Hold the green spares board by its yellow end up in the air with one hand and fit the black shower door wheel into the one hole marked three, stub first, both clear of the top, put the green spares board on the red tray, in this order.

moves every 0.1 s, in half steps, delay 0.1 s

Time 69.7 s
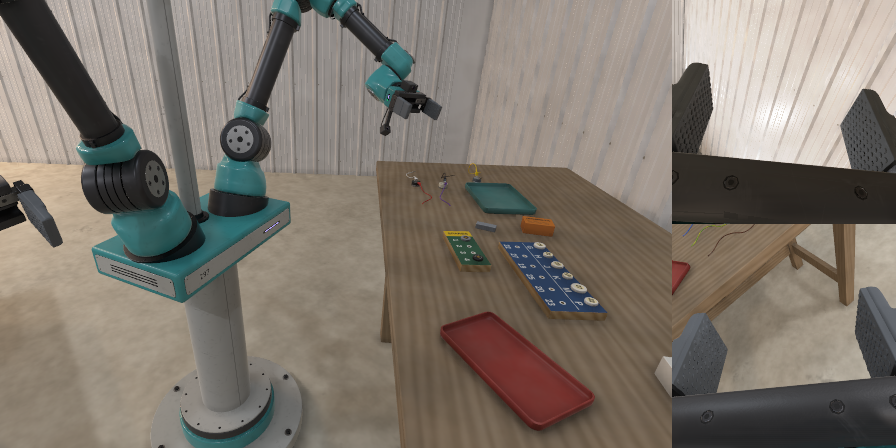C525 R421543326577531445439513422094 L557538505547524415586510550094

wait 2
R503500501 L500500500502500499500
R509502504497496504500 L501504497504502495500
R516502510495494507500 L504508494507506492500
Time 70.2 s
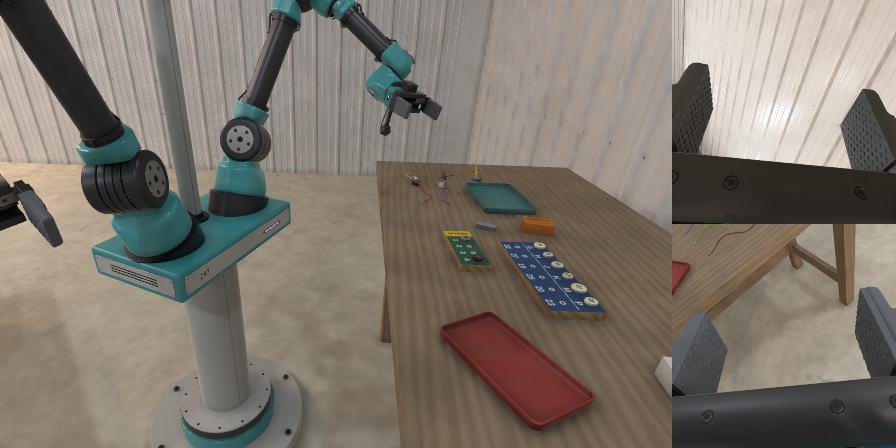C525 R421543326577531445439513422094 L557538505547525415586510550094

R528504515493488513500 L505512488513510486500
R540506522489482519500 L505516484521512480500
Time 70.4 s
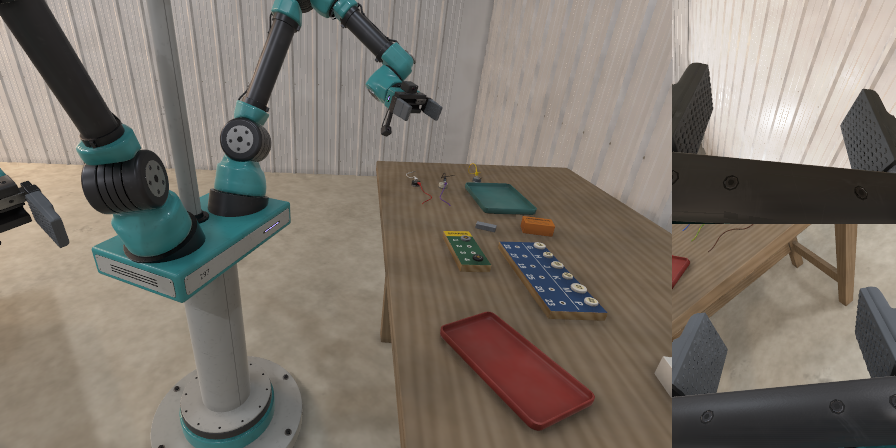C525 R422544327578532446440510420094 L557539505546525415587506549094

R557508532482474527500 L507524478530518471500
R570510540474468533500 L510532475535524464500
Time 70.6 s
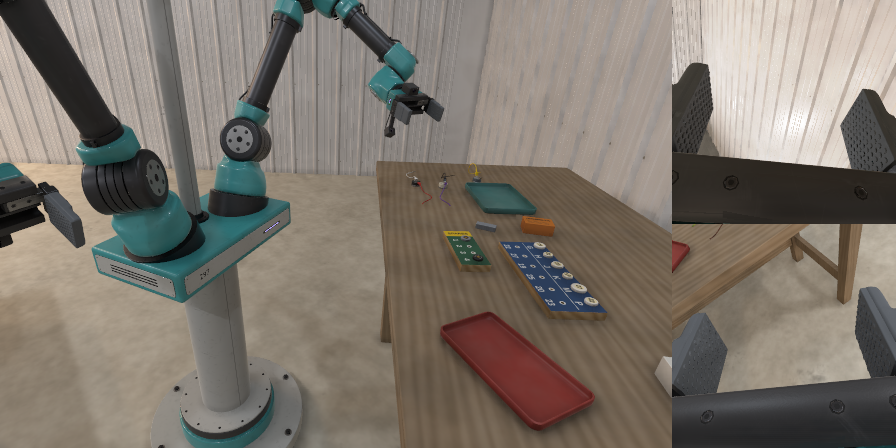C525 R427544329579536450445503416094 L557540503544529415589496545094

R579512545466458540500 L512536471541530457500
R585514548458450546500 L511536469542536451500
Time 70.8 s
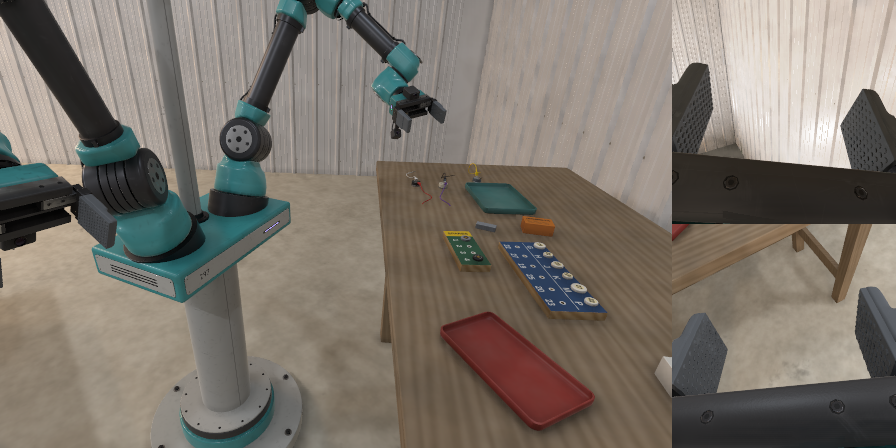C525 R436546335580543457460484410094 L559545499540536415591473532094

R587514547451444545500 L510538468541540449500
R587512547444438544500 L513538469541540449500
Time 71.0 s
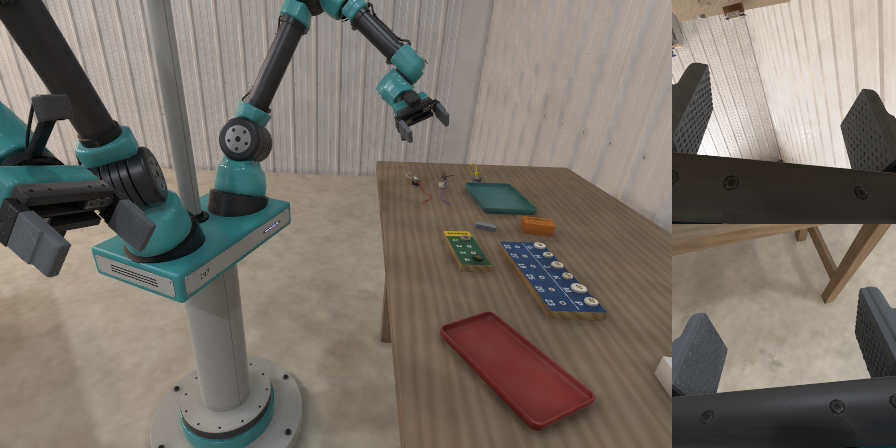C525 R446547340579550465483463409094 L560548496535542416587453513094

R585512547437434544500 L513538469540542450500
R585510546431428540500 L513536469539546449500
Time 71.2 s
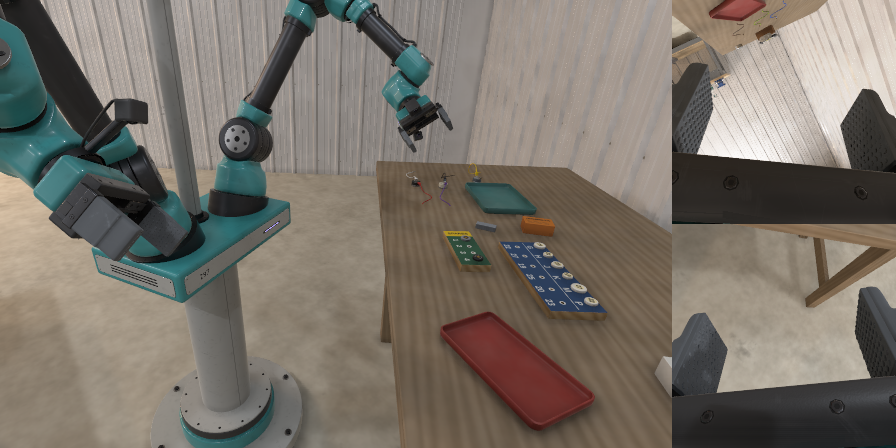C525 R455549345578556472512443419094 L562553493531549418577436491094

R587512547431424536500 L513538469538550447500
R587510547431422528500 L512536471536552448500
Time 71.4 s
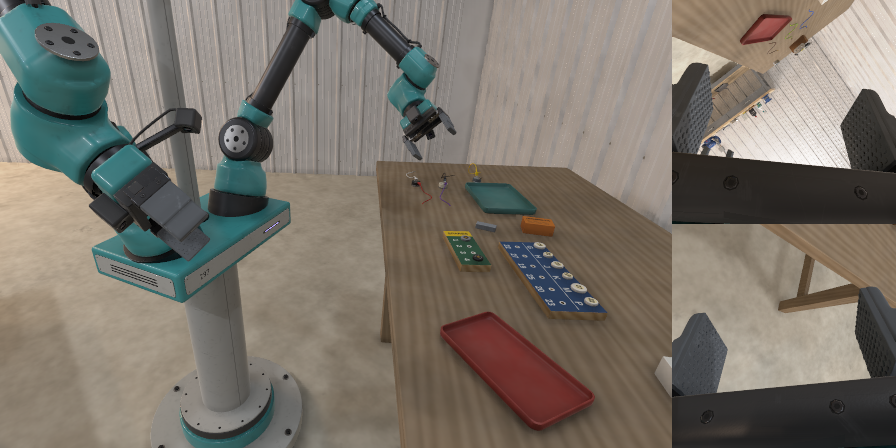C525 R462550349577560477535431436094 L563556490528553420564428474094

R585510546432418526500 L512536471535552450500
R582510546434416525500 L511534469532552452500
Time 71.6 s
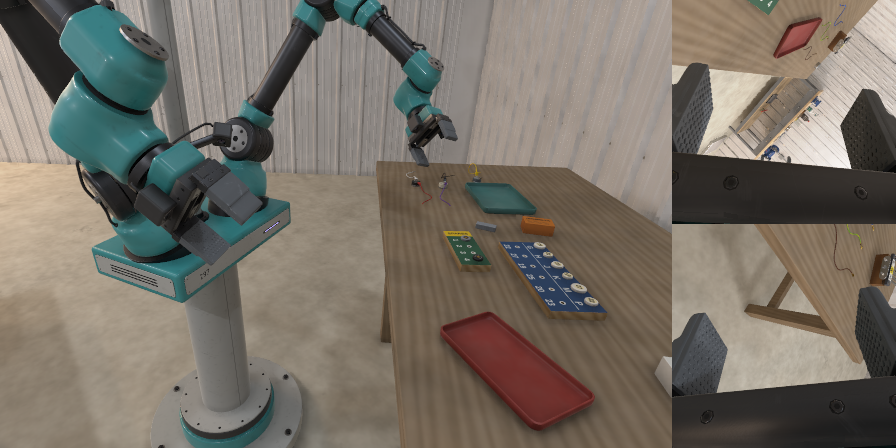C525 R474551355575564485561424479094 L564561486522561424535422448094

R579510545438414523500 L510536472528552454500
R577510544439412522500 L511534474527552457500
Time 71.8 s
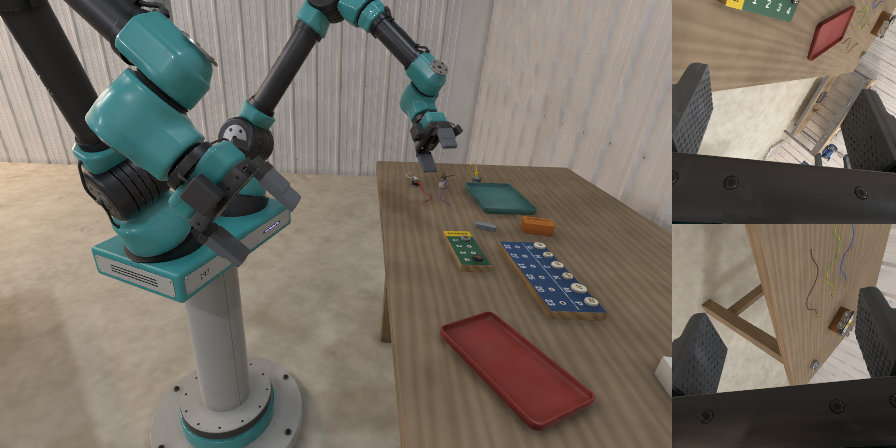C525 R481552359573567491568427509094 L565564483520565426516424437094

R574512543440412524500 L510532472526554459500
R574512543439410527500 L510532472526556459500
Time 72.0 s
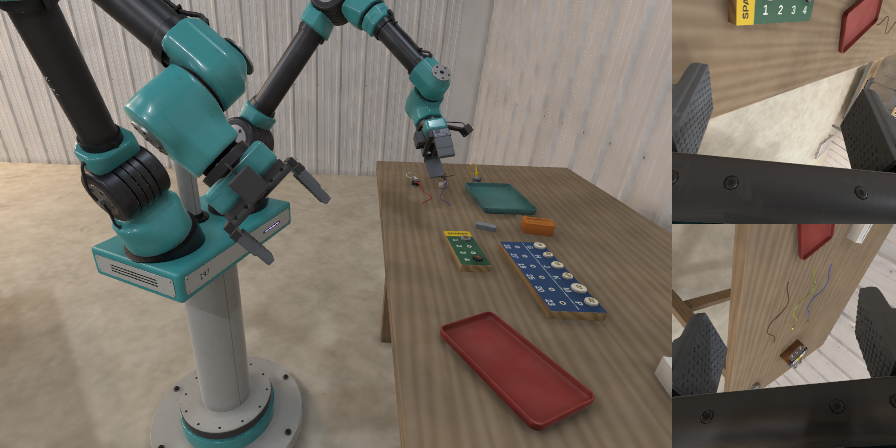C525 R489553364569572499564439547094 L567567481516569429490430429094

R576512542442412527500 L510534472525558460500
R580512542444414527500 L512536471525562460500
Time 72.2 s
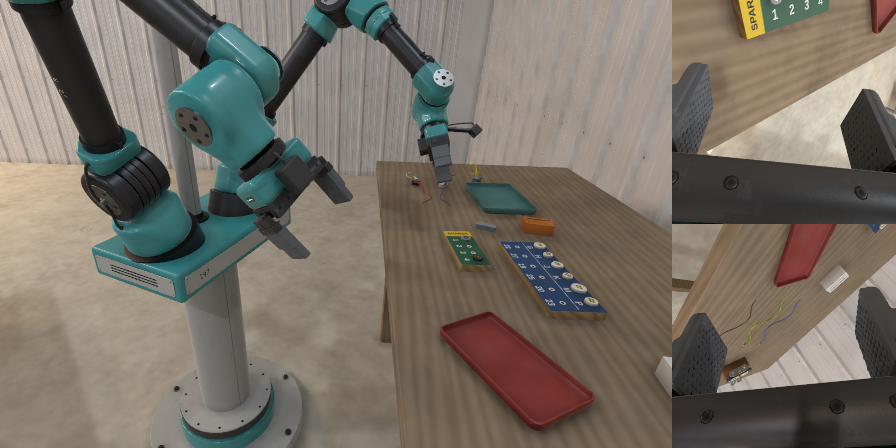C525 R498554369561579504547460579094 L568571477513574434464441428094

R585512544445418524500 L514538470525566460500
R588512545449424519500 L513536469523570461500
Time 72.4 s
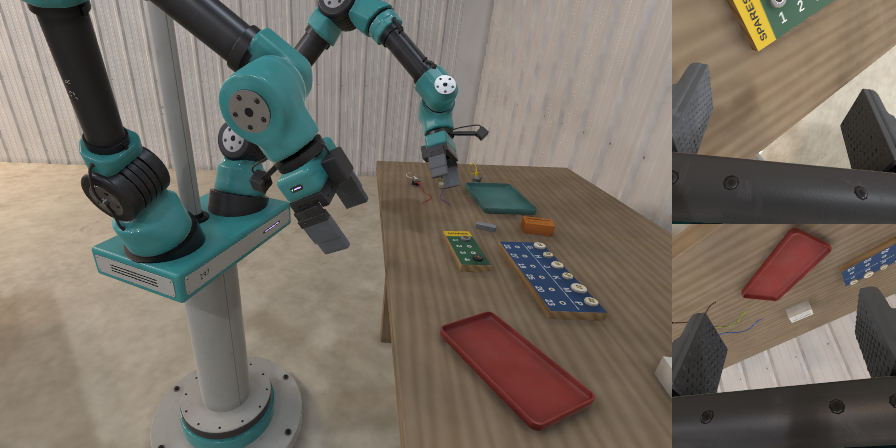C525 R506556373551586505521483596094 L569575474509578438440455434094

R588512545456434516500 L513536469522568464500
R585510542463444512500 L514536470521564467500
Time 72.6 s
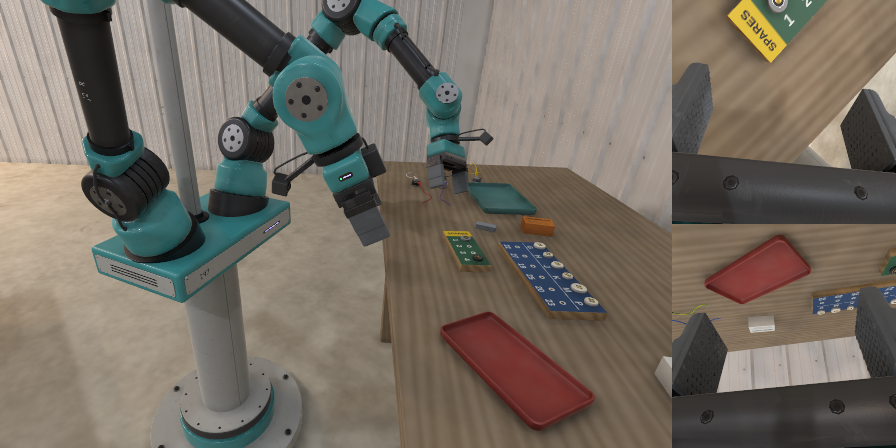C525 R518557380542591500486506599094 L571580470504583445415474455094

R575508536471454508500 L512532476518558473500
R560508530478464505500 L508524480514546479500
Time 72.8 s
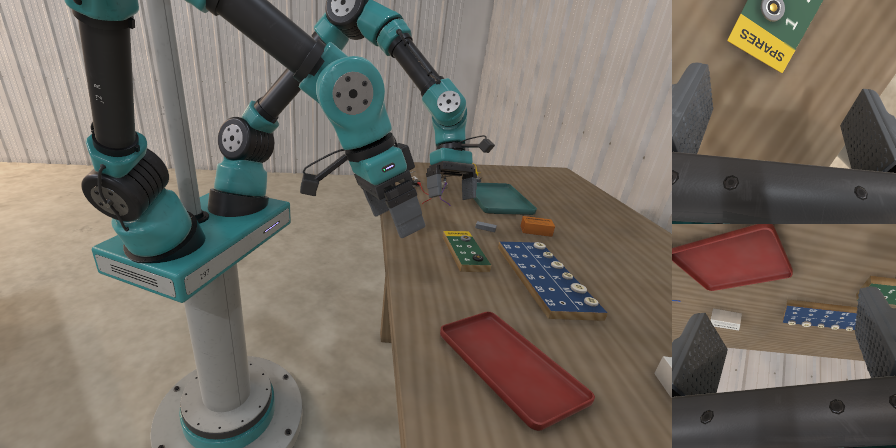C525 R525558383538592497470516594094 L572583468503586450406485470094

R549506525484472504500 L507520483511536486500
R533504517489482501500 L505514488506526490500
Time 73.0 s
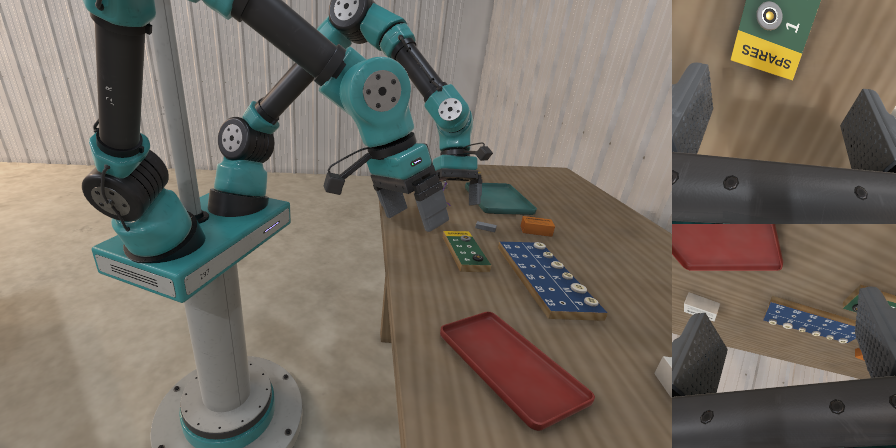C525 R532559387537593494456523587094 L573586465501589454401494487094

R521502510494490501500 L503510492504516494500
R512500505 L502502495503508496500
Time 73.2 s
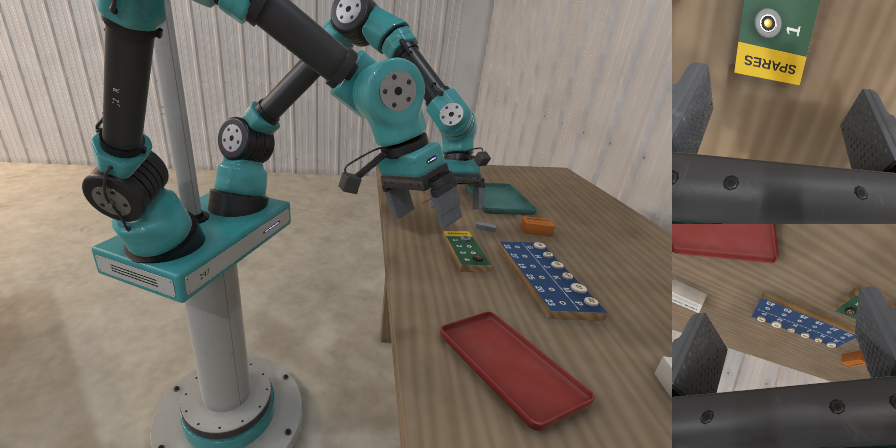C525 R536560389536593493449527582094 L574588464499590457400499500094

R505500502500498500500 L501502497
hold
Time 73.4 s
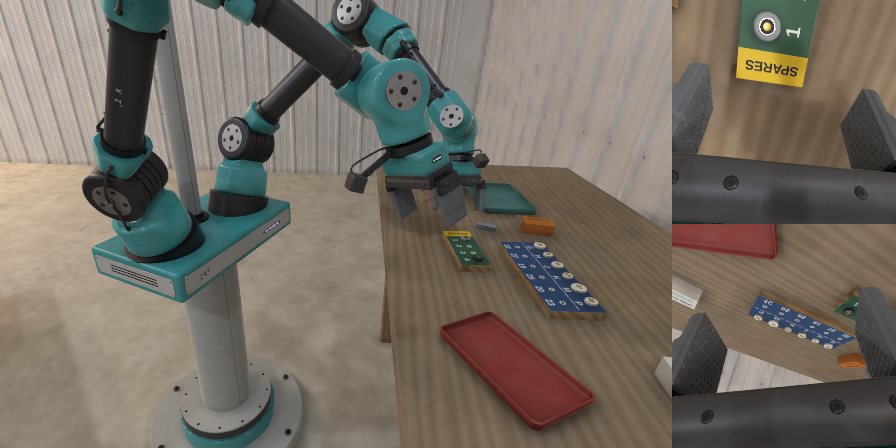C525 R538560389536593492448527581094 L574588463499591458400500502094

hold
hold
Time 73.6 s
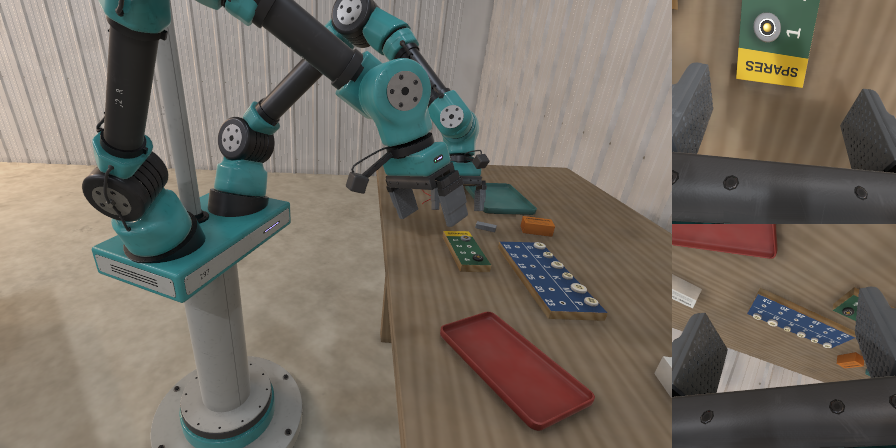C525 R538560389536593493448527581094 L574588463499591458400500502094

L502504499500500500488
L505512497
L508524494499498498500
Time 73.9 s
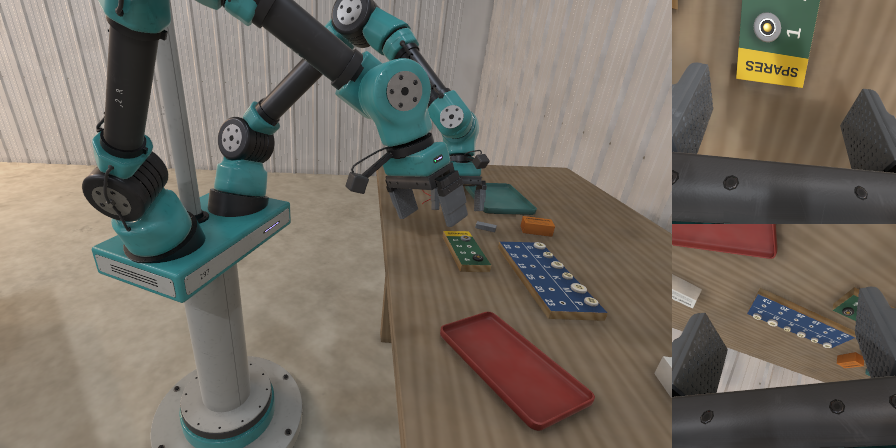C525 R538560389536593493448527581094 L574588463499591458400500502093

L509536491
L506540490
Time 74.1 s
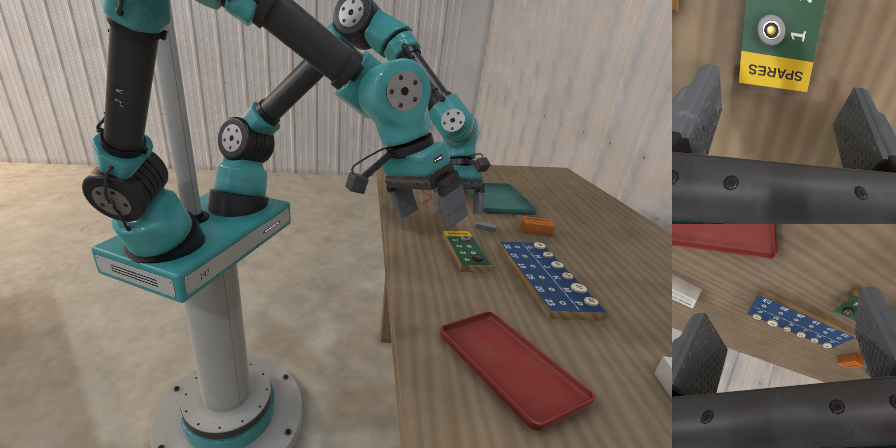C525 R538560389536593493448527581094 L575591463500590457400500501082

L503542489
L499542489
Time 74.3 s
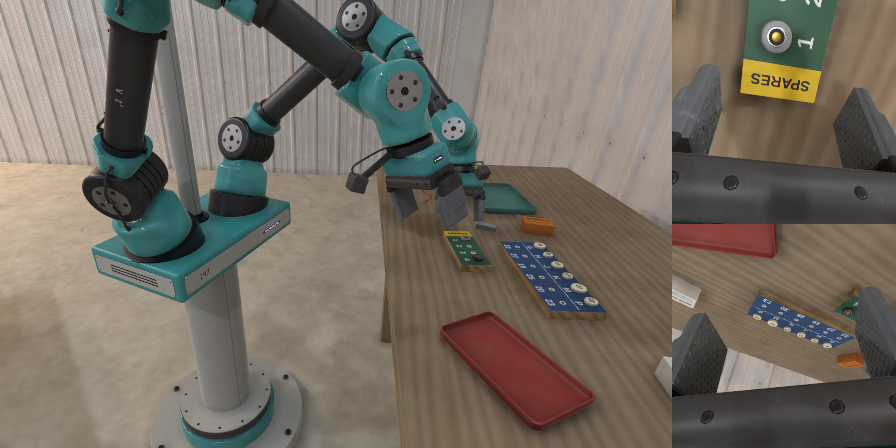C525 R537560389536593493448527581094 L576596461500590457400501501082

L500540491
L501528493
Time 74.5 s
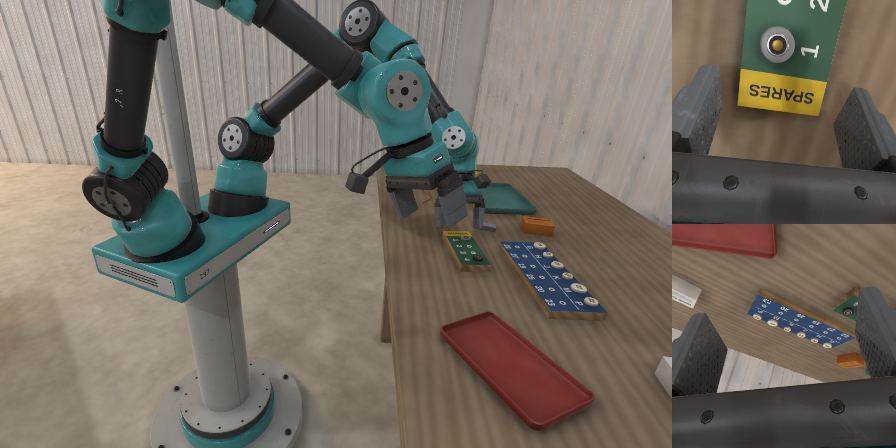C525 R538560389536593493448527581094 L576600460500590457400501501082

L500516496
L499508498
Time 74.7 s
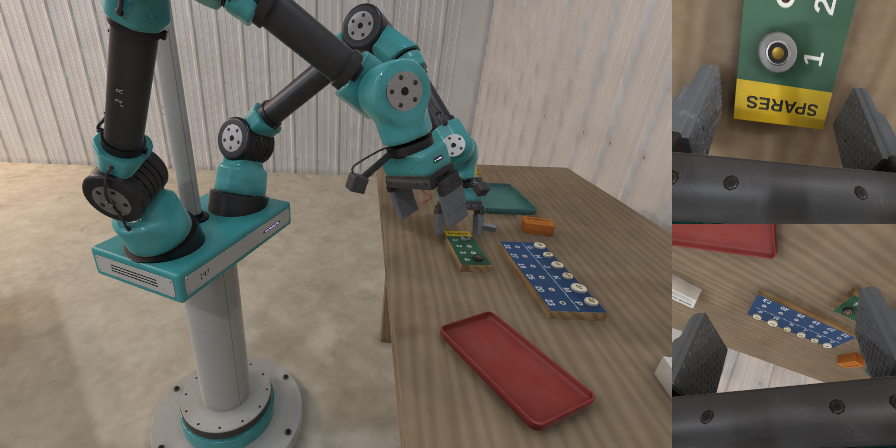C525 R538560389536593493448527581094 L576603459500590457400501501082

hold
hold
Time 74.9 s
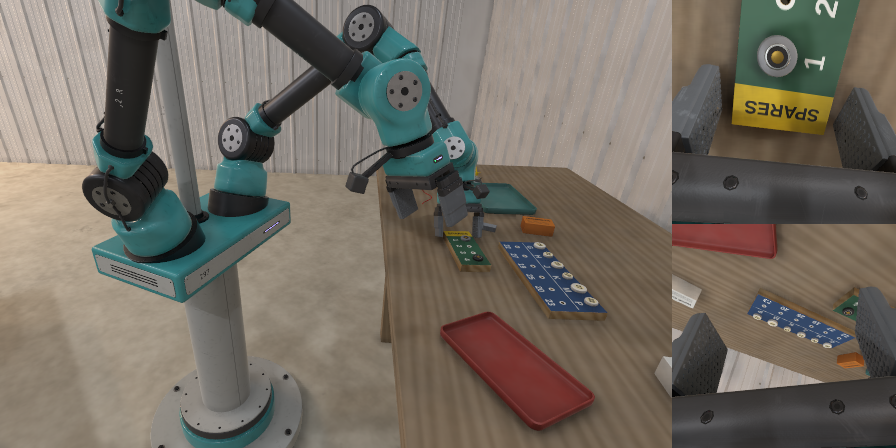C525 R538560389536593493448527581094 L576604459500590457400501501082

L500498500500500500460
L500498500500500500460
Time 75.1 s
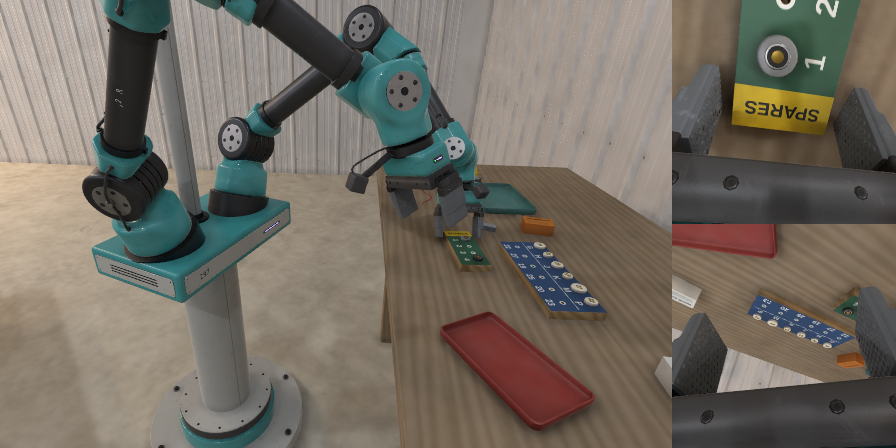C525 R538560389536593493448527581094 L576604459500590457400501501082

L500500500500500500460
hold
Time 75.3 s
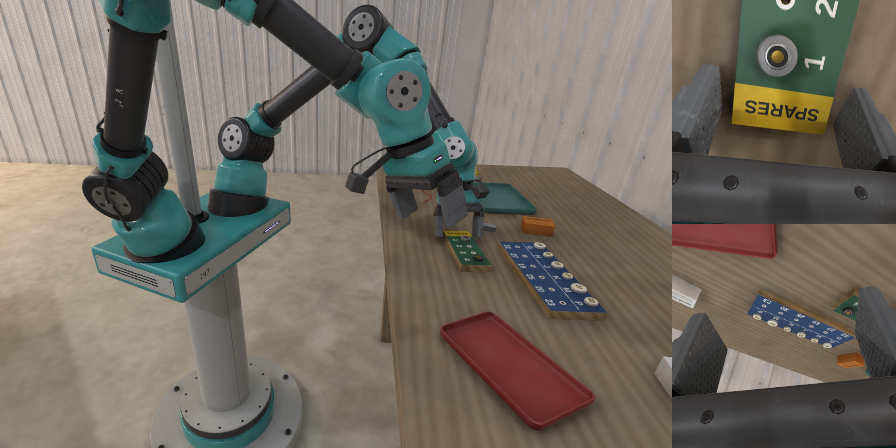C525 R538560389536593493448527581094 L576604459500590457400501501082

hold
hold
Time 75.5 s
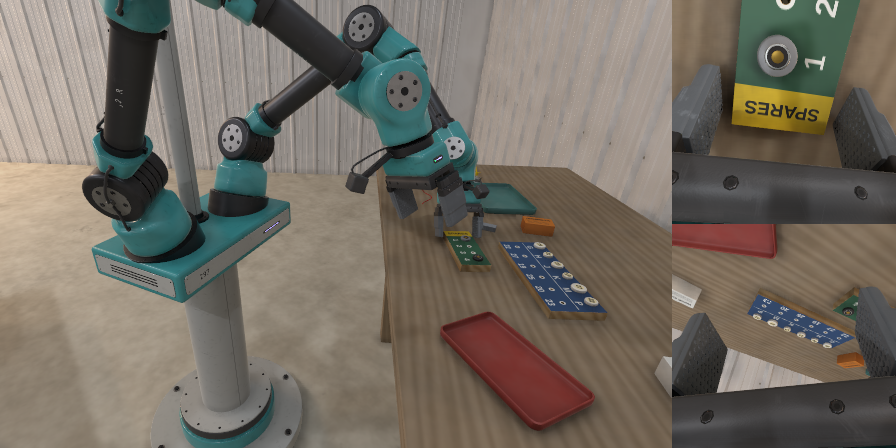C525 R538560389536593493448527581094 L576604459500590457400501501072

L500500500500500500460
L500500500500500500460
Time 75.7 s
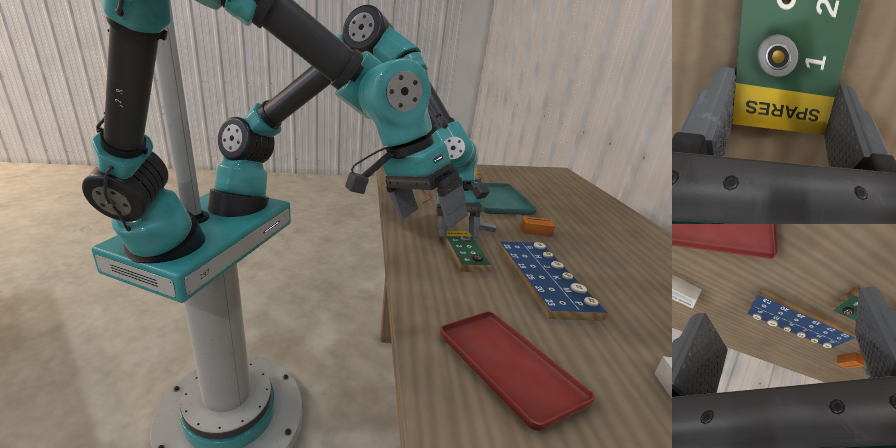C525 R538560389536593493448527581094 L576604459500590457400501501064

L500500500500500500490
L500500500500500500490
L500500500500500500490
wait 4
L500492500
R500500500500500500460 L500482500
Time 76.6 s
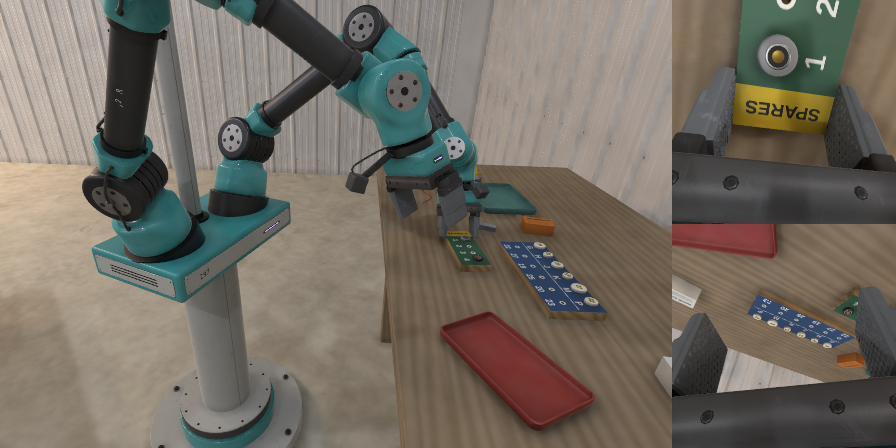C525 R538560389536593493448527581094 L576604459500590457400501501064

R500500500500500500460 L501466493499502498500
R500500500500500500460 L501450484498508496500
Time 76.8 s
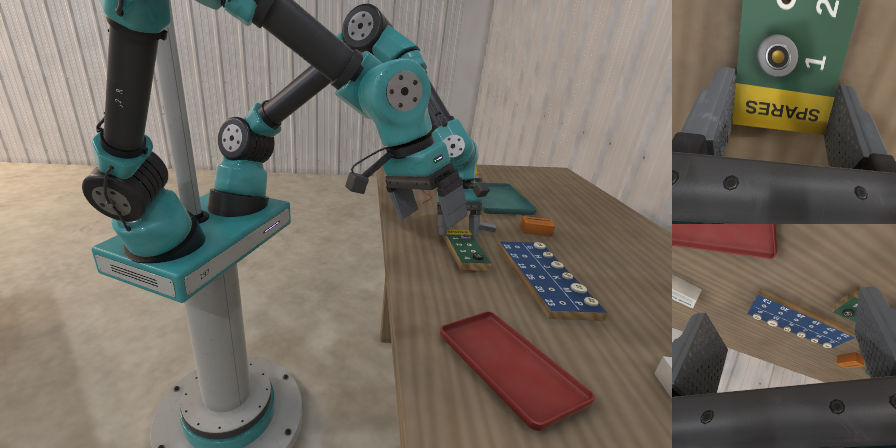C525 R538560389536593493448527581090 L576602459500591458400501501064

R503502501500500500462 L501432463498522492500
R506504504 L501424441500534487500
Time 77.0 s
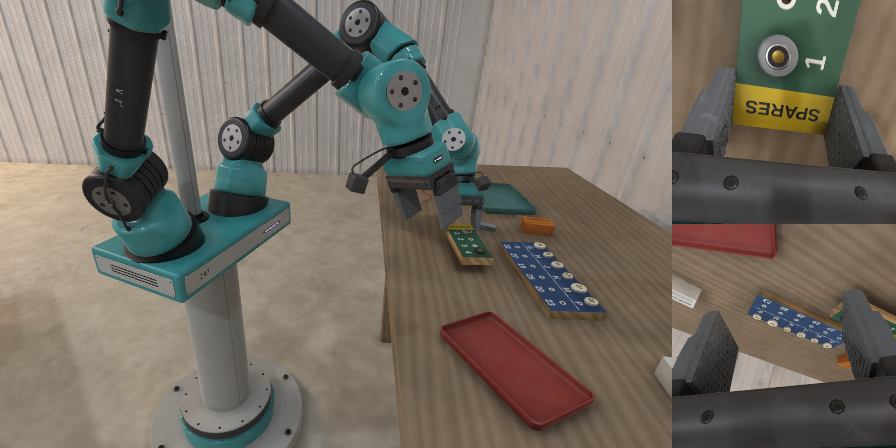C525 R538560389536593493448527581072 L576597458500590457400502503064

R515508508 L500424426500542482500
R523510510 L500426417501550479500
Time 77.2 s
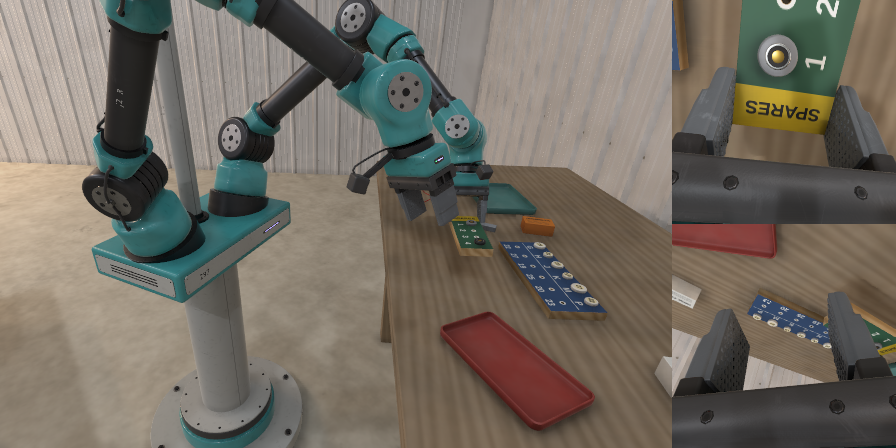C525 R538560389536593493448527581054 L576589452499591457401506516064

R527514513 L500440417502552479500
R530514514 L501454414504552478500
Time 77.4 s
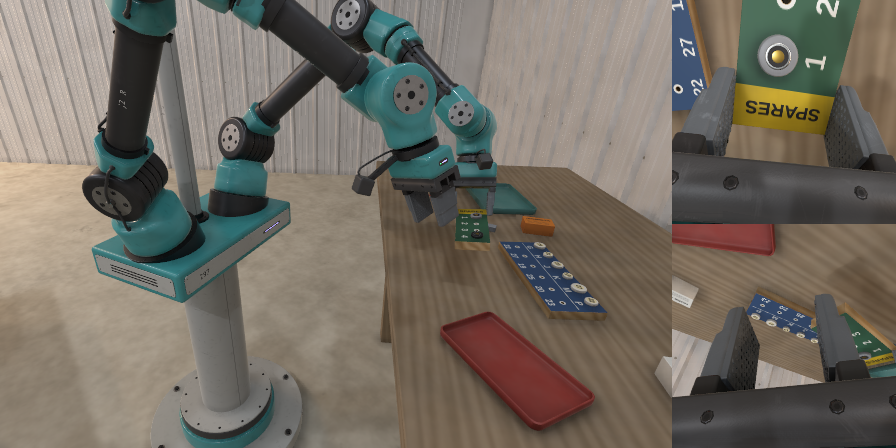C525 R541561391536593493448527581043 L576581443498591458407514534064

R531516516 L501462414506552477500
R530514514 L502466416507550478500
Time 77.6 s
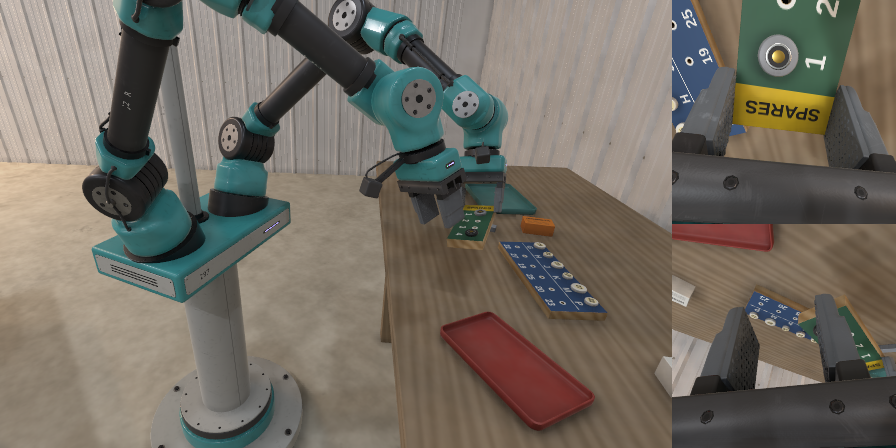C525 R544563392536593493448527581043 L576576434498592460417520552064

R527512513 L501468423508544480500
R526512511 L502472434507538483500
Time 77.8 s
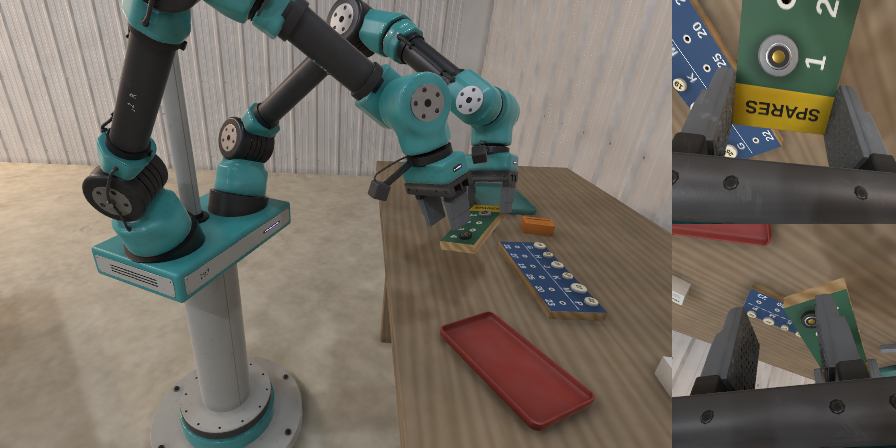C525 R547564394536593493448527581043 L576572425498593464430525567064

R517508507 L500480457504524487500
R509506504 L500490478503512492500
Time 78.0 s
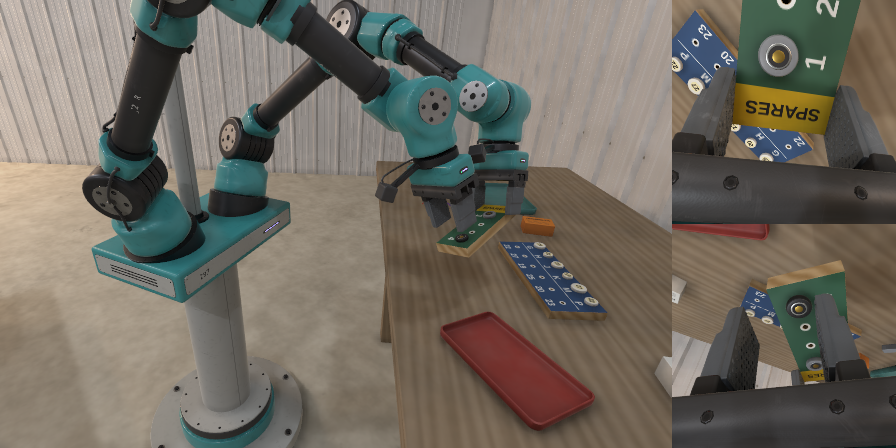C525 R550566395536593493448527581043 L576569417499594467443527578064

R504500503499500498500
L501500497
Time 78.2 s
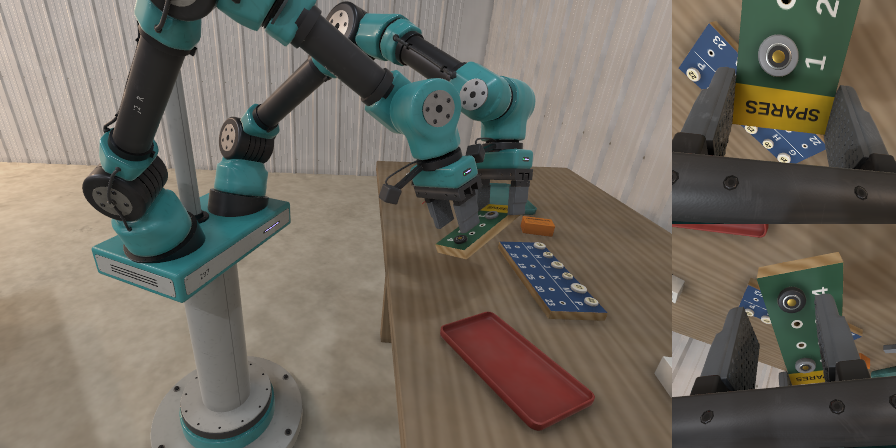C525 R551566396536593493448527581043 L576568414501595468448528581064

hold
hold
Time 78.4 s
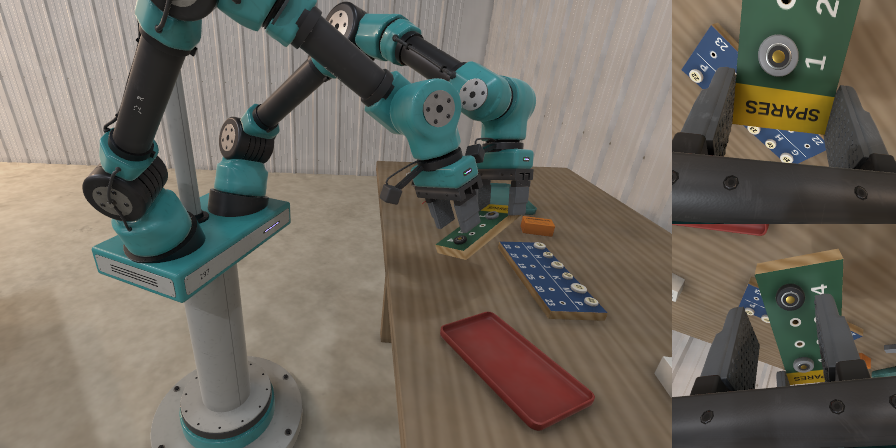C525 R551566396537593492448527581043 L576568414501595468448528581064

R501506502
R503512501
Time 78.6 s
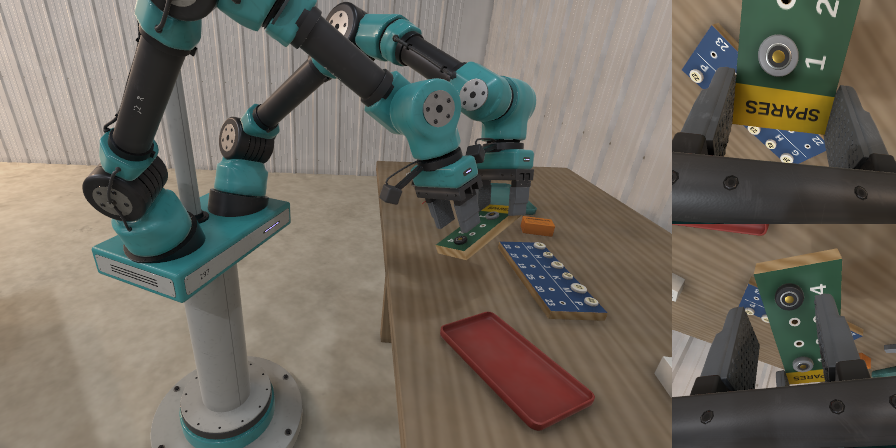C525 R551566396537593492448527581043 L576568414501595468448528581064

R504518503
R506522504501500502490
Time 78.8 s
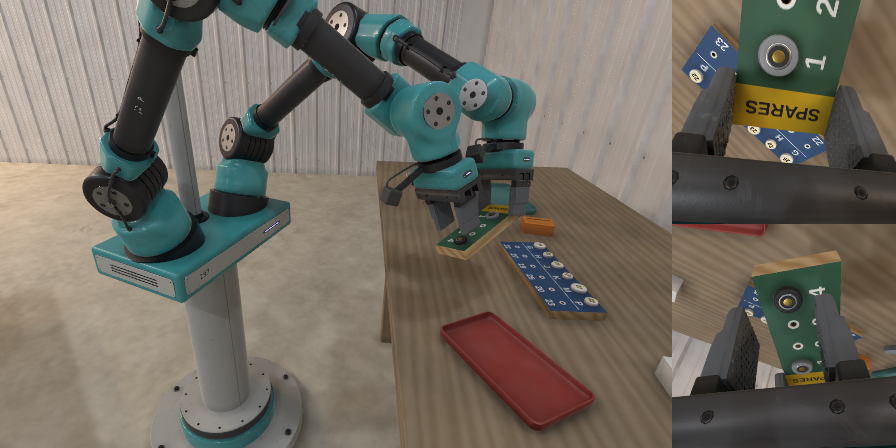C525 R551568396537593492448527581043 L576568414501595468448528581064

R508526503
R508524498
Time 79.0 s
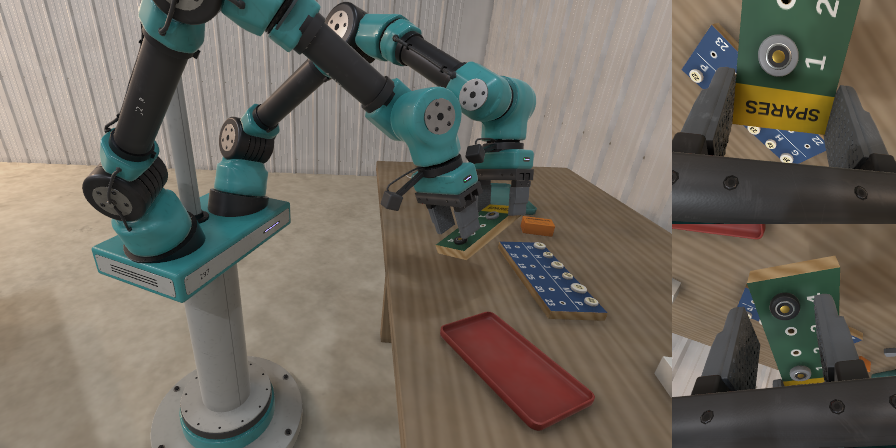C525 R552570396536593493448527581037 L576568414501595468448528581064

R505518497
R504512500
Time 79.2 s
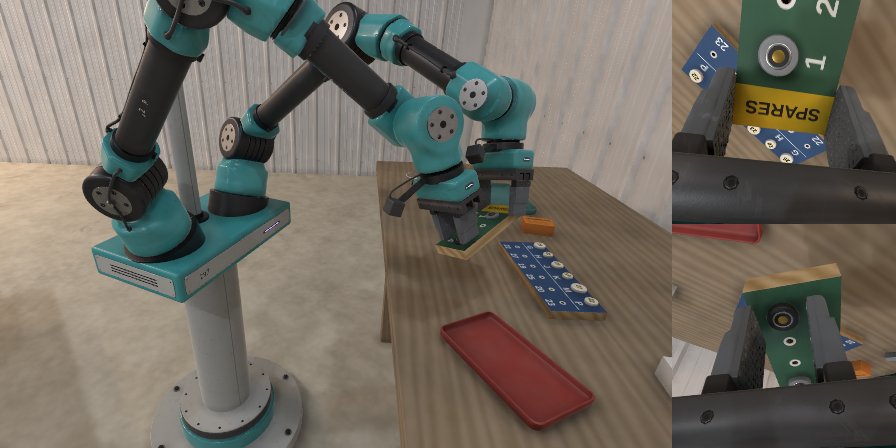C525 R553573396536593493448527581033 L576568414501595468448528581064

R503506501
R502502499
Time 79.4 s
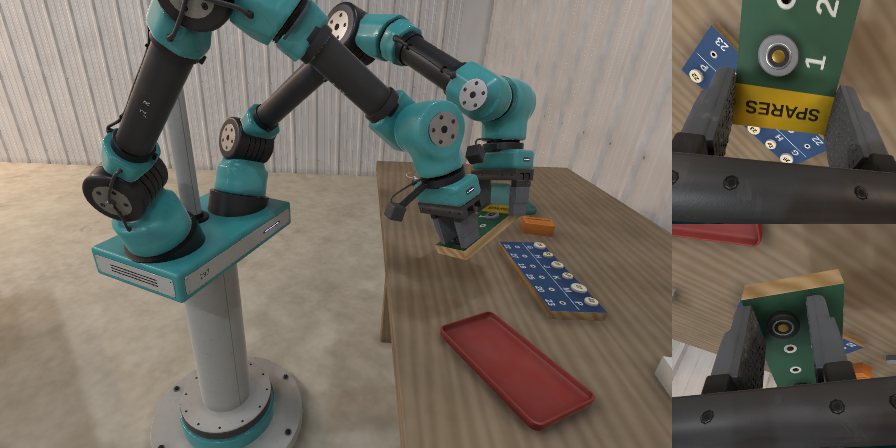C525 R553574396536593493448527581033 L576568414501595468448528581064

hold
R500500500500500500467
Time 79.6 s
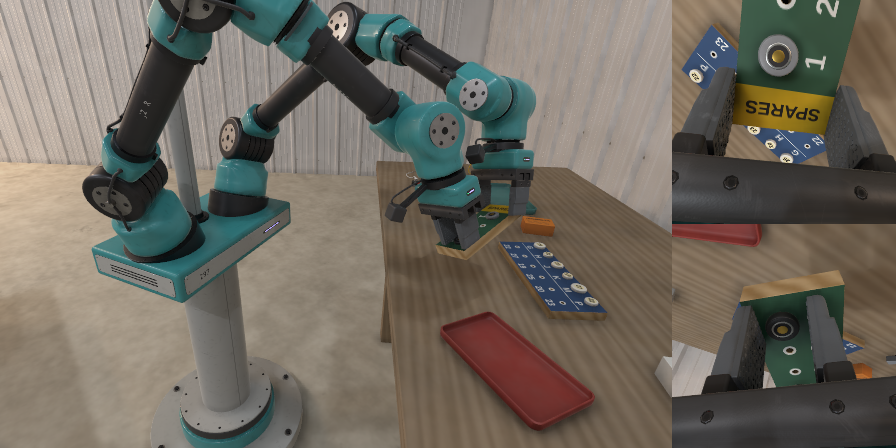C525 R554574396536593493448527581033 L576568414501595468448528581064

hold
hold
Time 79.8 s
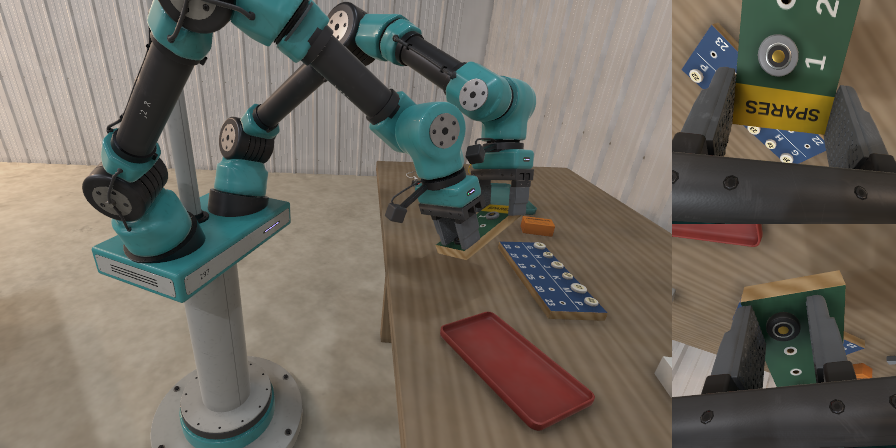C525 R554574396536593493448527581025 L576568414501595468448528581064

hold
hold
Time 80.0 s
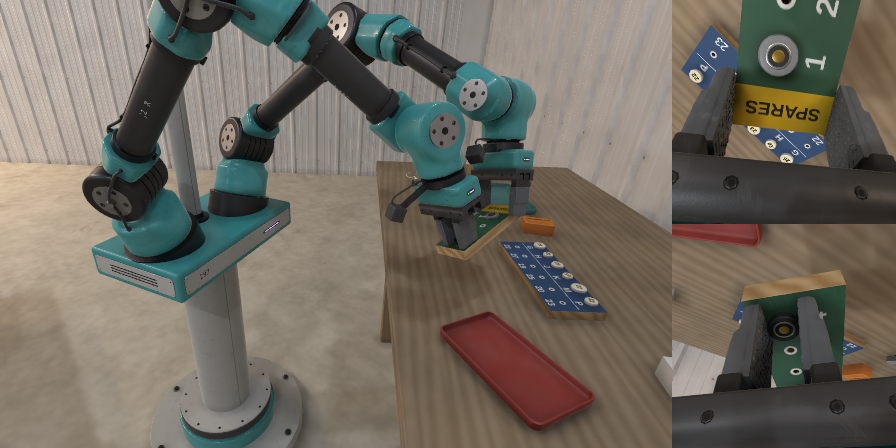C525 R554574396536593493448527581022 L576568414501595468448528581064

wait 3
R497496499
R496490500
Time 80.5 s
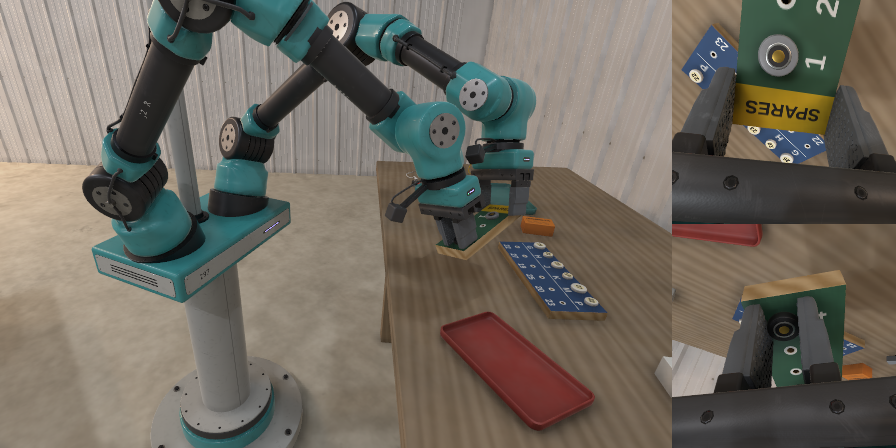C525 R553574396536593493448527581022 L576568414501595468448528581064

R494484501
R492482502
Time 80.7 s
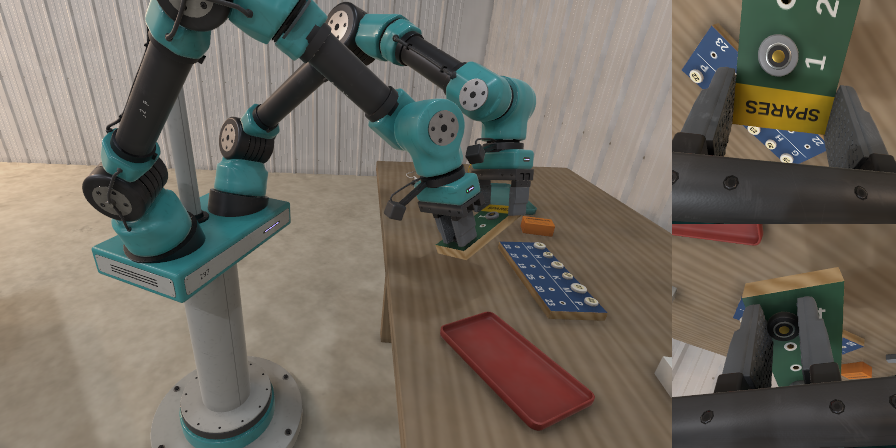C525 R553573396536593493448527581022 L576568414501595468448528581064

R495484503
R497486504
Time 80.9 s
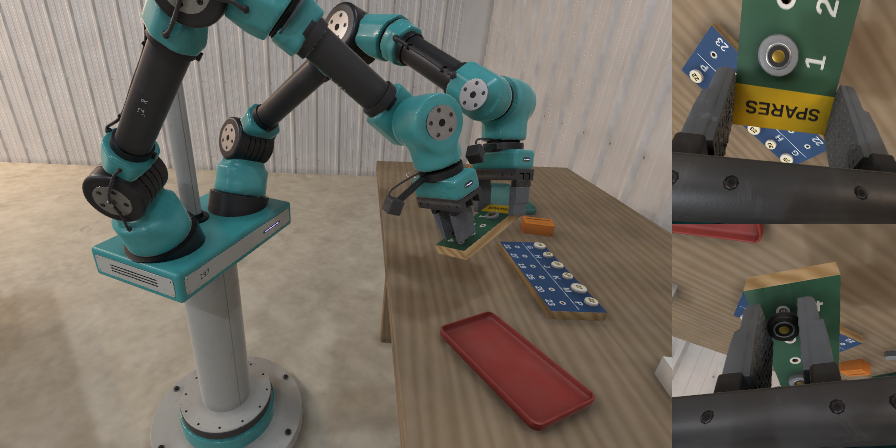C525 R552571396536593493448527581022 L576568414501595468448528581064

R506490508
R515494512
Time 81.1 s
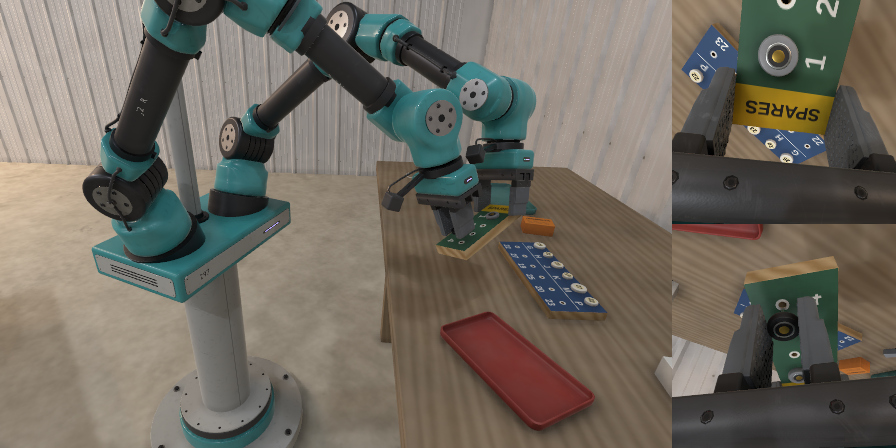C525 R552569397536593493448527581022 L576568414501595468448528581064

R523498515503500501500
R523496515
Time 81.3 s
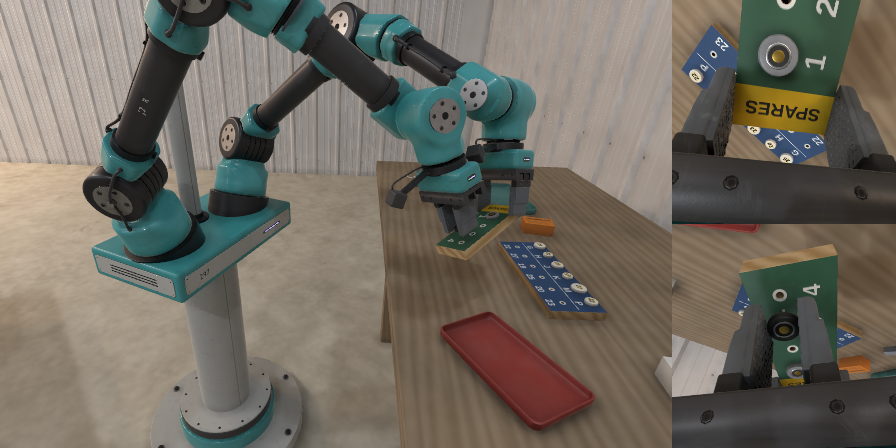C525 R554569398536593493448526581022 L576568414501595468448528581064

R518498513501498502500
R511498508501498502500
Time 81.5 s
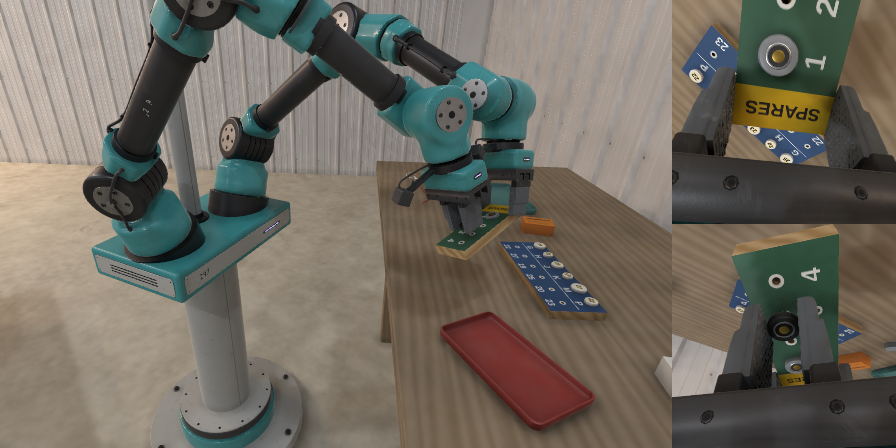C525 R557569400536593494447525581022 L576568414501595468448528581064

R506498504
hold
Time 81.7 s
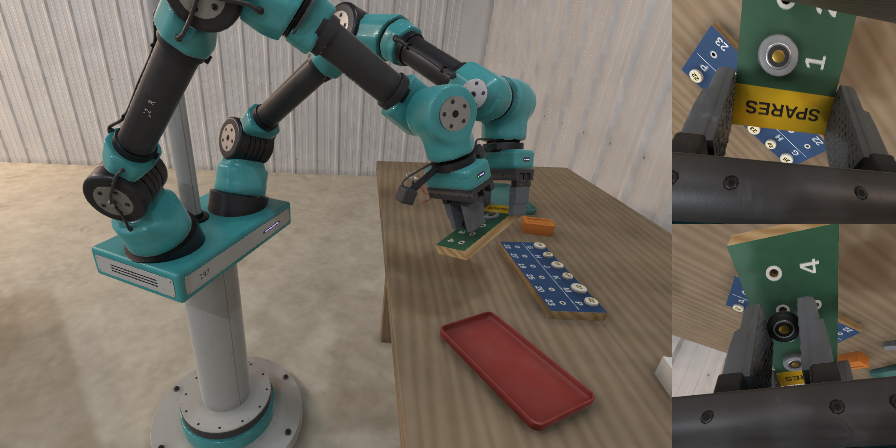C525 R558569401535593495447525581022 L576568414501595468448528581064

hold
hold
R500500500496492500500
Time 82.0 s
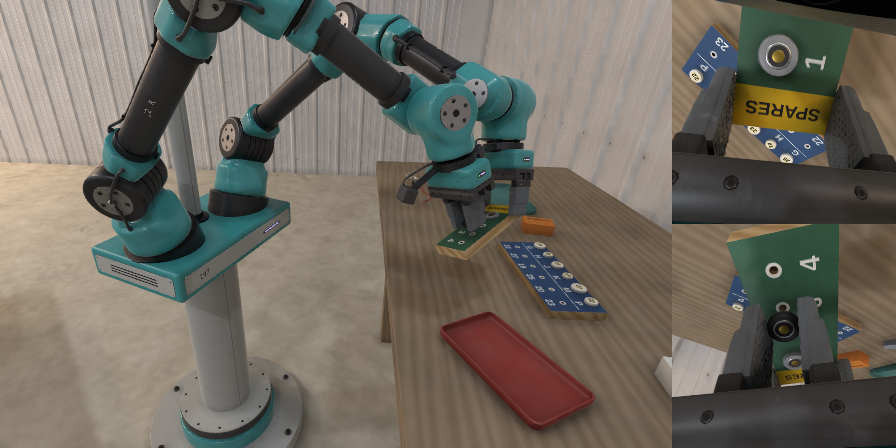C525 R558568401535593495447525581022 L576568414501595468448528581064

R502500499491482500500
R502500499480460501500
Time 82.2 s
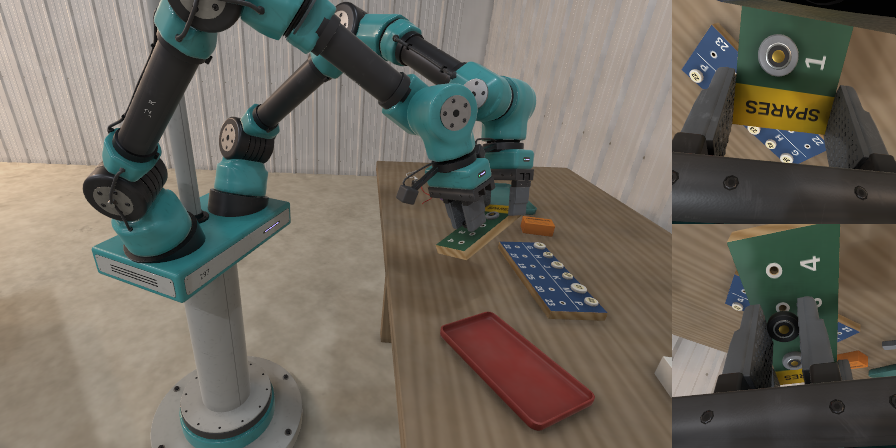C525 R558568401535593494443526578022 L576568414501595468448528581064

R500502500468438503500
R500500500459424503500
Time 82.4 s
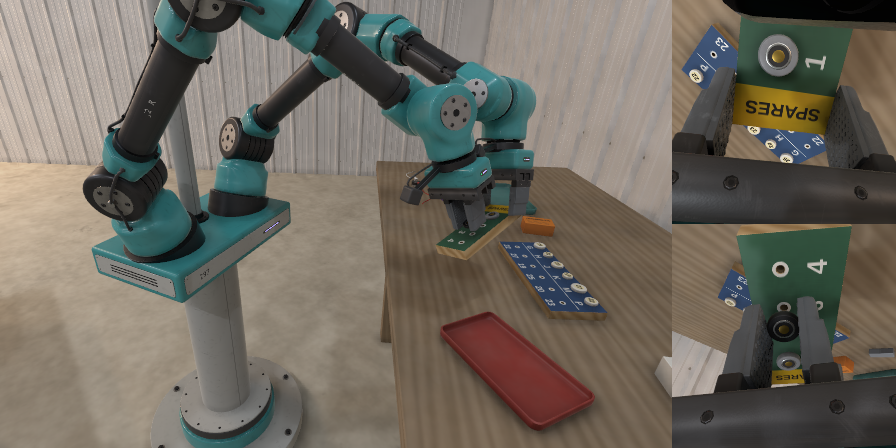C525 R558569401536593493434530569022 L576568414501595468448528581064

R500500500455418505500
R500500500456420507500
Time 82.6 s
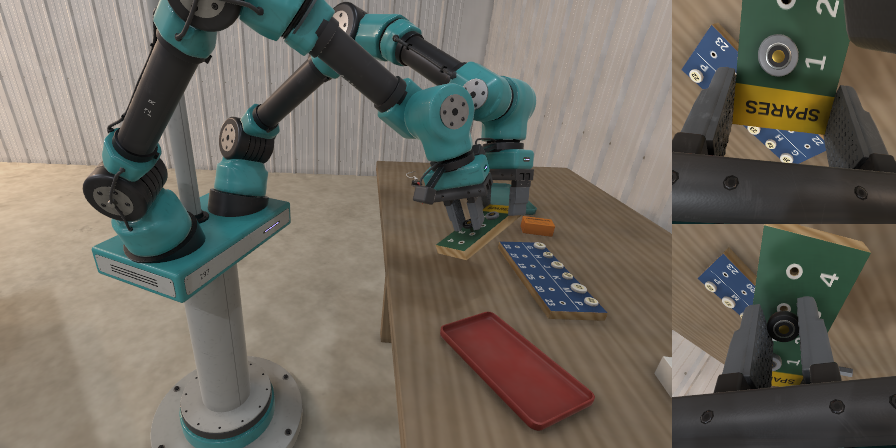C525 R558569401537592489418538542022 L576568414501595468448528581064

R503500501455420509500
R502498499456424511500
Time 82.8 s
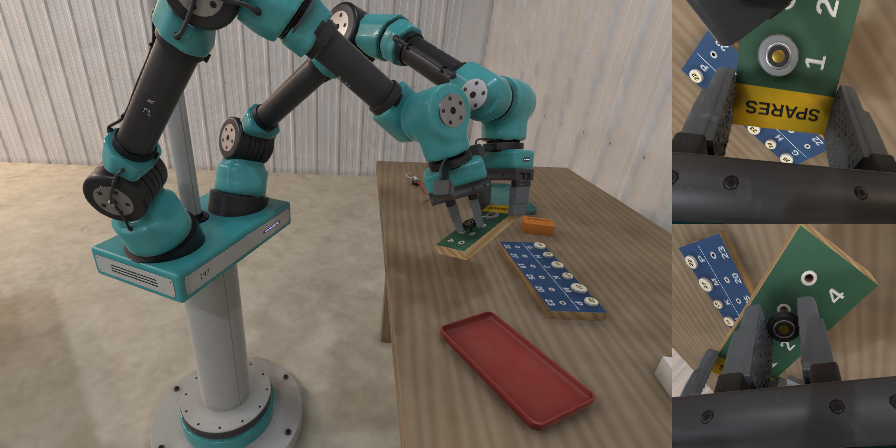C525 R558569401538591485409540509022 L576568414501595468448528581064

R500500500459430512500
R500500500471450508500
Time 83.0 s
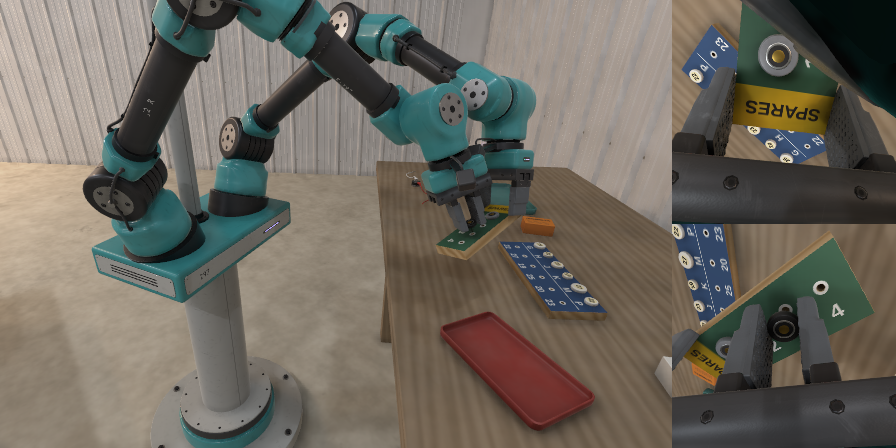C525 R558569401539590481411532469022 L576568414501595468448528581064

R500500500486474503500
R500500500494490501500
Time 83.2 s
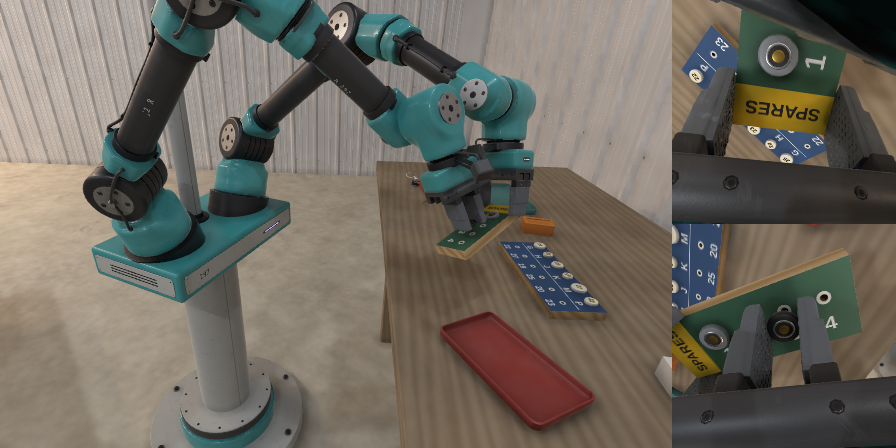C525 R558569401540589479416526452022 L576568414501595468448528581064

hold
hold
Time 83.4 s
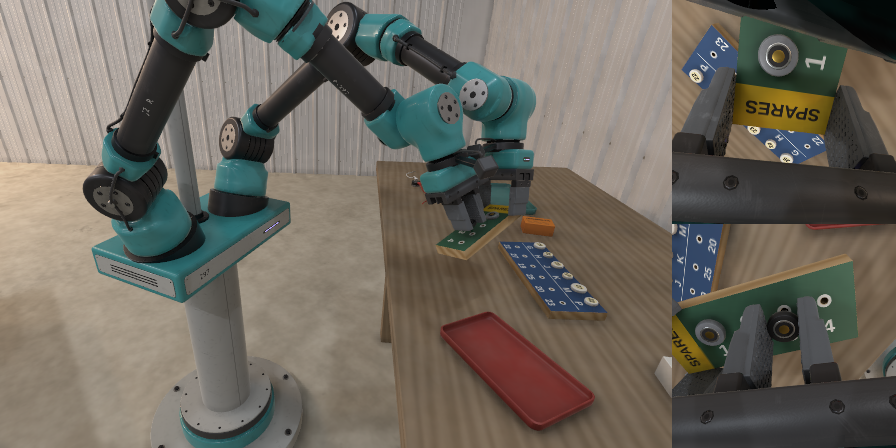C525 R558569401541589478417525450022 L576568414501595468448528581064

hold
hold
R499502498
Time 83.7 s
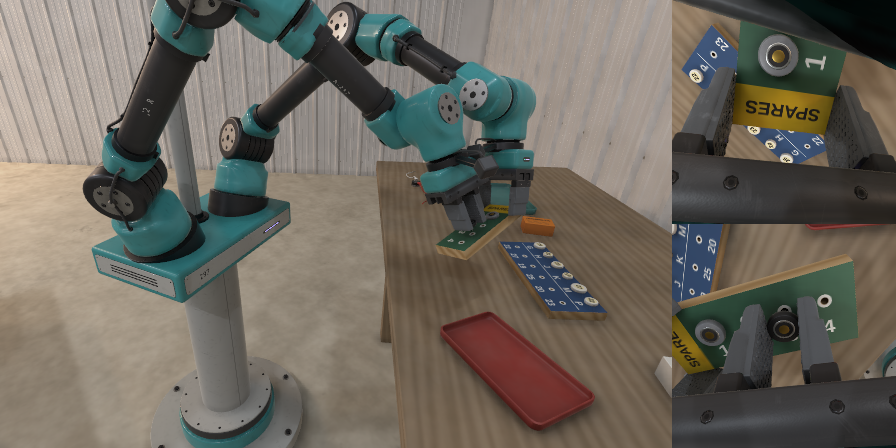C525 R558569401541589478417525450022 L576568414501595468448528581064

R501504497
R502504499
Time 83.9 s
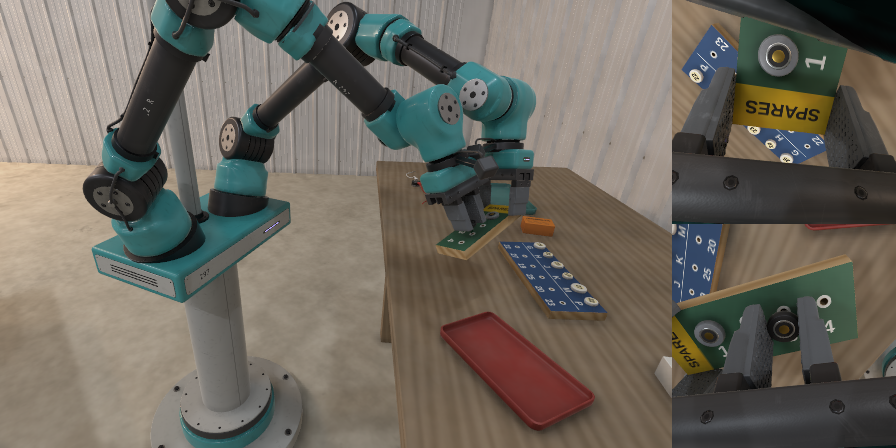C525 R558569400541589478417525450022 L576568414501595468448528581064

R503506501
R504508498
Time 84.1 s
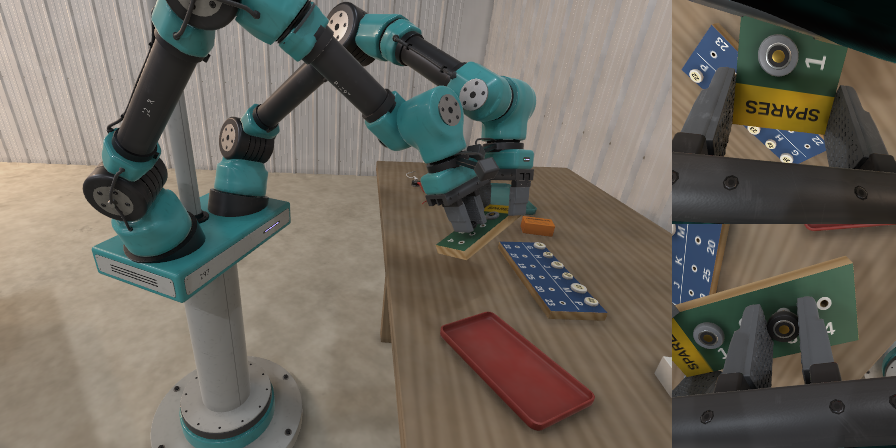C525 R558570400541589478417526450022 L576568414501595468448528581064

R504510498
R504510498
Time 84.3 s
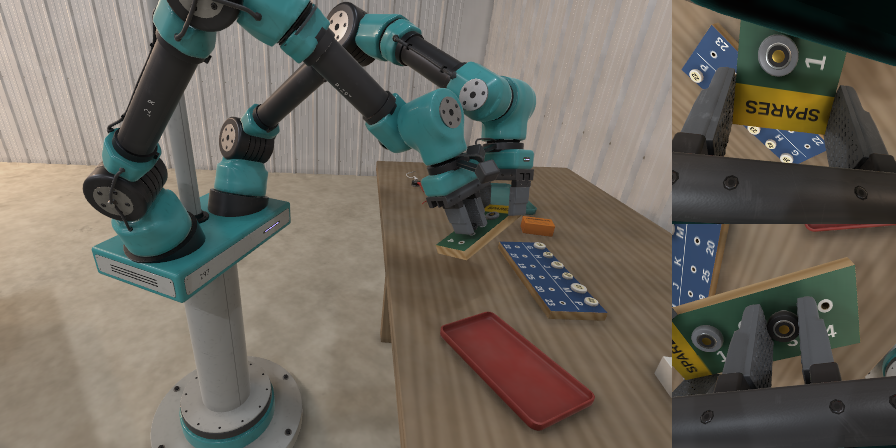C525 R559570400541589478417526450022 L576568414501595468448528581064

R504508500
R502506499
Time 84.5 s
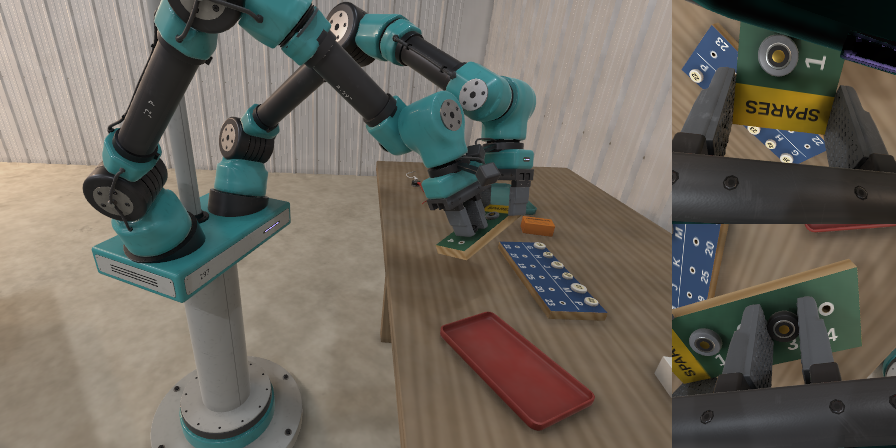C525 R559571400541589478417526450022 L576568414501595468448528581064

hold
hold
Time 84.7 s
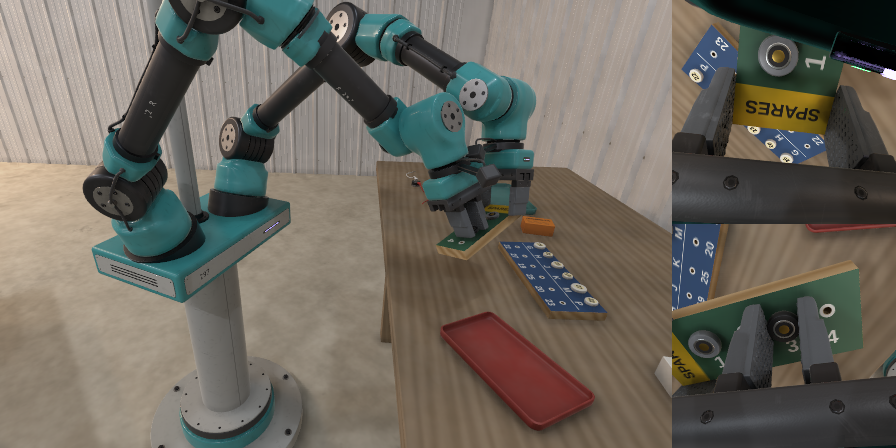C525 R559572400541589478417526450022 L576568414501595468448528581064

hold
R500500500500498500511
hold
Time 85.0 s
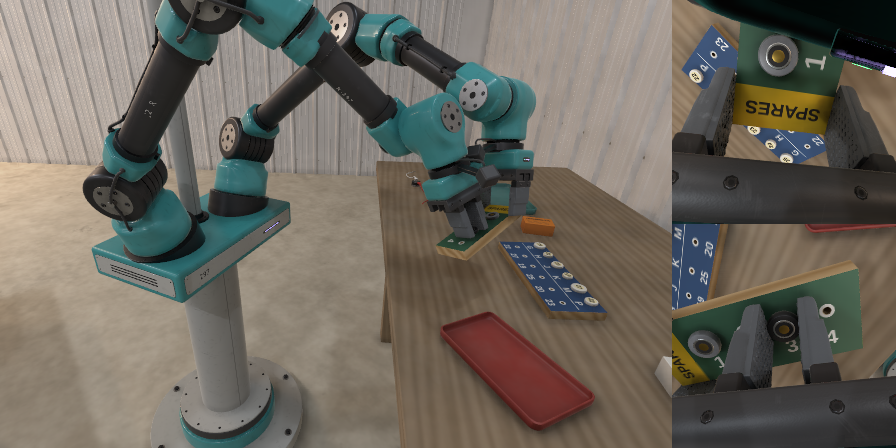C525 R559572400541589478417526450022 L576568414501595468448528581064

hold
hold
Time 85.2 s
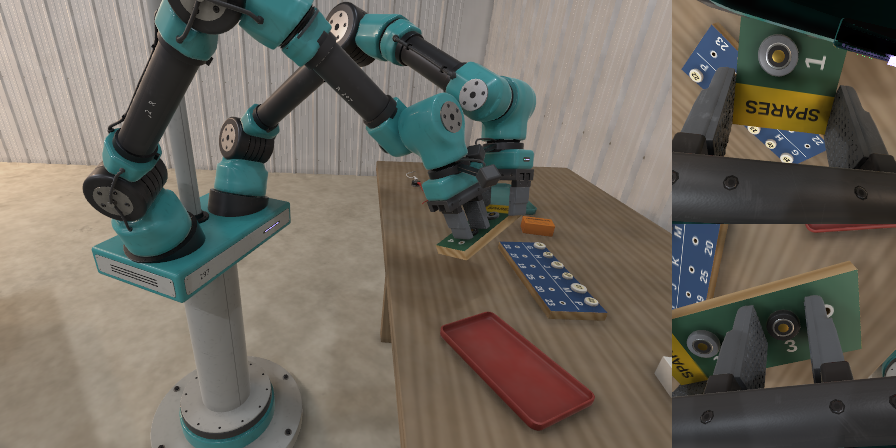C525 R559572400541589479418526449033 L576568414501595468448528581064

hold
hold
R500500500500502500515
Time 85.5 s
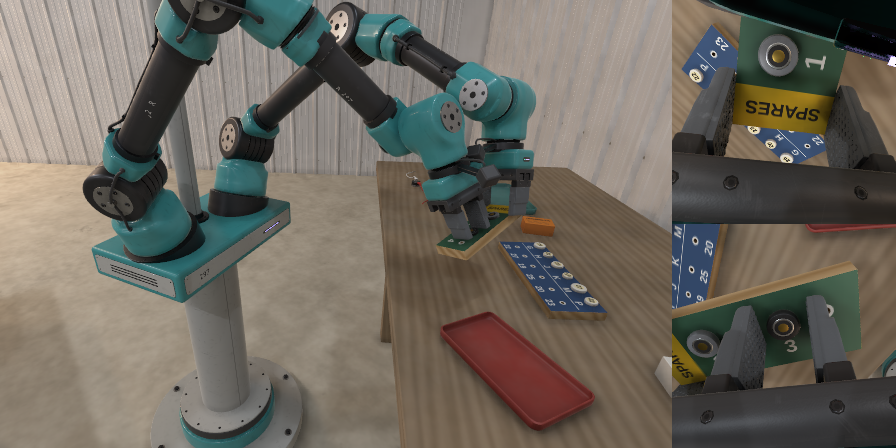C525 R559572400541589479418526449032 L576568414501595468448528581064

hold
hold
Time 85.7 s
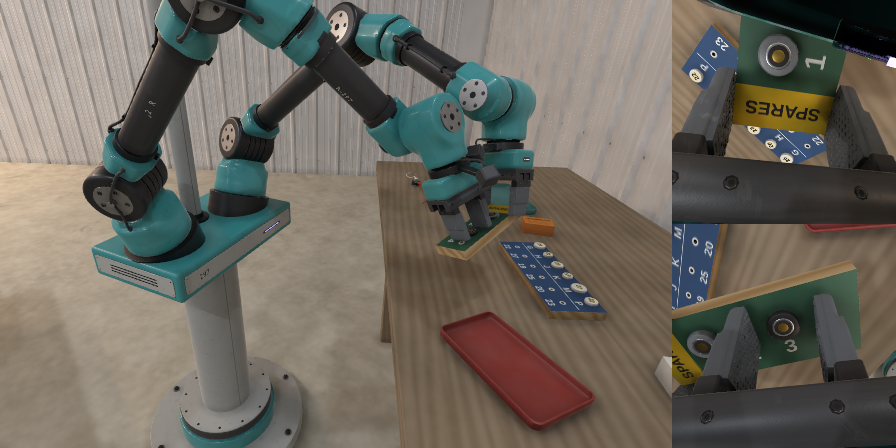C525 R559572400541589478417526450046 L576568414501595468448528581064

hold
R499496503
R496488505
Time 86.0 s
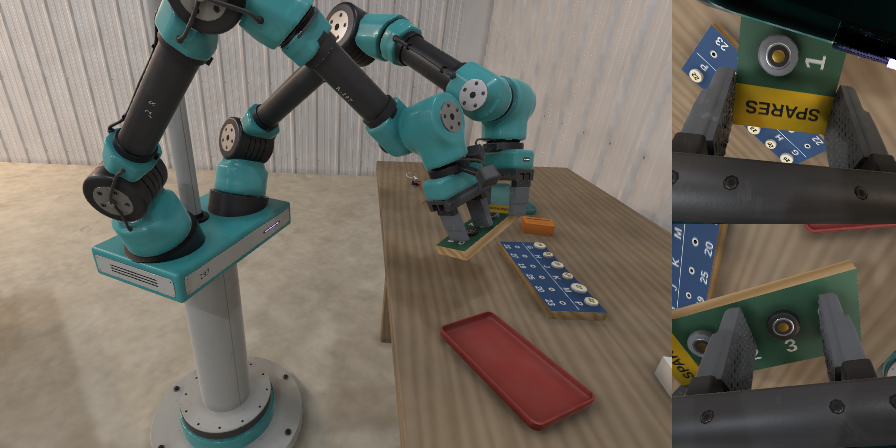C525 R559572400541589478417526450047 L576568414501595468448528581064

R487476500
R477464494500502500500
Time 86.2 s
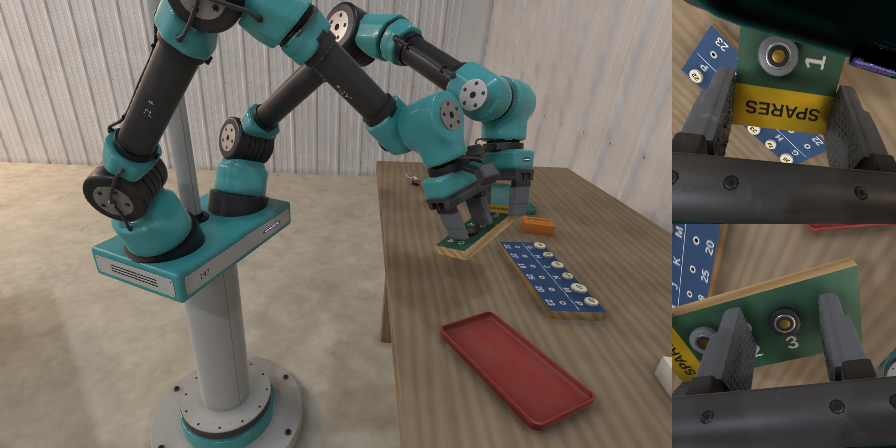C525 R559571401541589478417526450047 L576568414501595468448528581064

R459454474499506498500 L499500498499498503500
R439448443500512500500 L497502495497496504500
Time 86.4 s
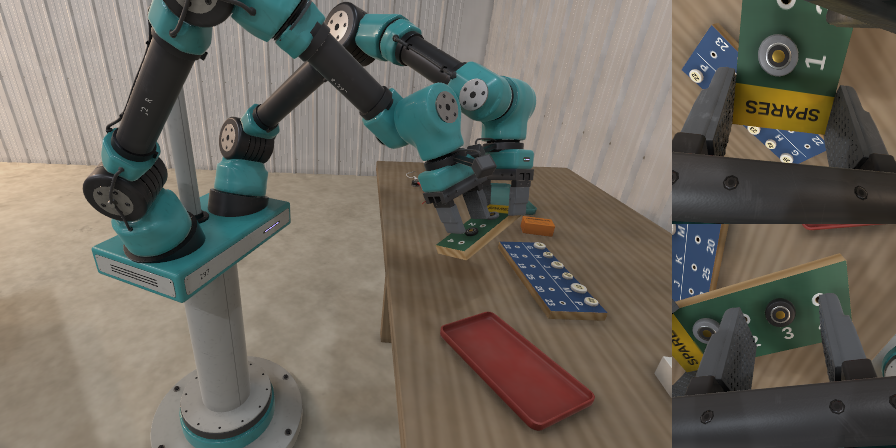C525 R555566400541589478417526451047 L576568414501595468448528581064

R427450411502516499500 L492506484494484505500
R424460391502520499500 L485512472489466510500
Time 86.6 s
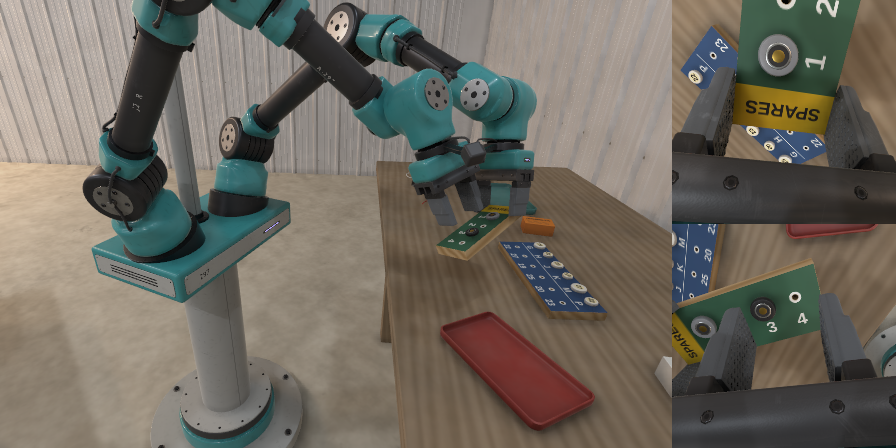C525 R548560392540589476415526455047 L576568413501594467445528579064

R421468381501522497500 L477520456488450515500
R422472378501524497500 L473526447485440519500
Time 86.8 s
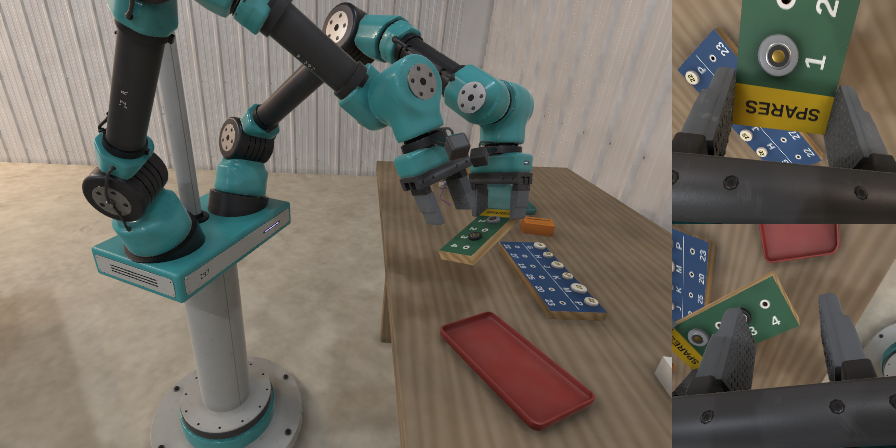C525 R542557383539588474412527460047 L574569411502593464437529572064

R424474379500524496500 L470528441486436521500
R425474376497524495500 L470528441486432521500
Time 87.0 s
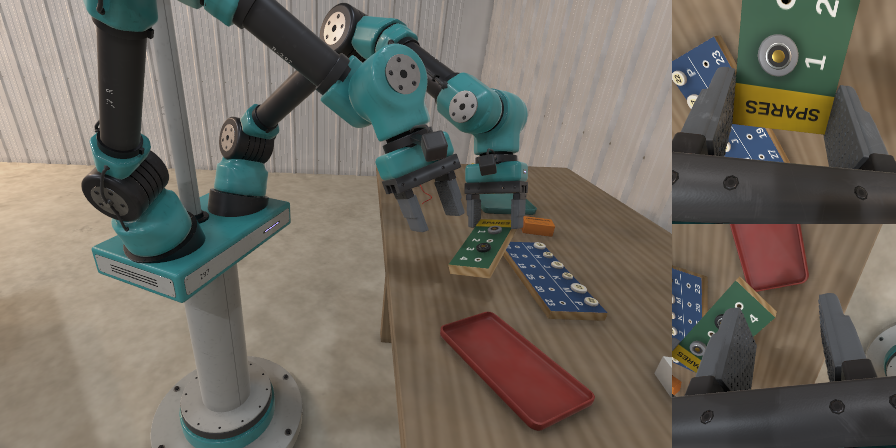C525 R533554370538588471410528468047 L571572405504592460420527554064

R429476384497524495500 L470530441489436519500
R434476394500524496500 L471530443492438520500
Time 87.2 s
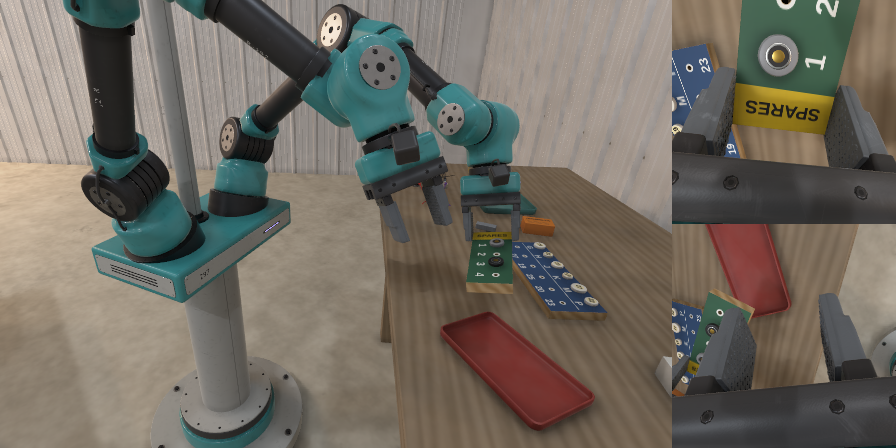C525 R525551356537587468408530476047 L568575398507590457407522530064

R450482420500518496500 L468536442494442519500
R468490451498510496500 L468546442496442518500
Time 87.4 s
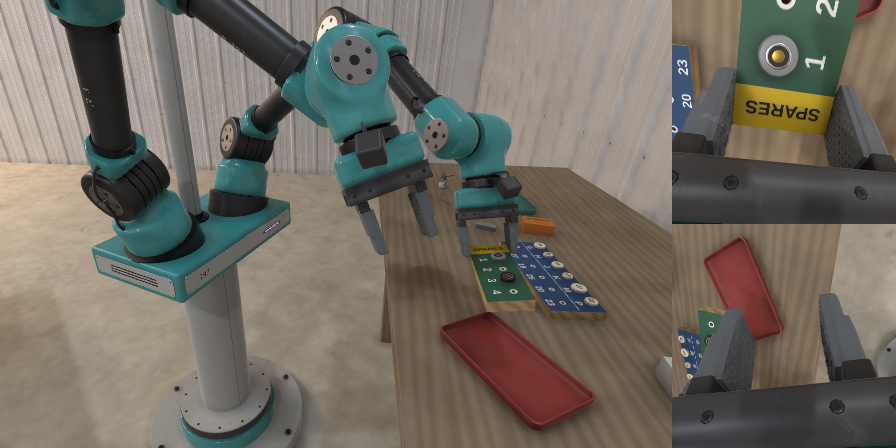C525 R518548344536586464407532484047 L565579392511589456401515507064

R486494478 L471550448498448517500
R496498493498502501500 L477550456498456514500
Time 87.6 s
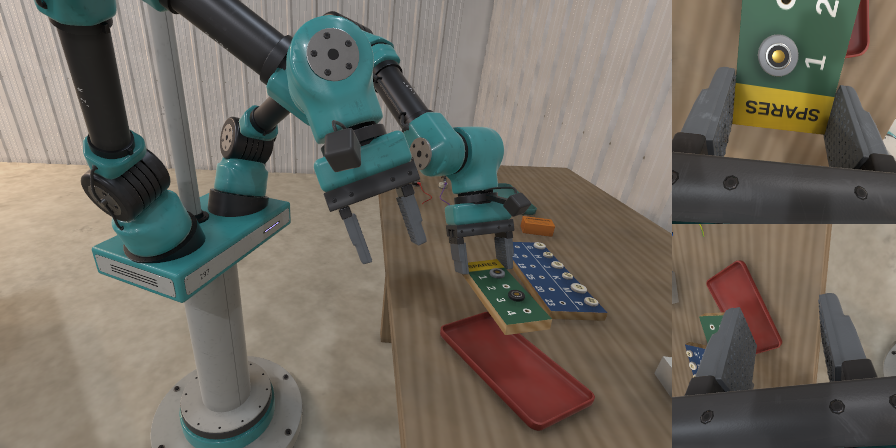C525 R514547338536586463407534488047 L561584386514590458401509485064

L483546466498468510500
L488540481498482505500
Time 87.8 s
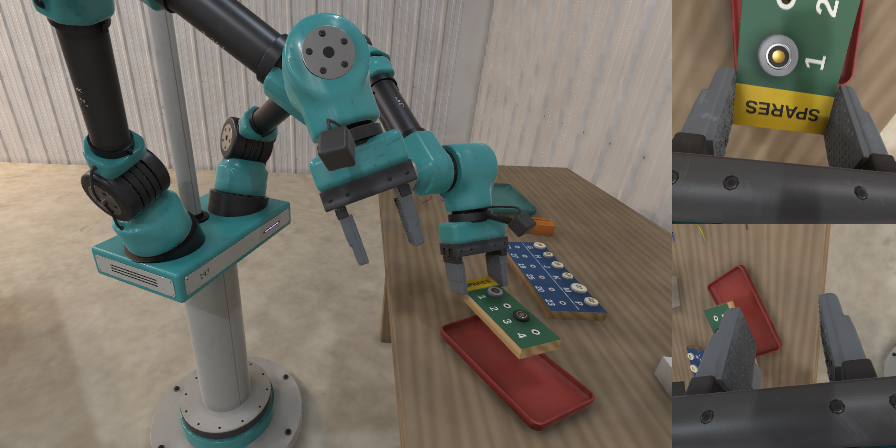C525 R514547338535586462406533489047 L559589381516590460405503469064

L496528493499492503500
L499518498
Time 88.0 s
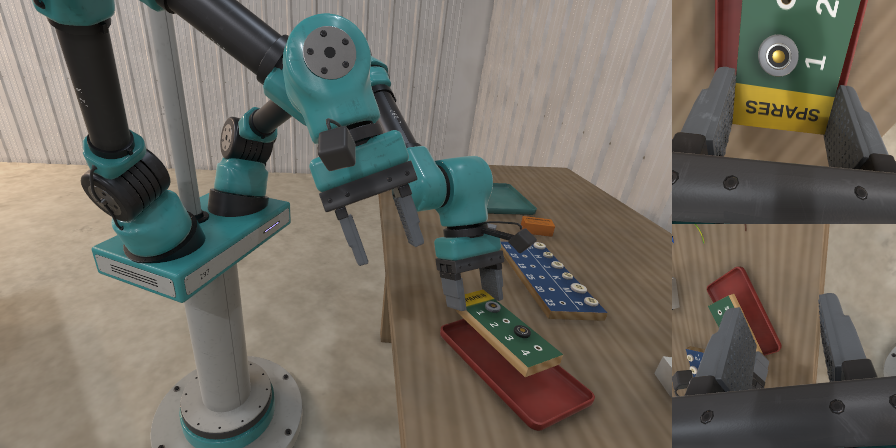C525 R514547338535586462406533489047 L558594378517591461408501462064

L501508502
hold
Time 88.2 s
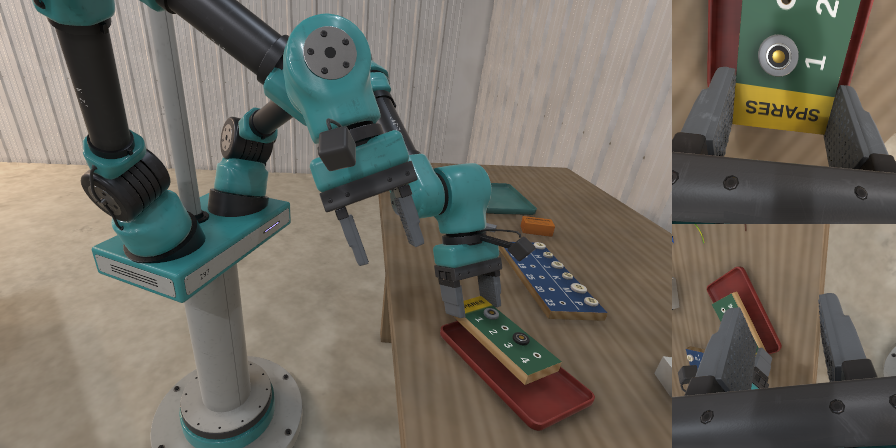C525 R514547338535586462406533489047 L557596378517591461408500461064

L500500500
hold
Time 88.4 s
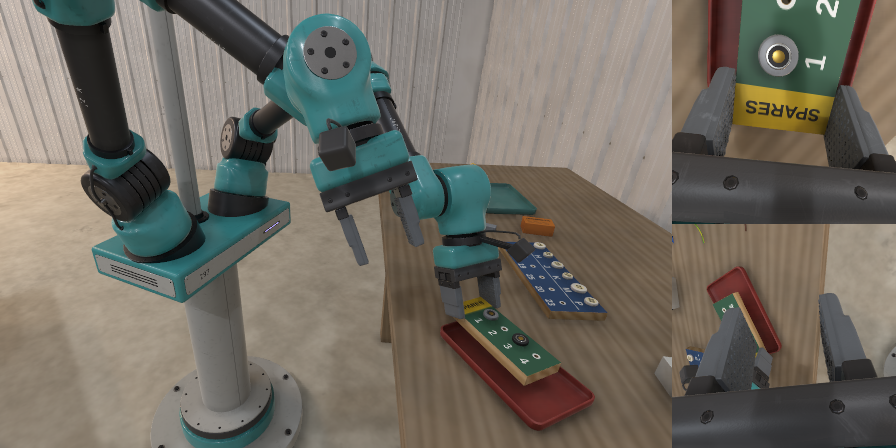C525 R514547338535586462406533489047 L558596378517591461408500461064

hold
L504500494499498498500
L506500486
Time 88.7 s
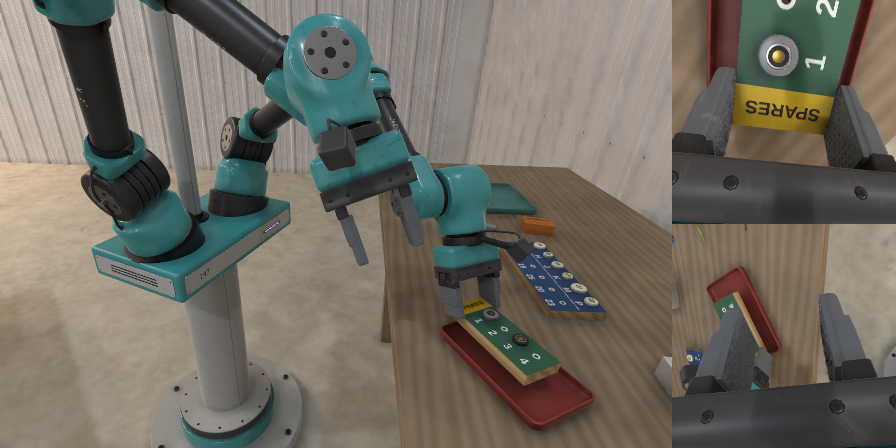C525 R514547338535586462406533489047 L558596378517591461408501460064

L509504478
L511508474
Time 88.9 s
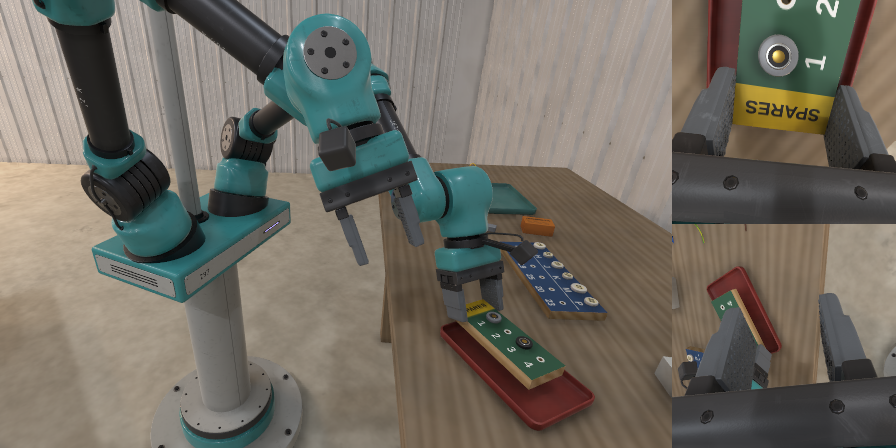C525 R514547338535586462406533489047 L559597375517591462408501460064

L510514477
L509520482
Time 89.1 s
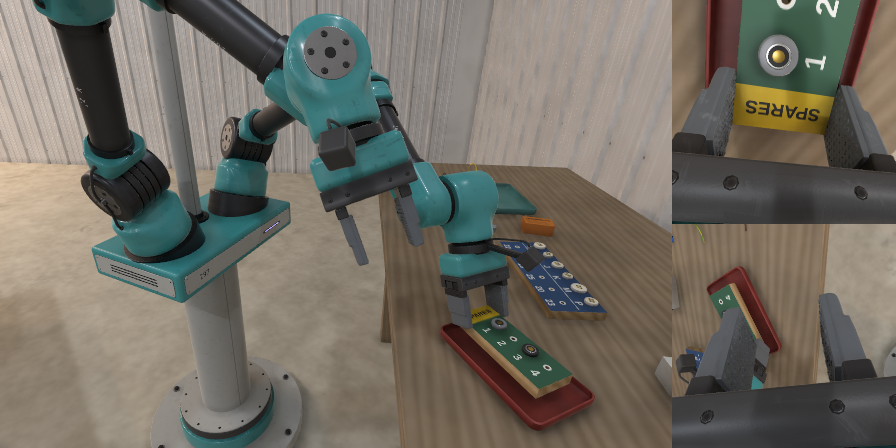C525 R514547338535586462406533489047 L560598373517591462408501460064

L504520491497498499500
L501520497
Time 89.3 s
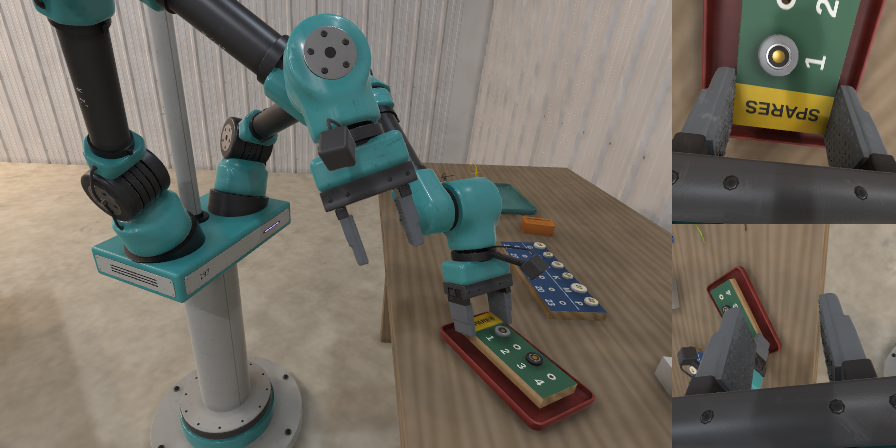C525 R514547338535586462406533489047 L560600371517591462408501460064

L501514502
L500512500
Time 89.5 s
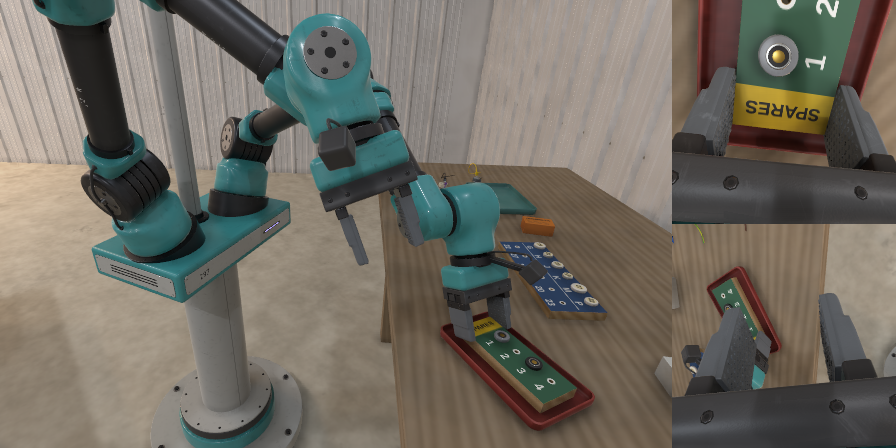C525 R514547338535586462406533489047 L560603371518590461409501459064

L500504500
hold
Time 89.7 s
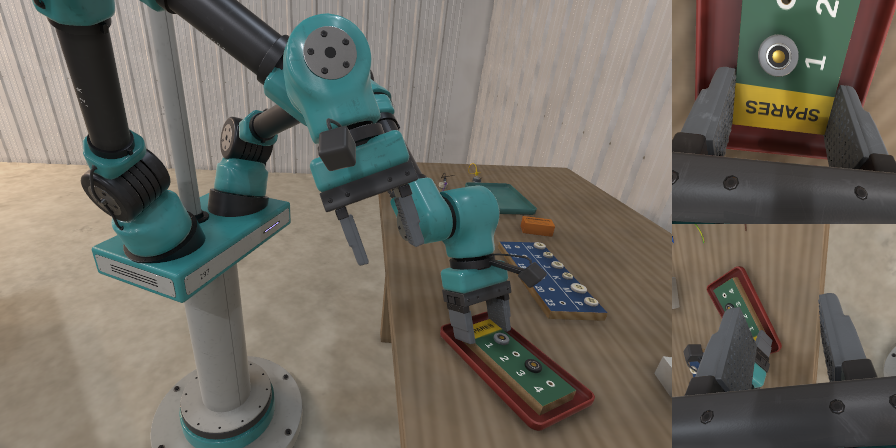C525 R514547338535586462406533489047 L560603371518590461409500459064

hold
L500502500502500499510
hold
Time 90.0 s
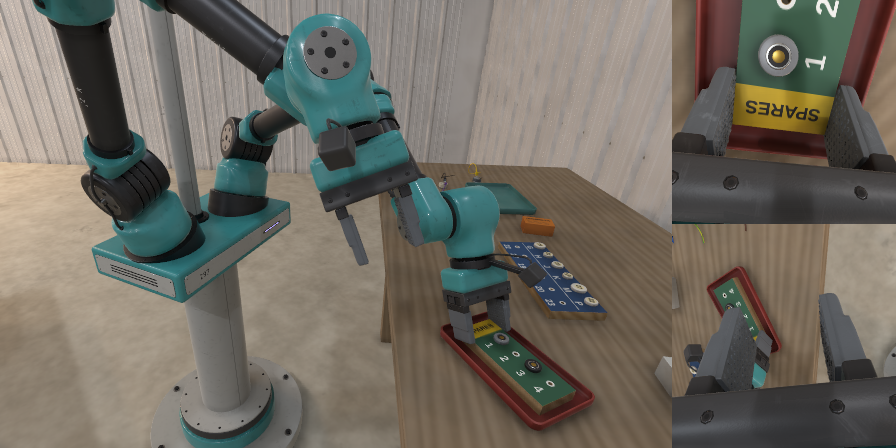C525 R514547338535586462406533489047 L560603371518590461409500459064

hold
hold
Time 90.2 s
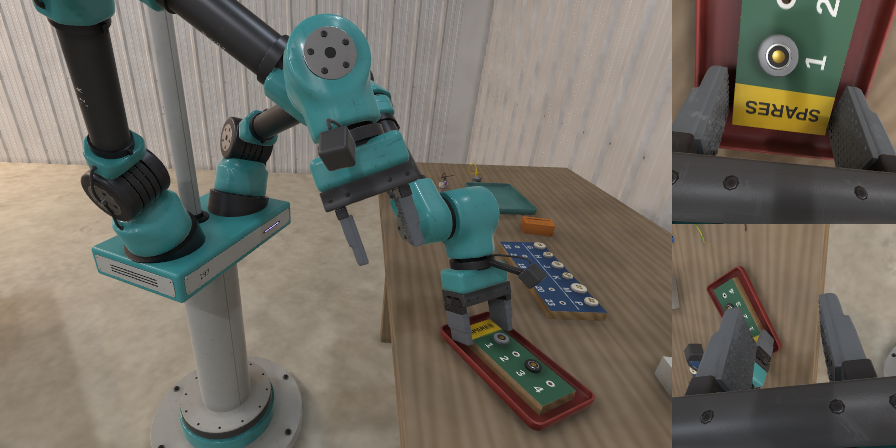C525 R514547338535586462406533489047 L560603371518590461409501459074

L500496500
L499488503
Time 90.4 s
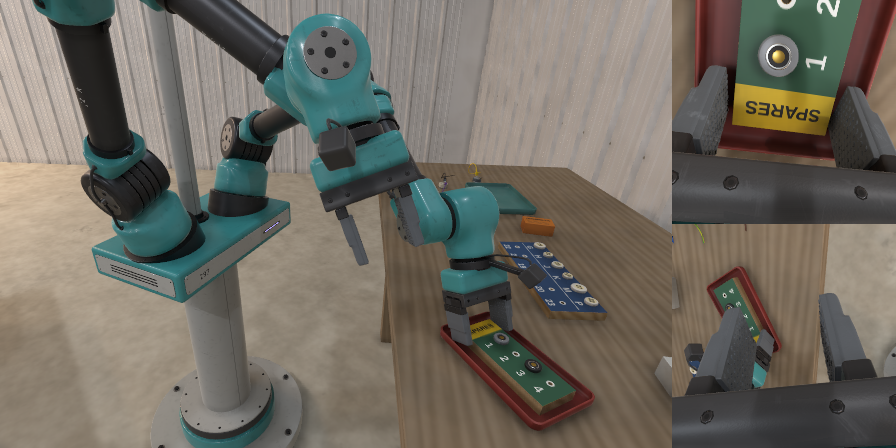C525 R514547338535586462406533489047 L560603371518590461409501459074

L496474506
L495456512
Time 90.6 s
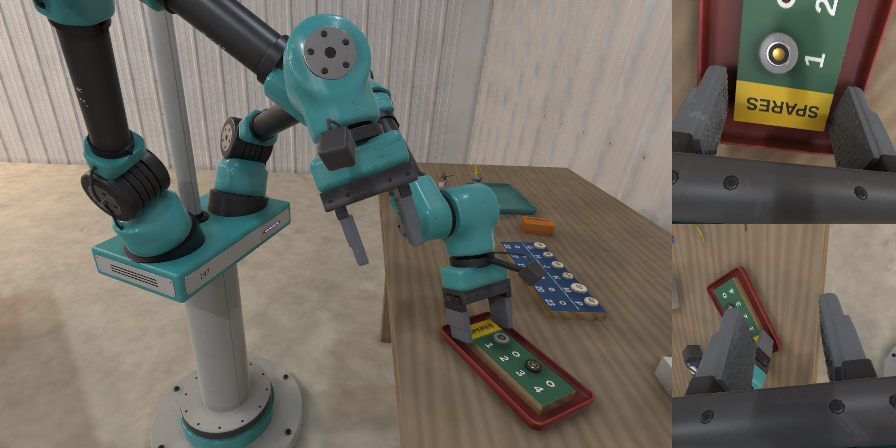C525 R514547338535586462406533489047 L560601372518590461409501459074

L489442519
L480438531
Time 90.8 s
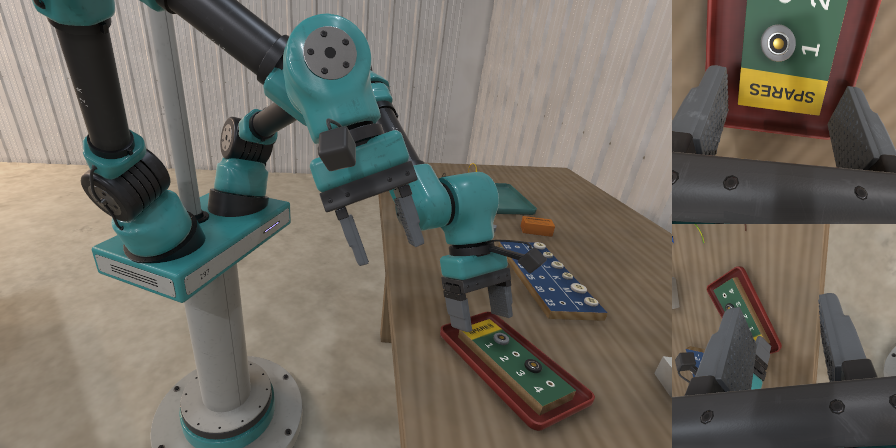C525 R514547338535586462406533489047 L559594374518590461409501459074

L473438539500500500521
L472440541
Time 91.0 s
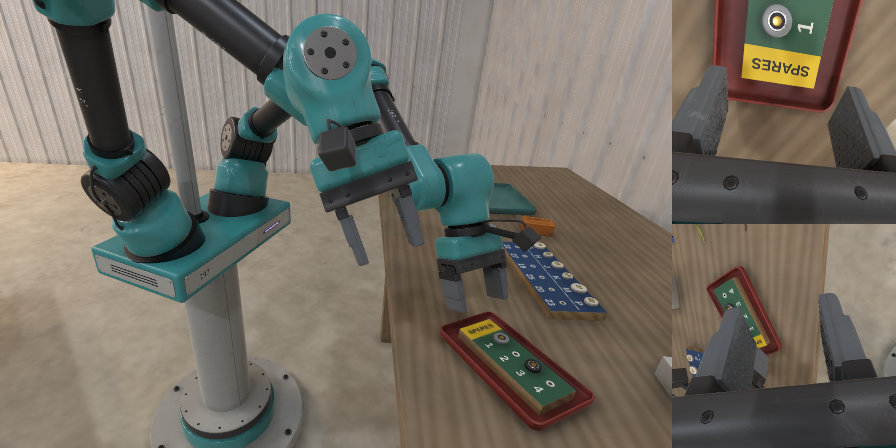C525 R514547338535586462406533489047 L556588378518590461409501459074

L474450538
L482466530
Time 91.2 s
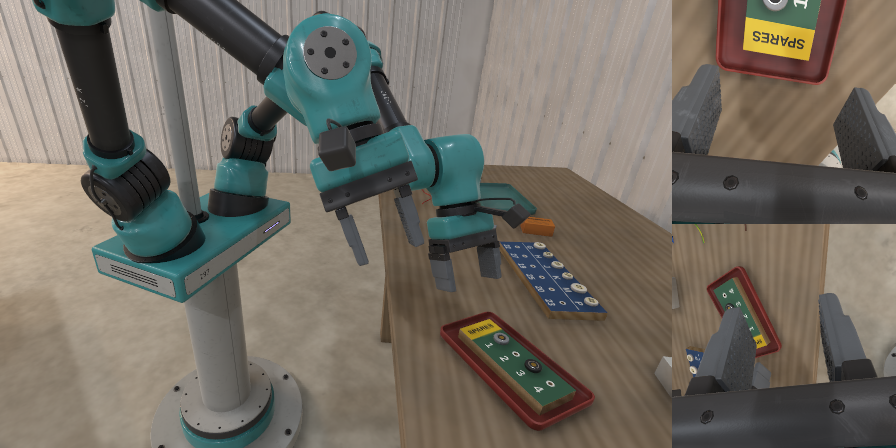C525 R514547338535586462406533489047 L553582382519590461409501459091

L490482516
L496494506
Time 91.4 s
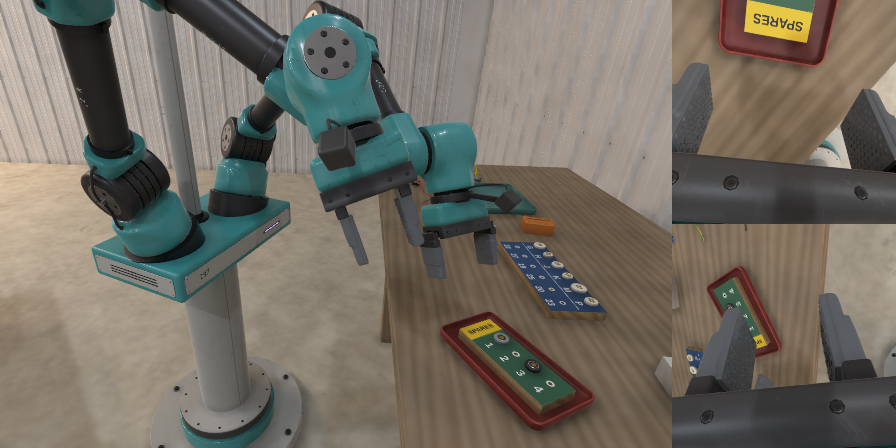C525 R514547338535586462406533489047 L552580384519590461409501459094

hold
hold
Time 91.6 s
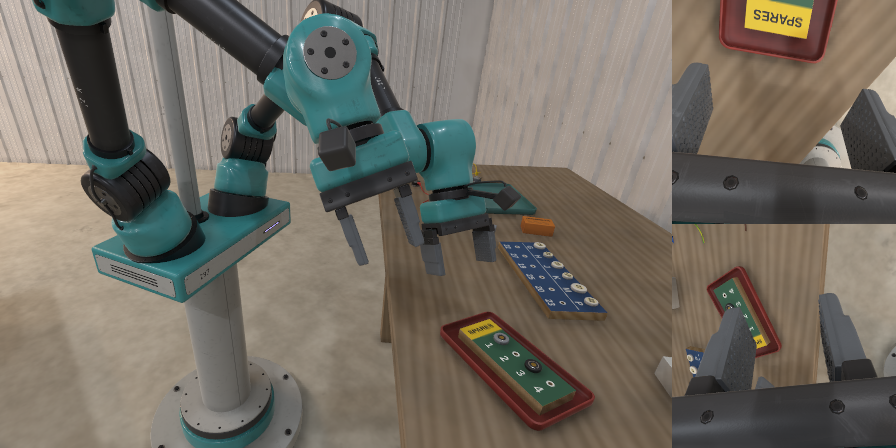C525 R514547338535586462406533489047 L552579385518590461409501459094

hold
hold
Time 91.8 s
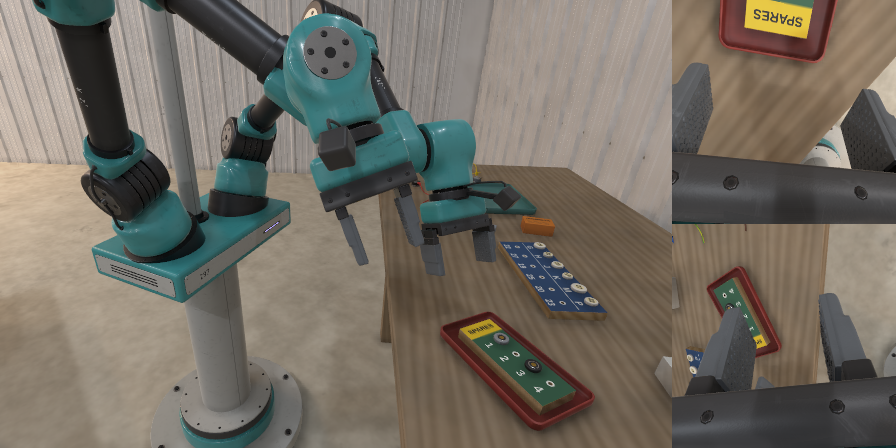C525 R514547338535586462406533489047 L552580385518590461409501459094

hold
hold
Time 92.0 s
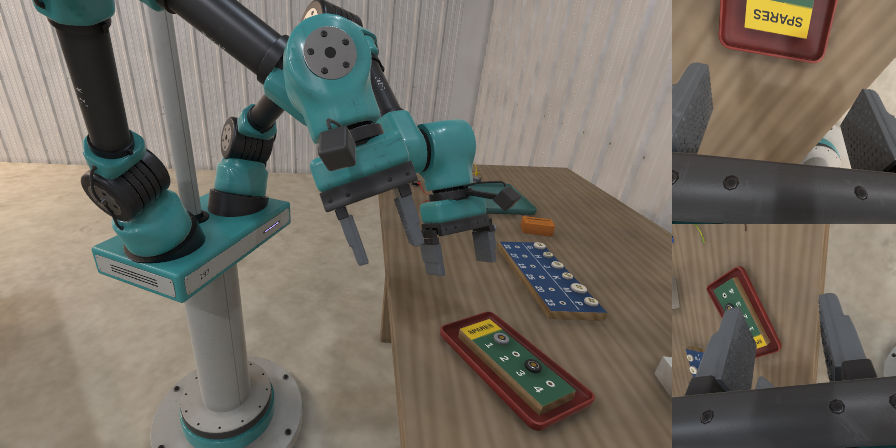C525 R514547338535586462406533489047 L552580385518590461409501459094

hold
hold
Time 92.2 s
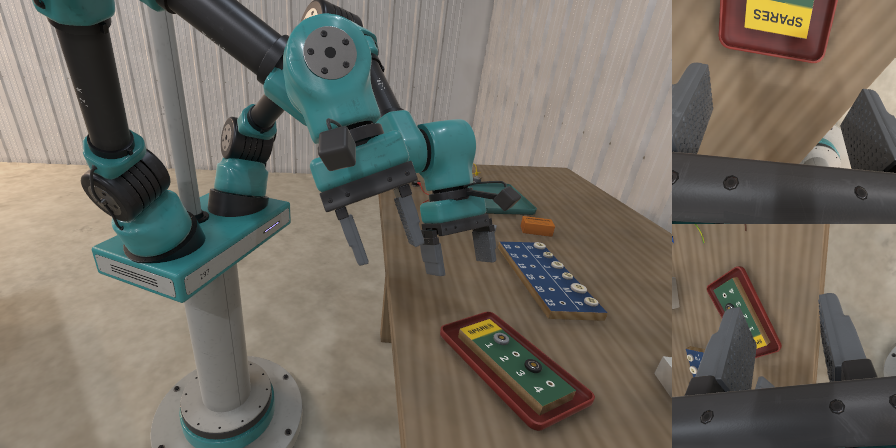C525 R514547338535586462406533489047 L552580385518590461409501459094

done
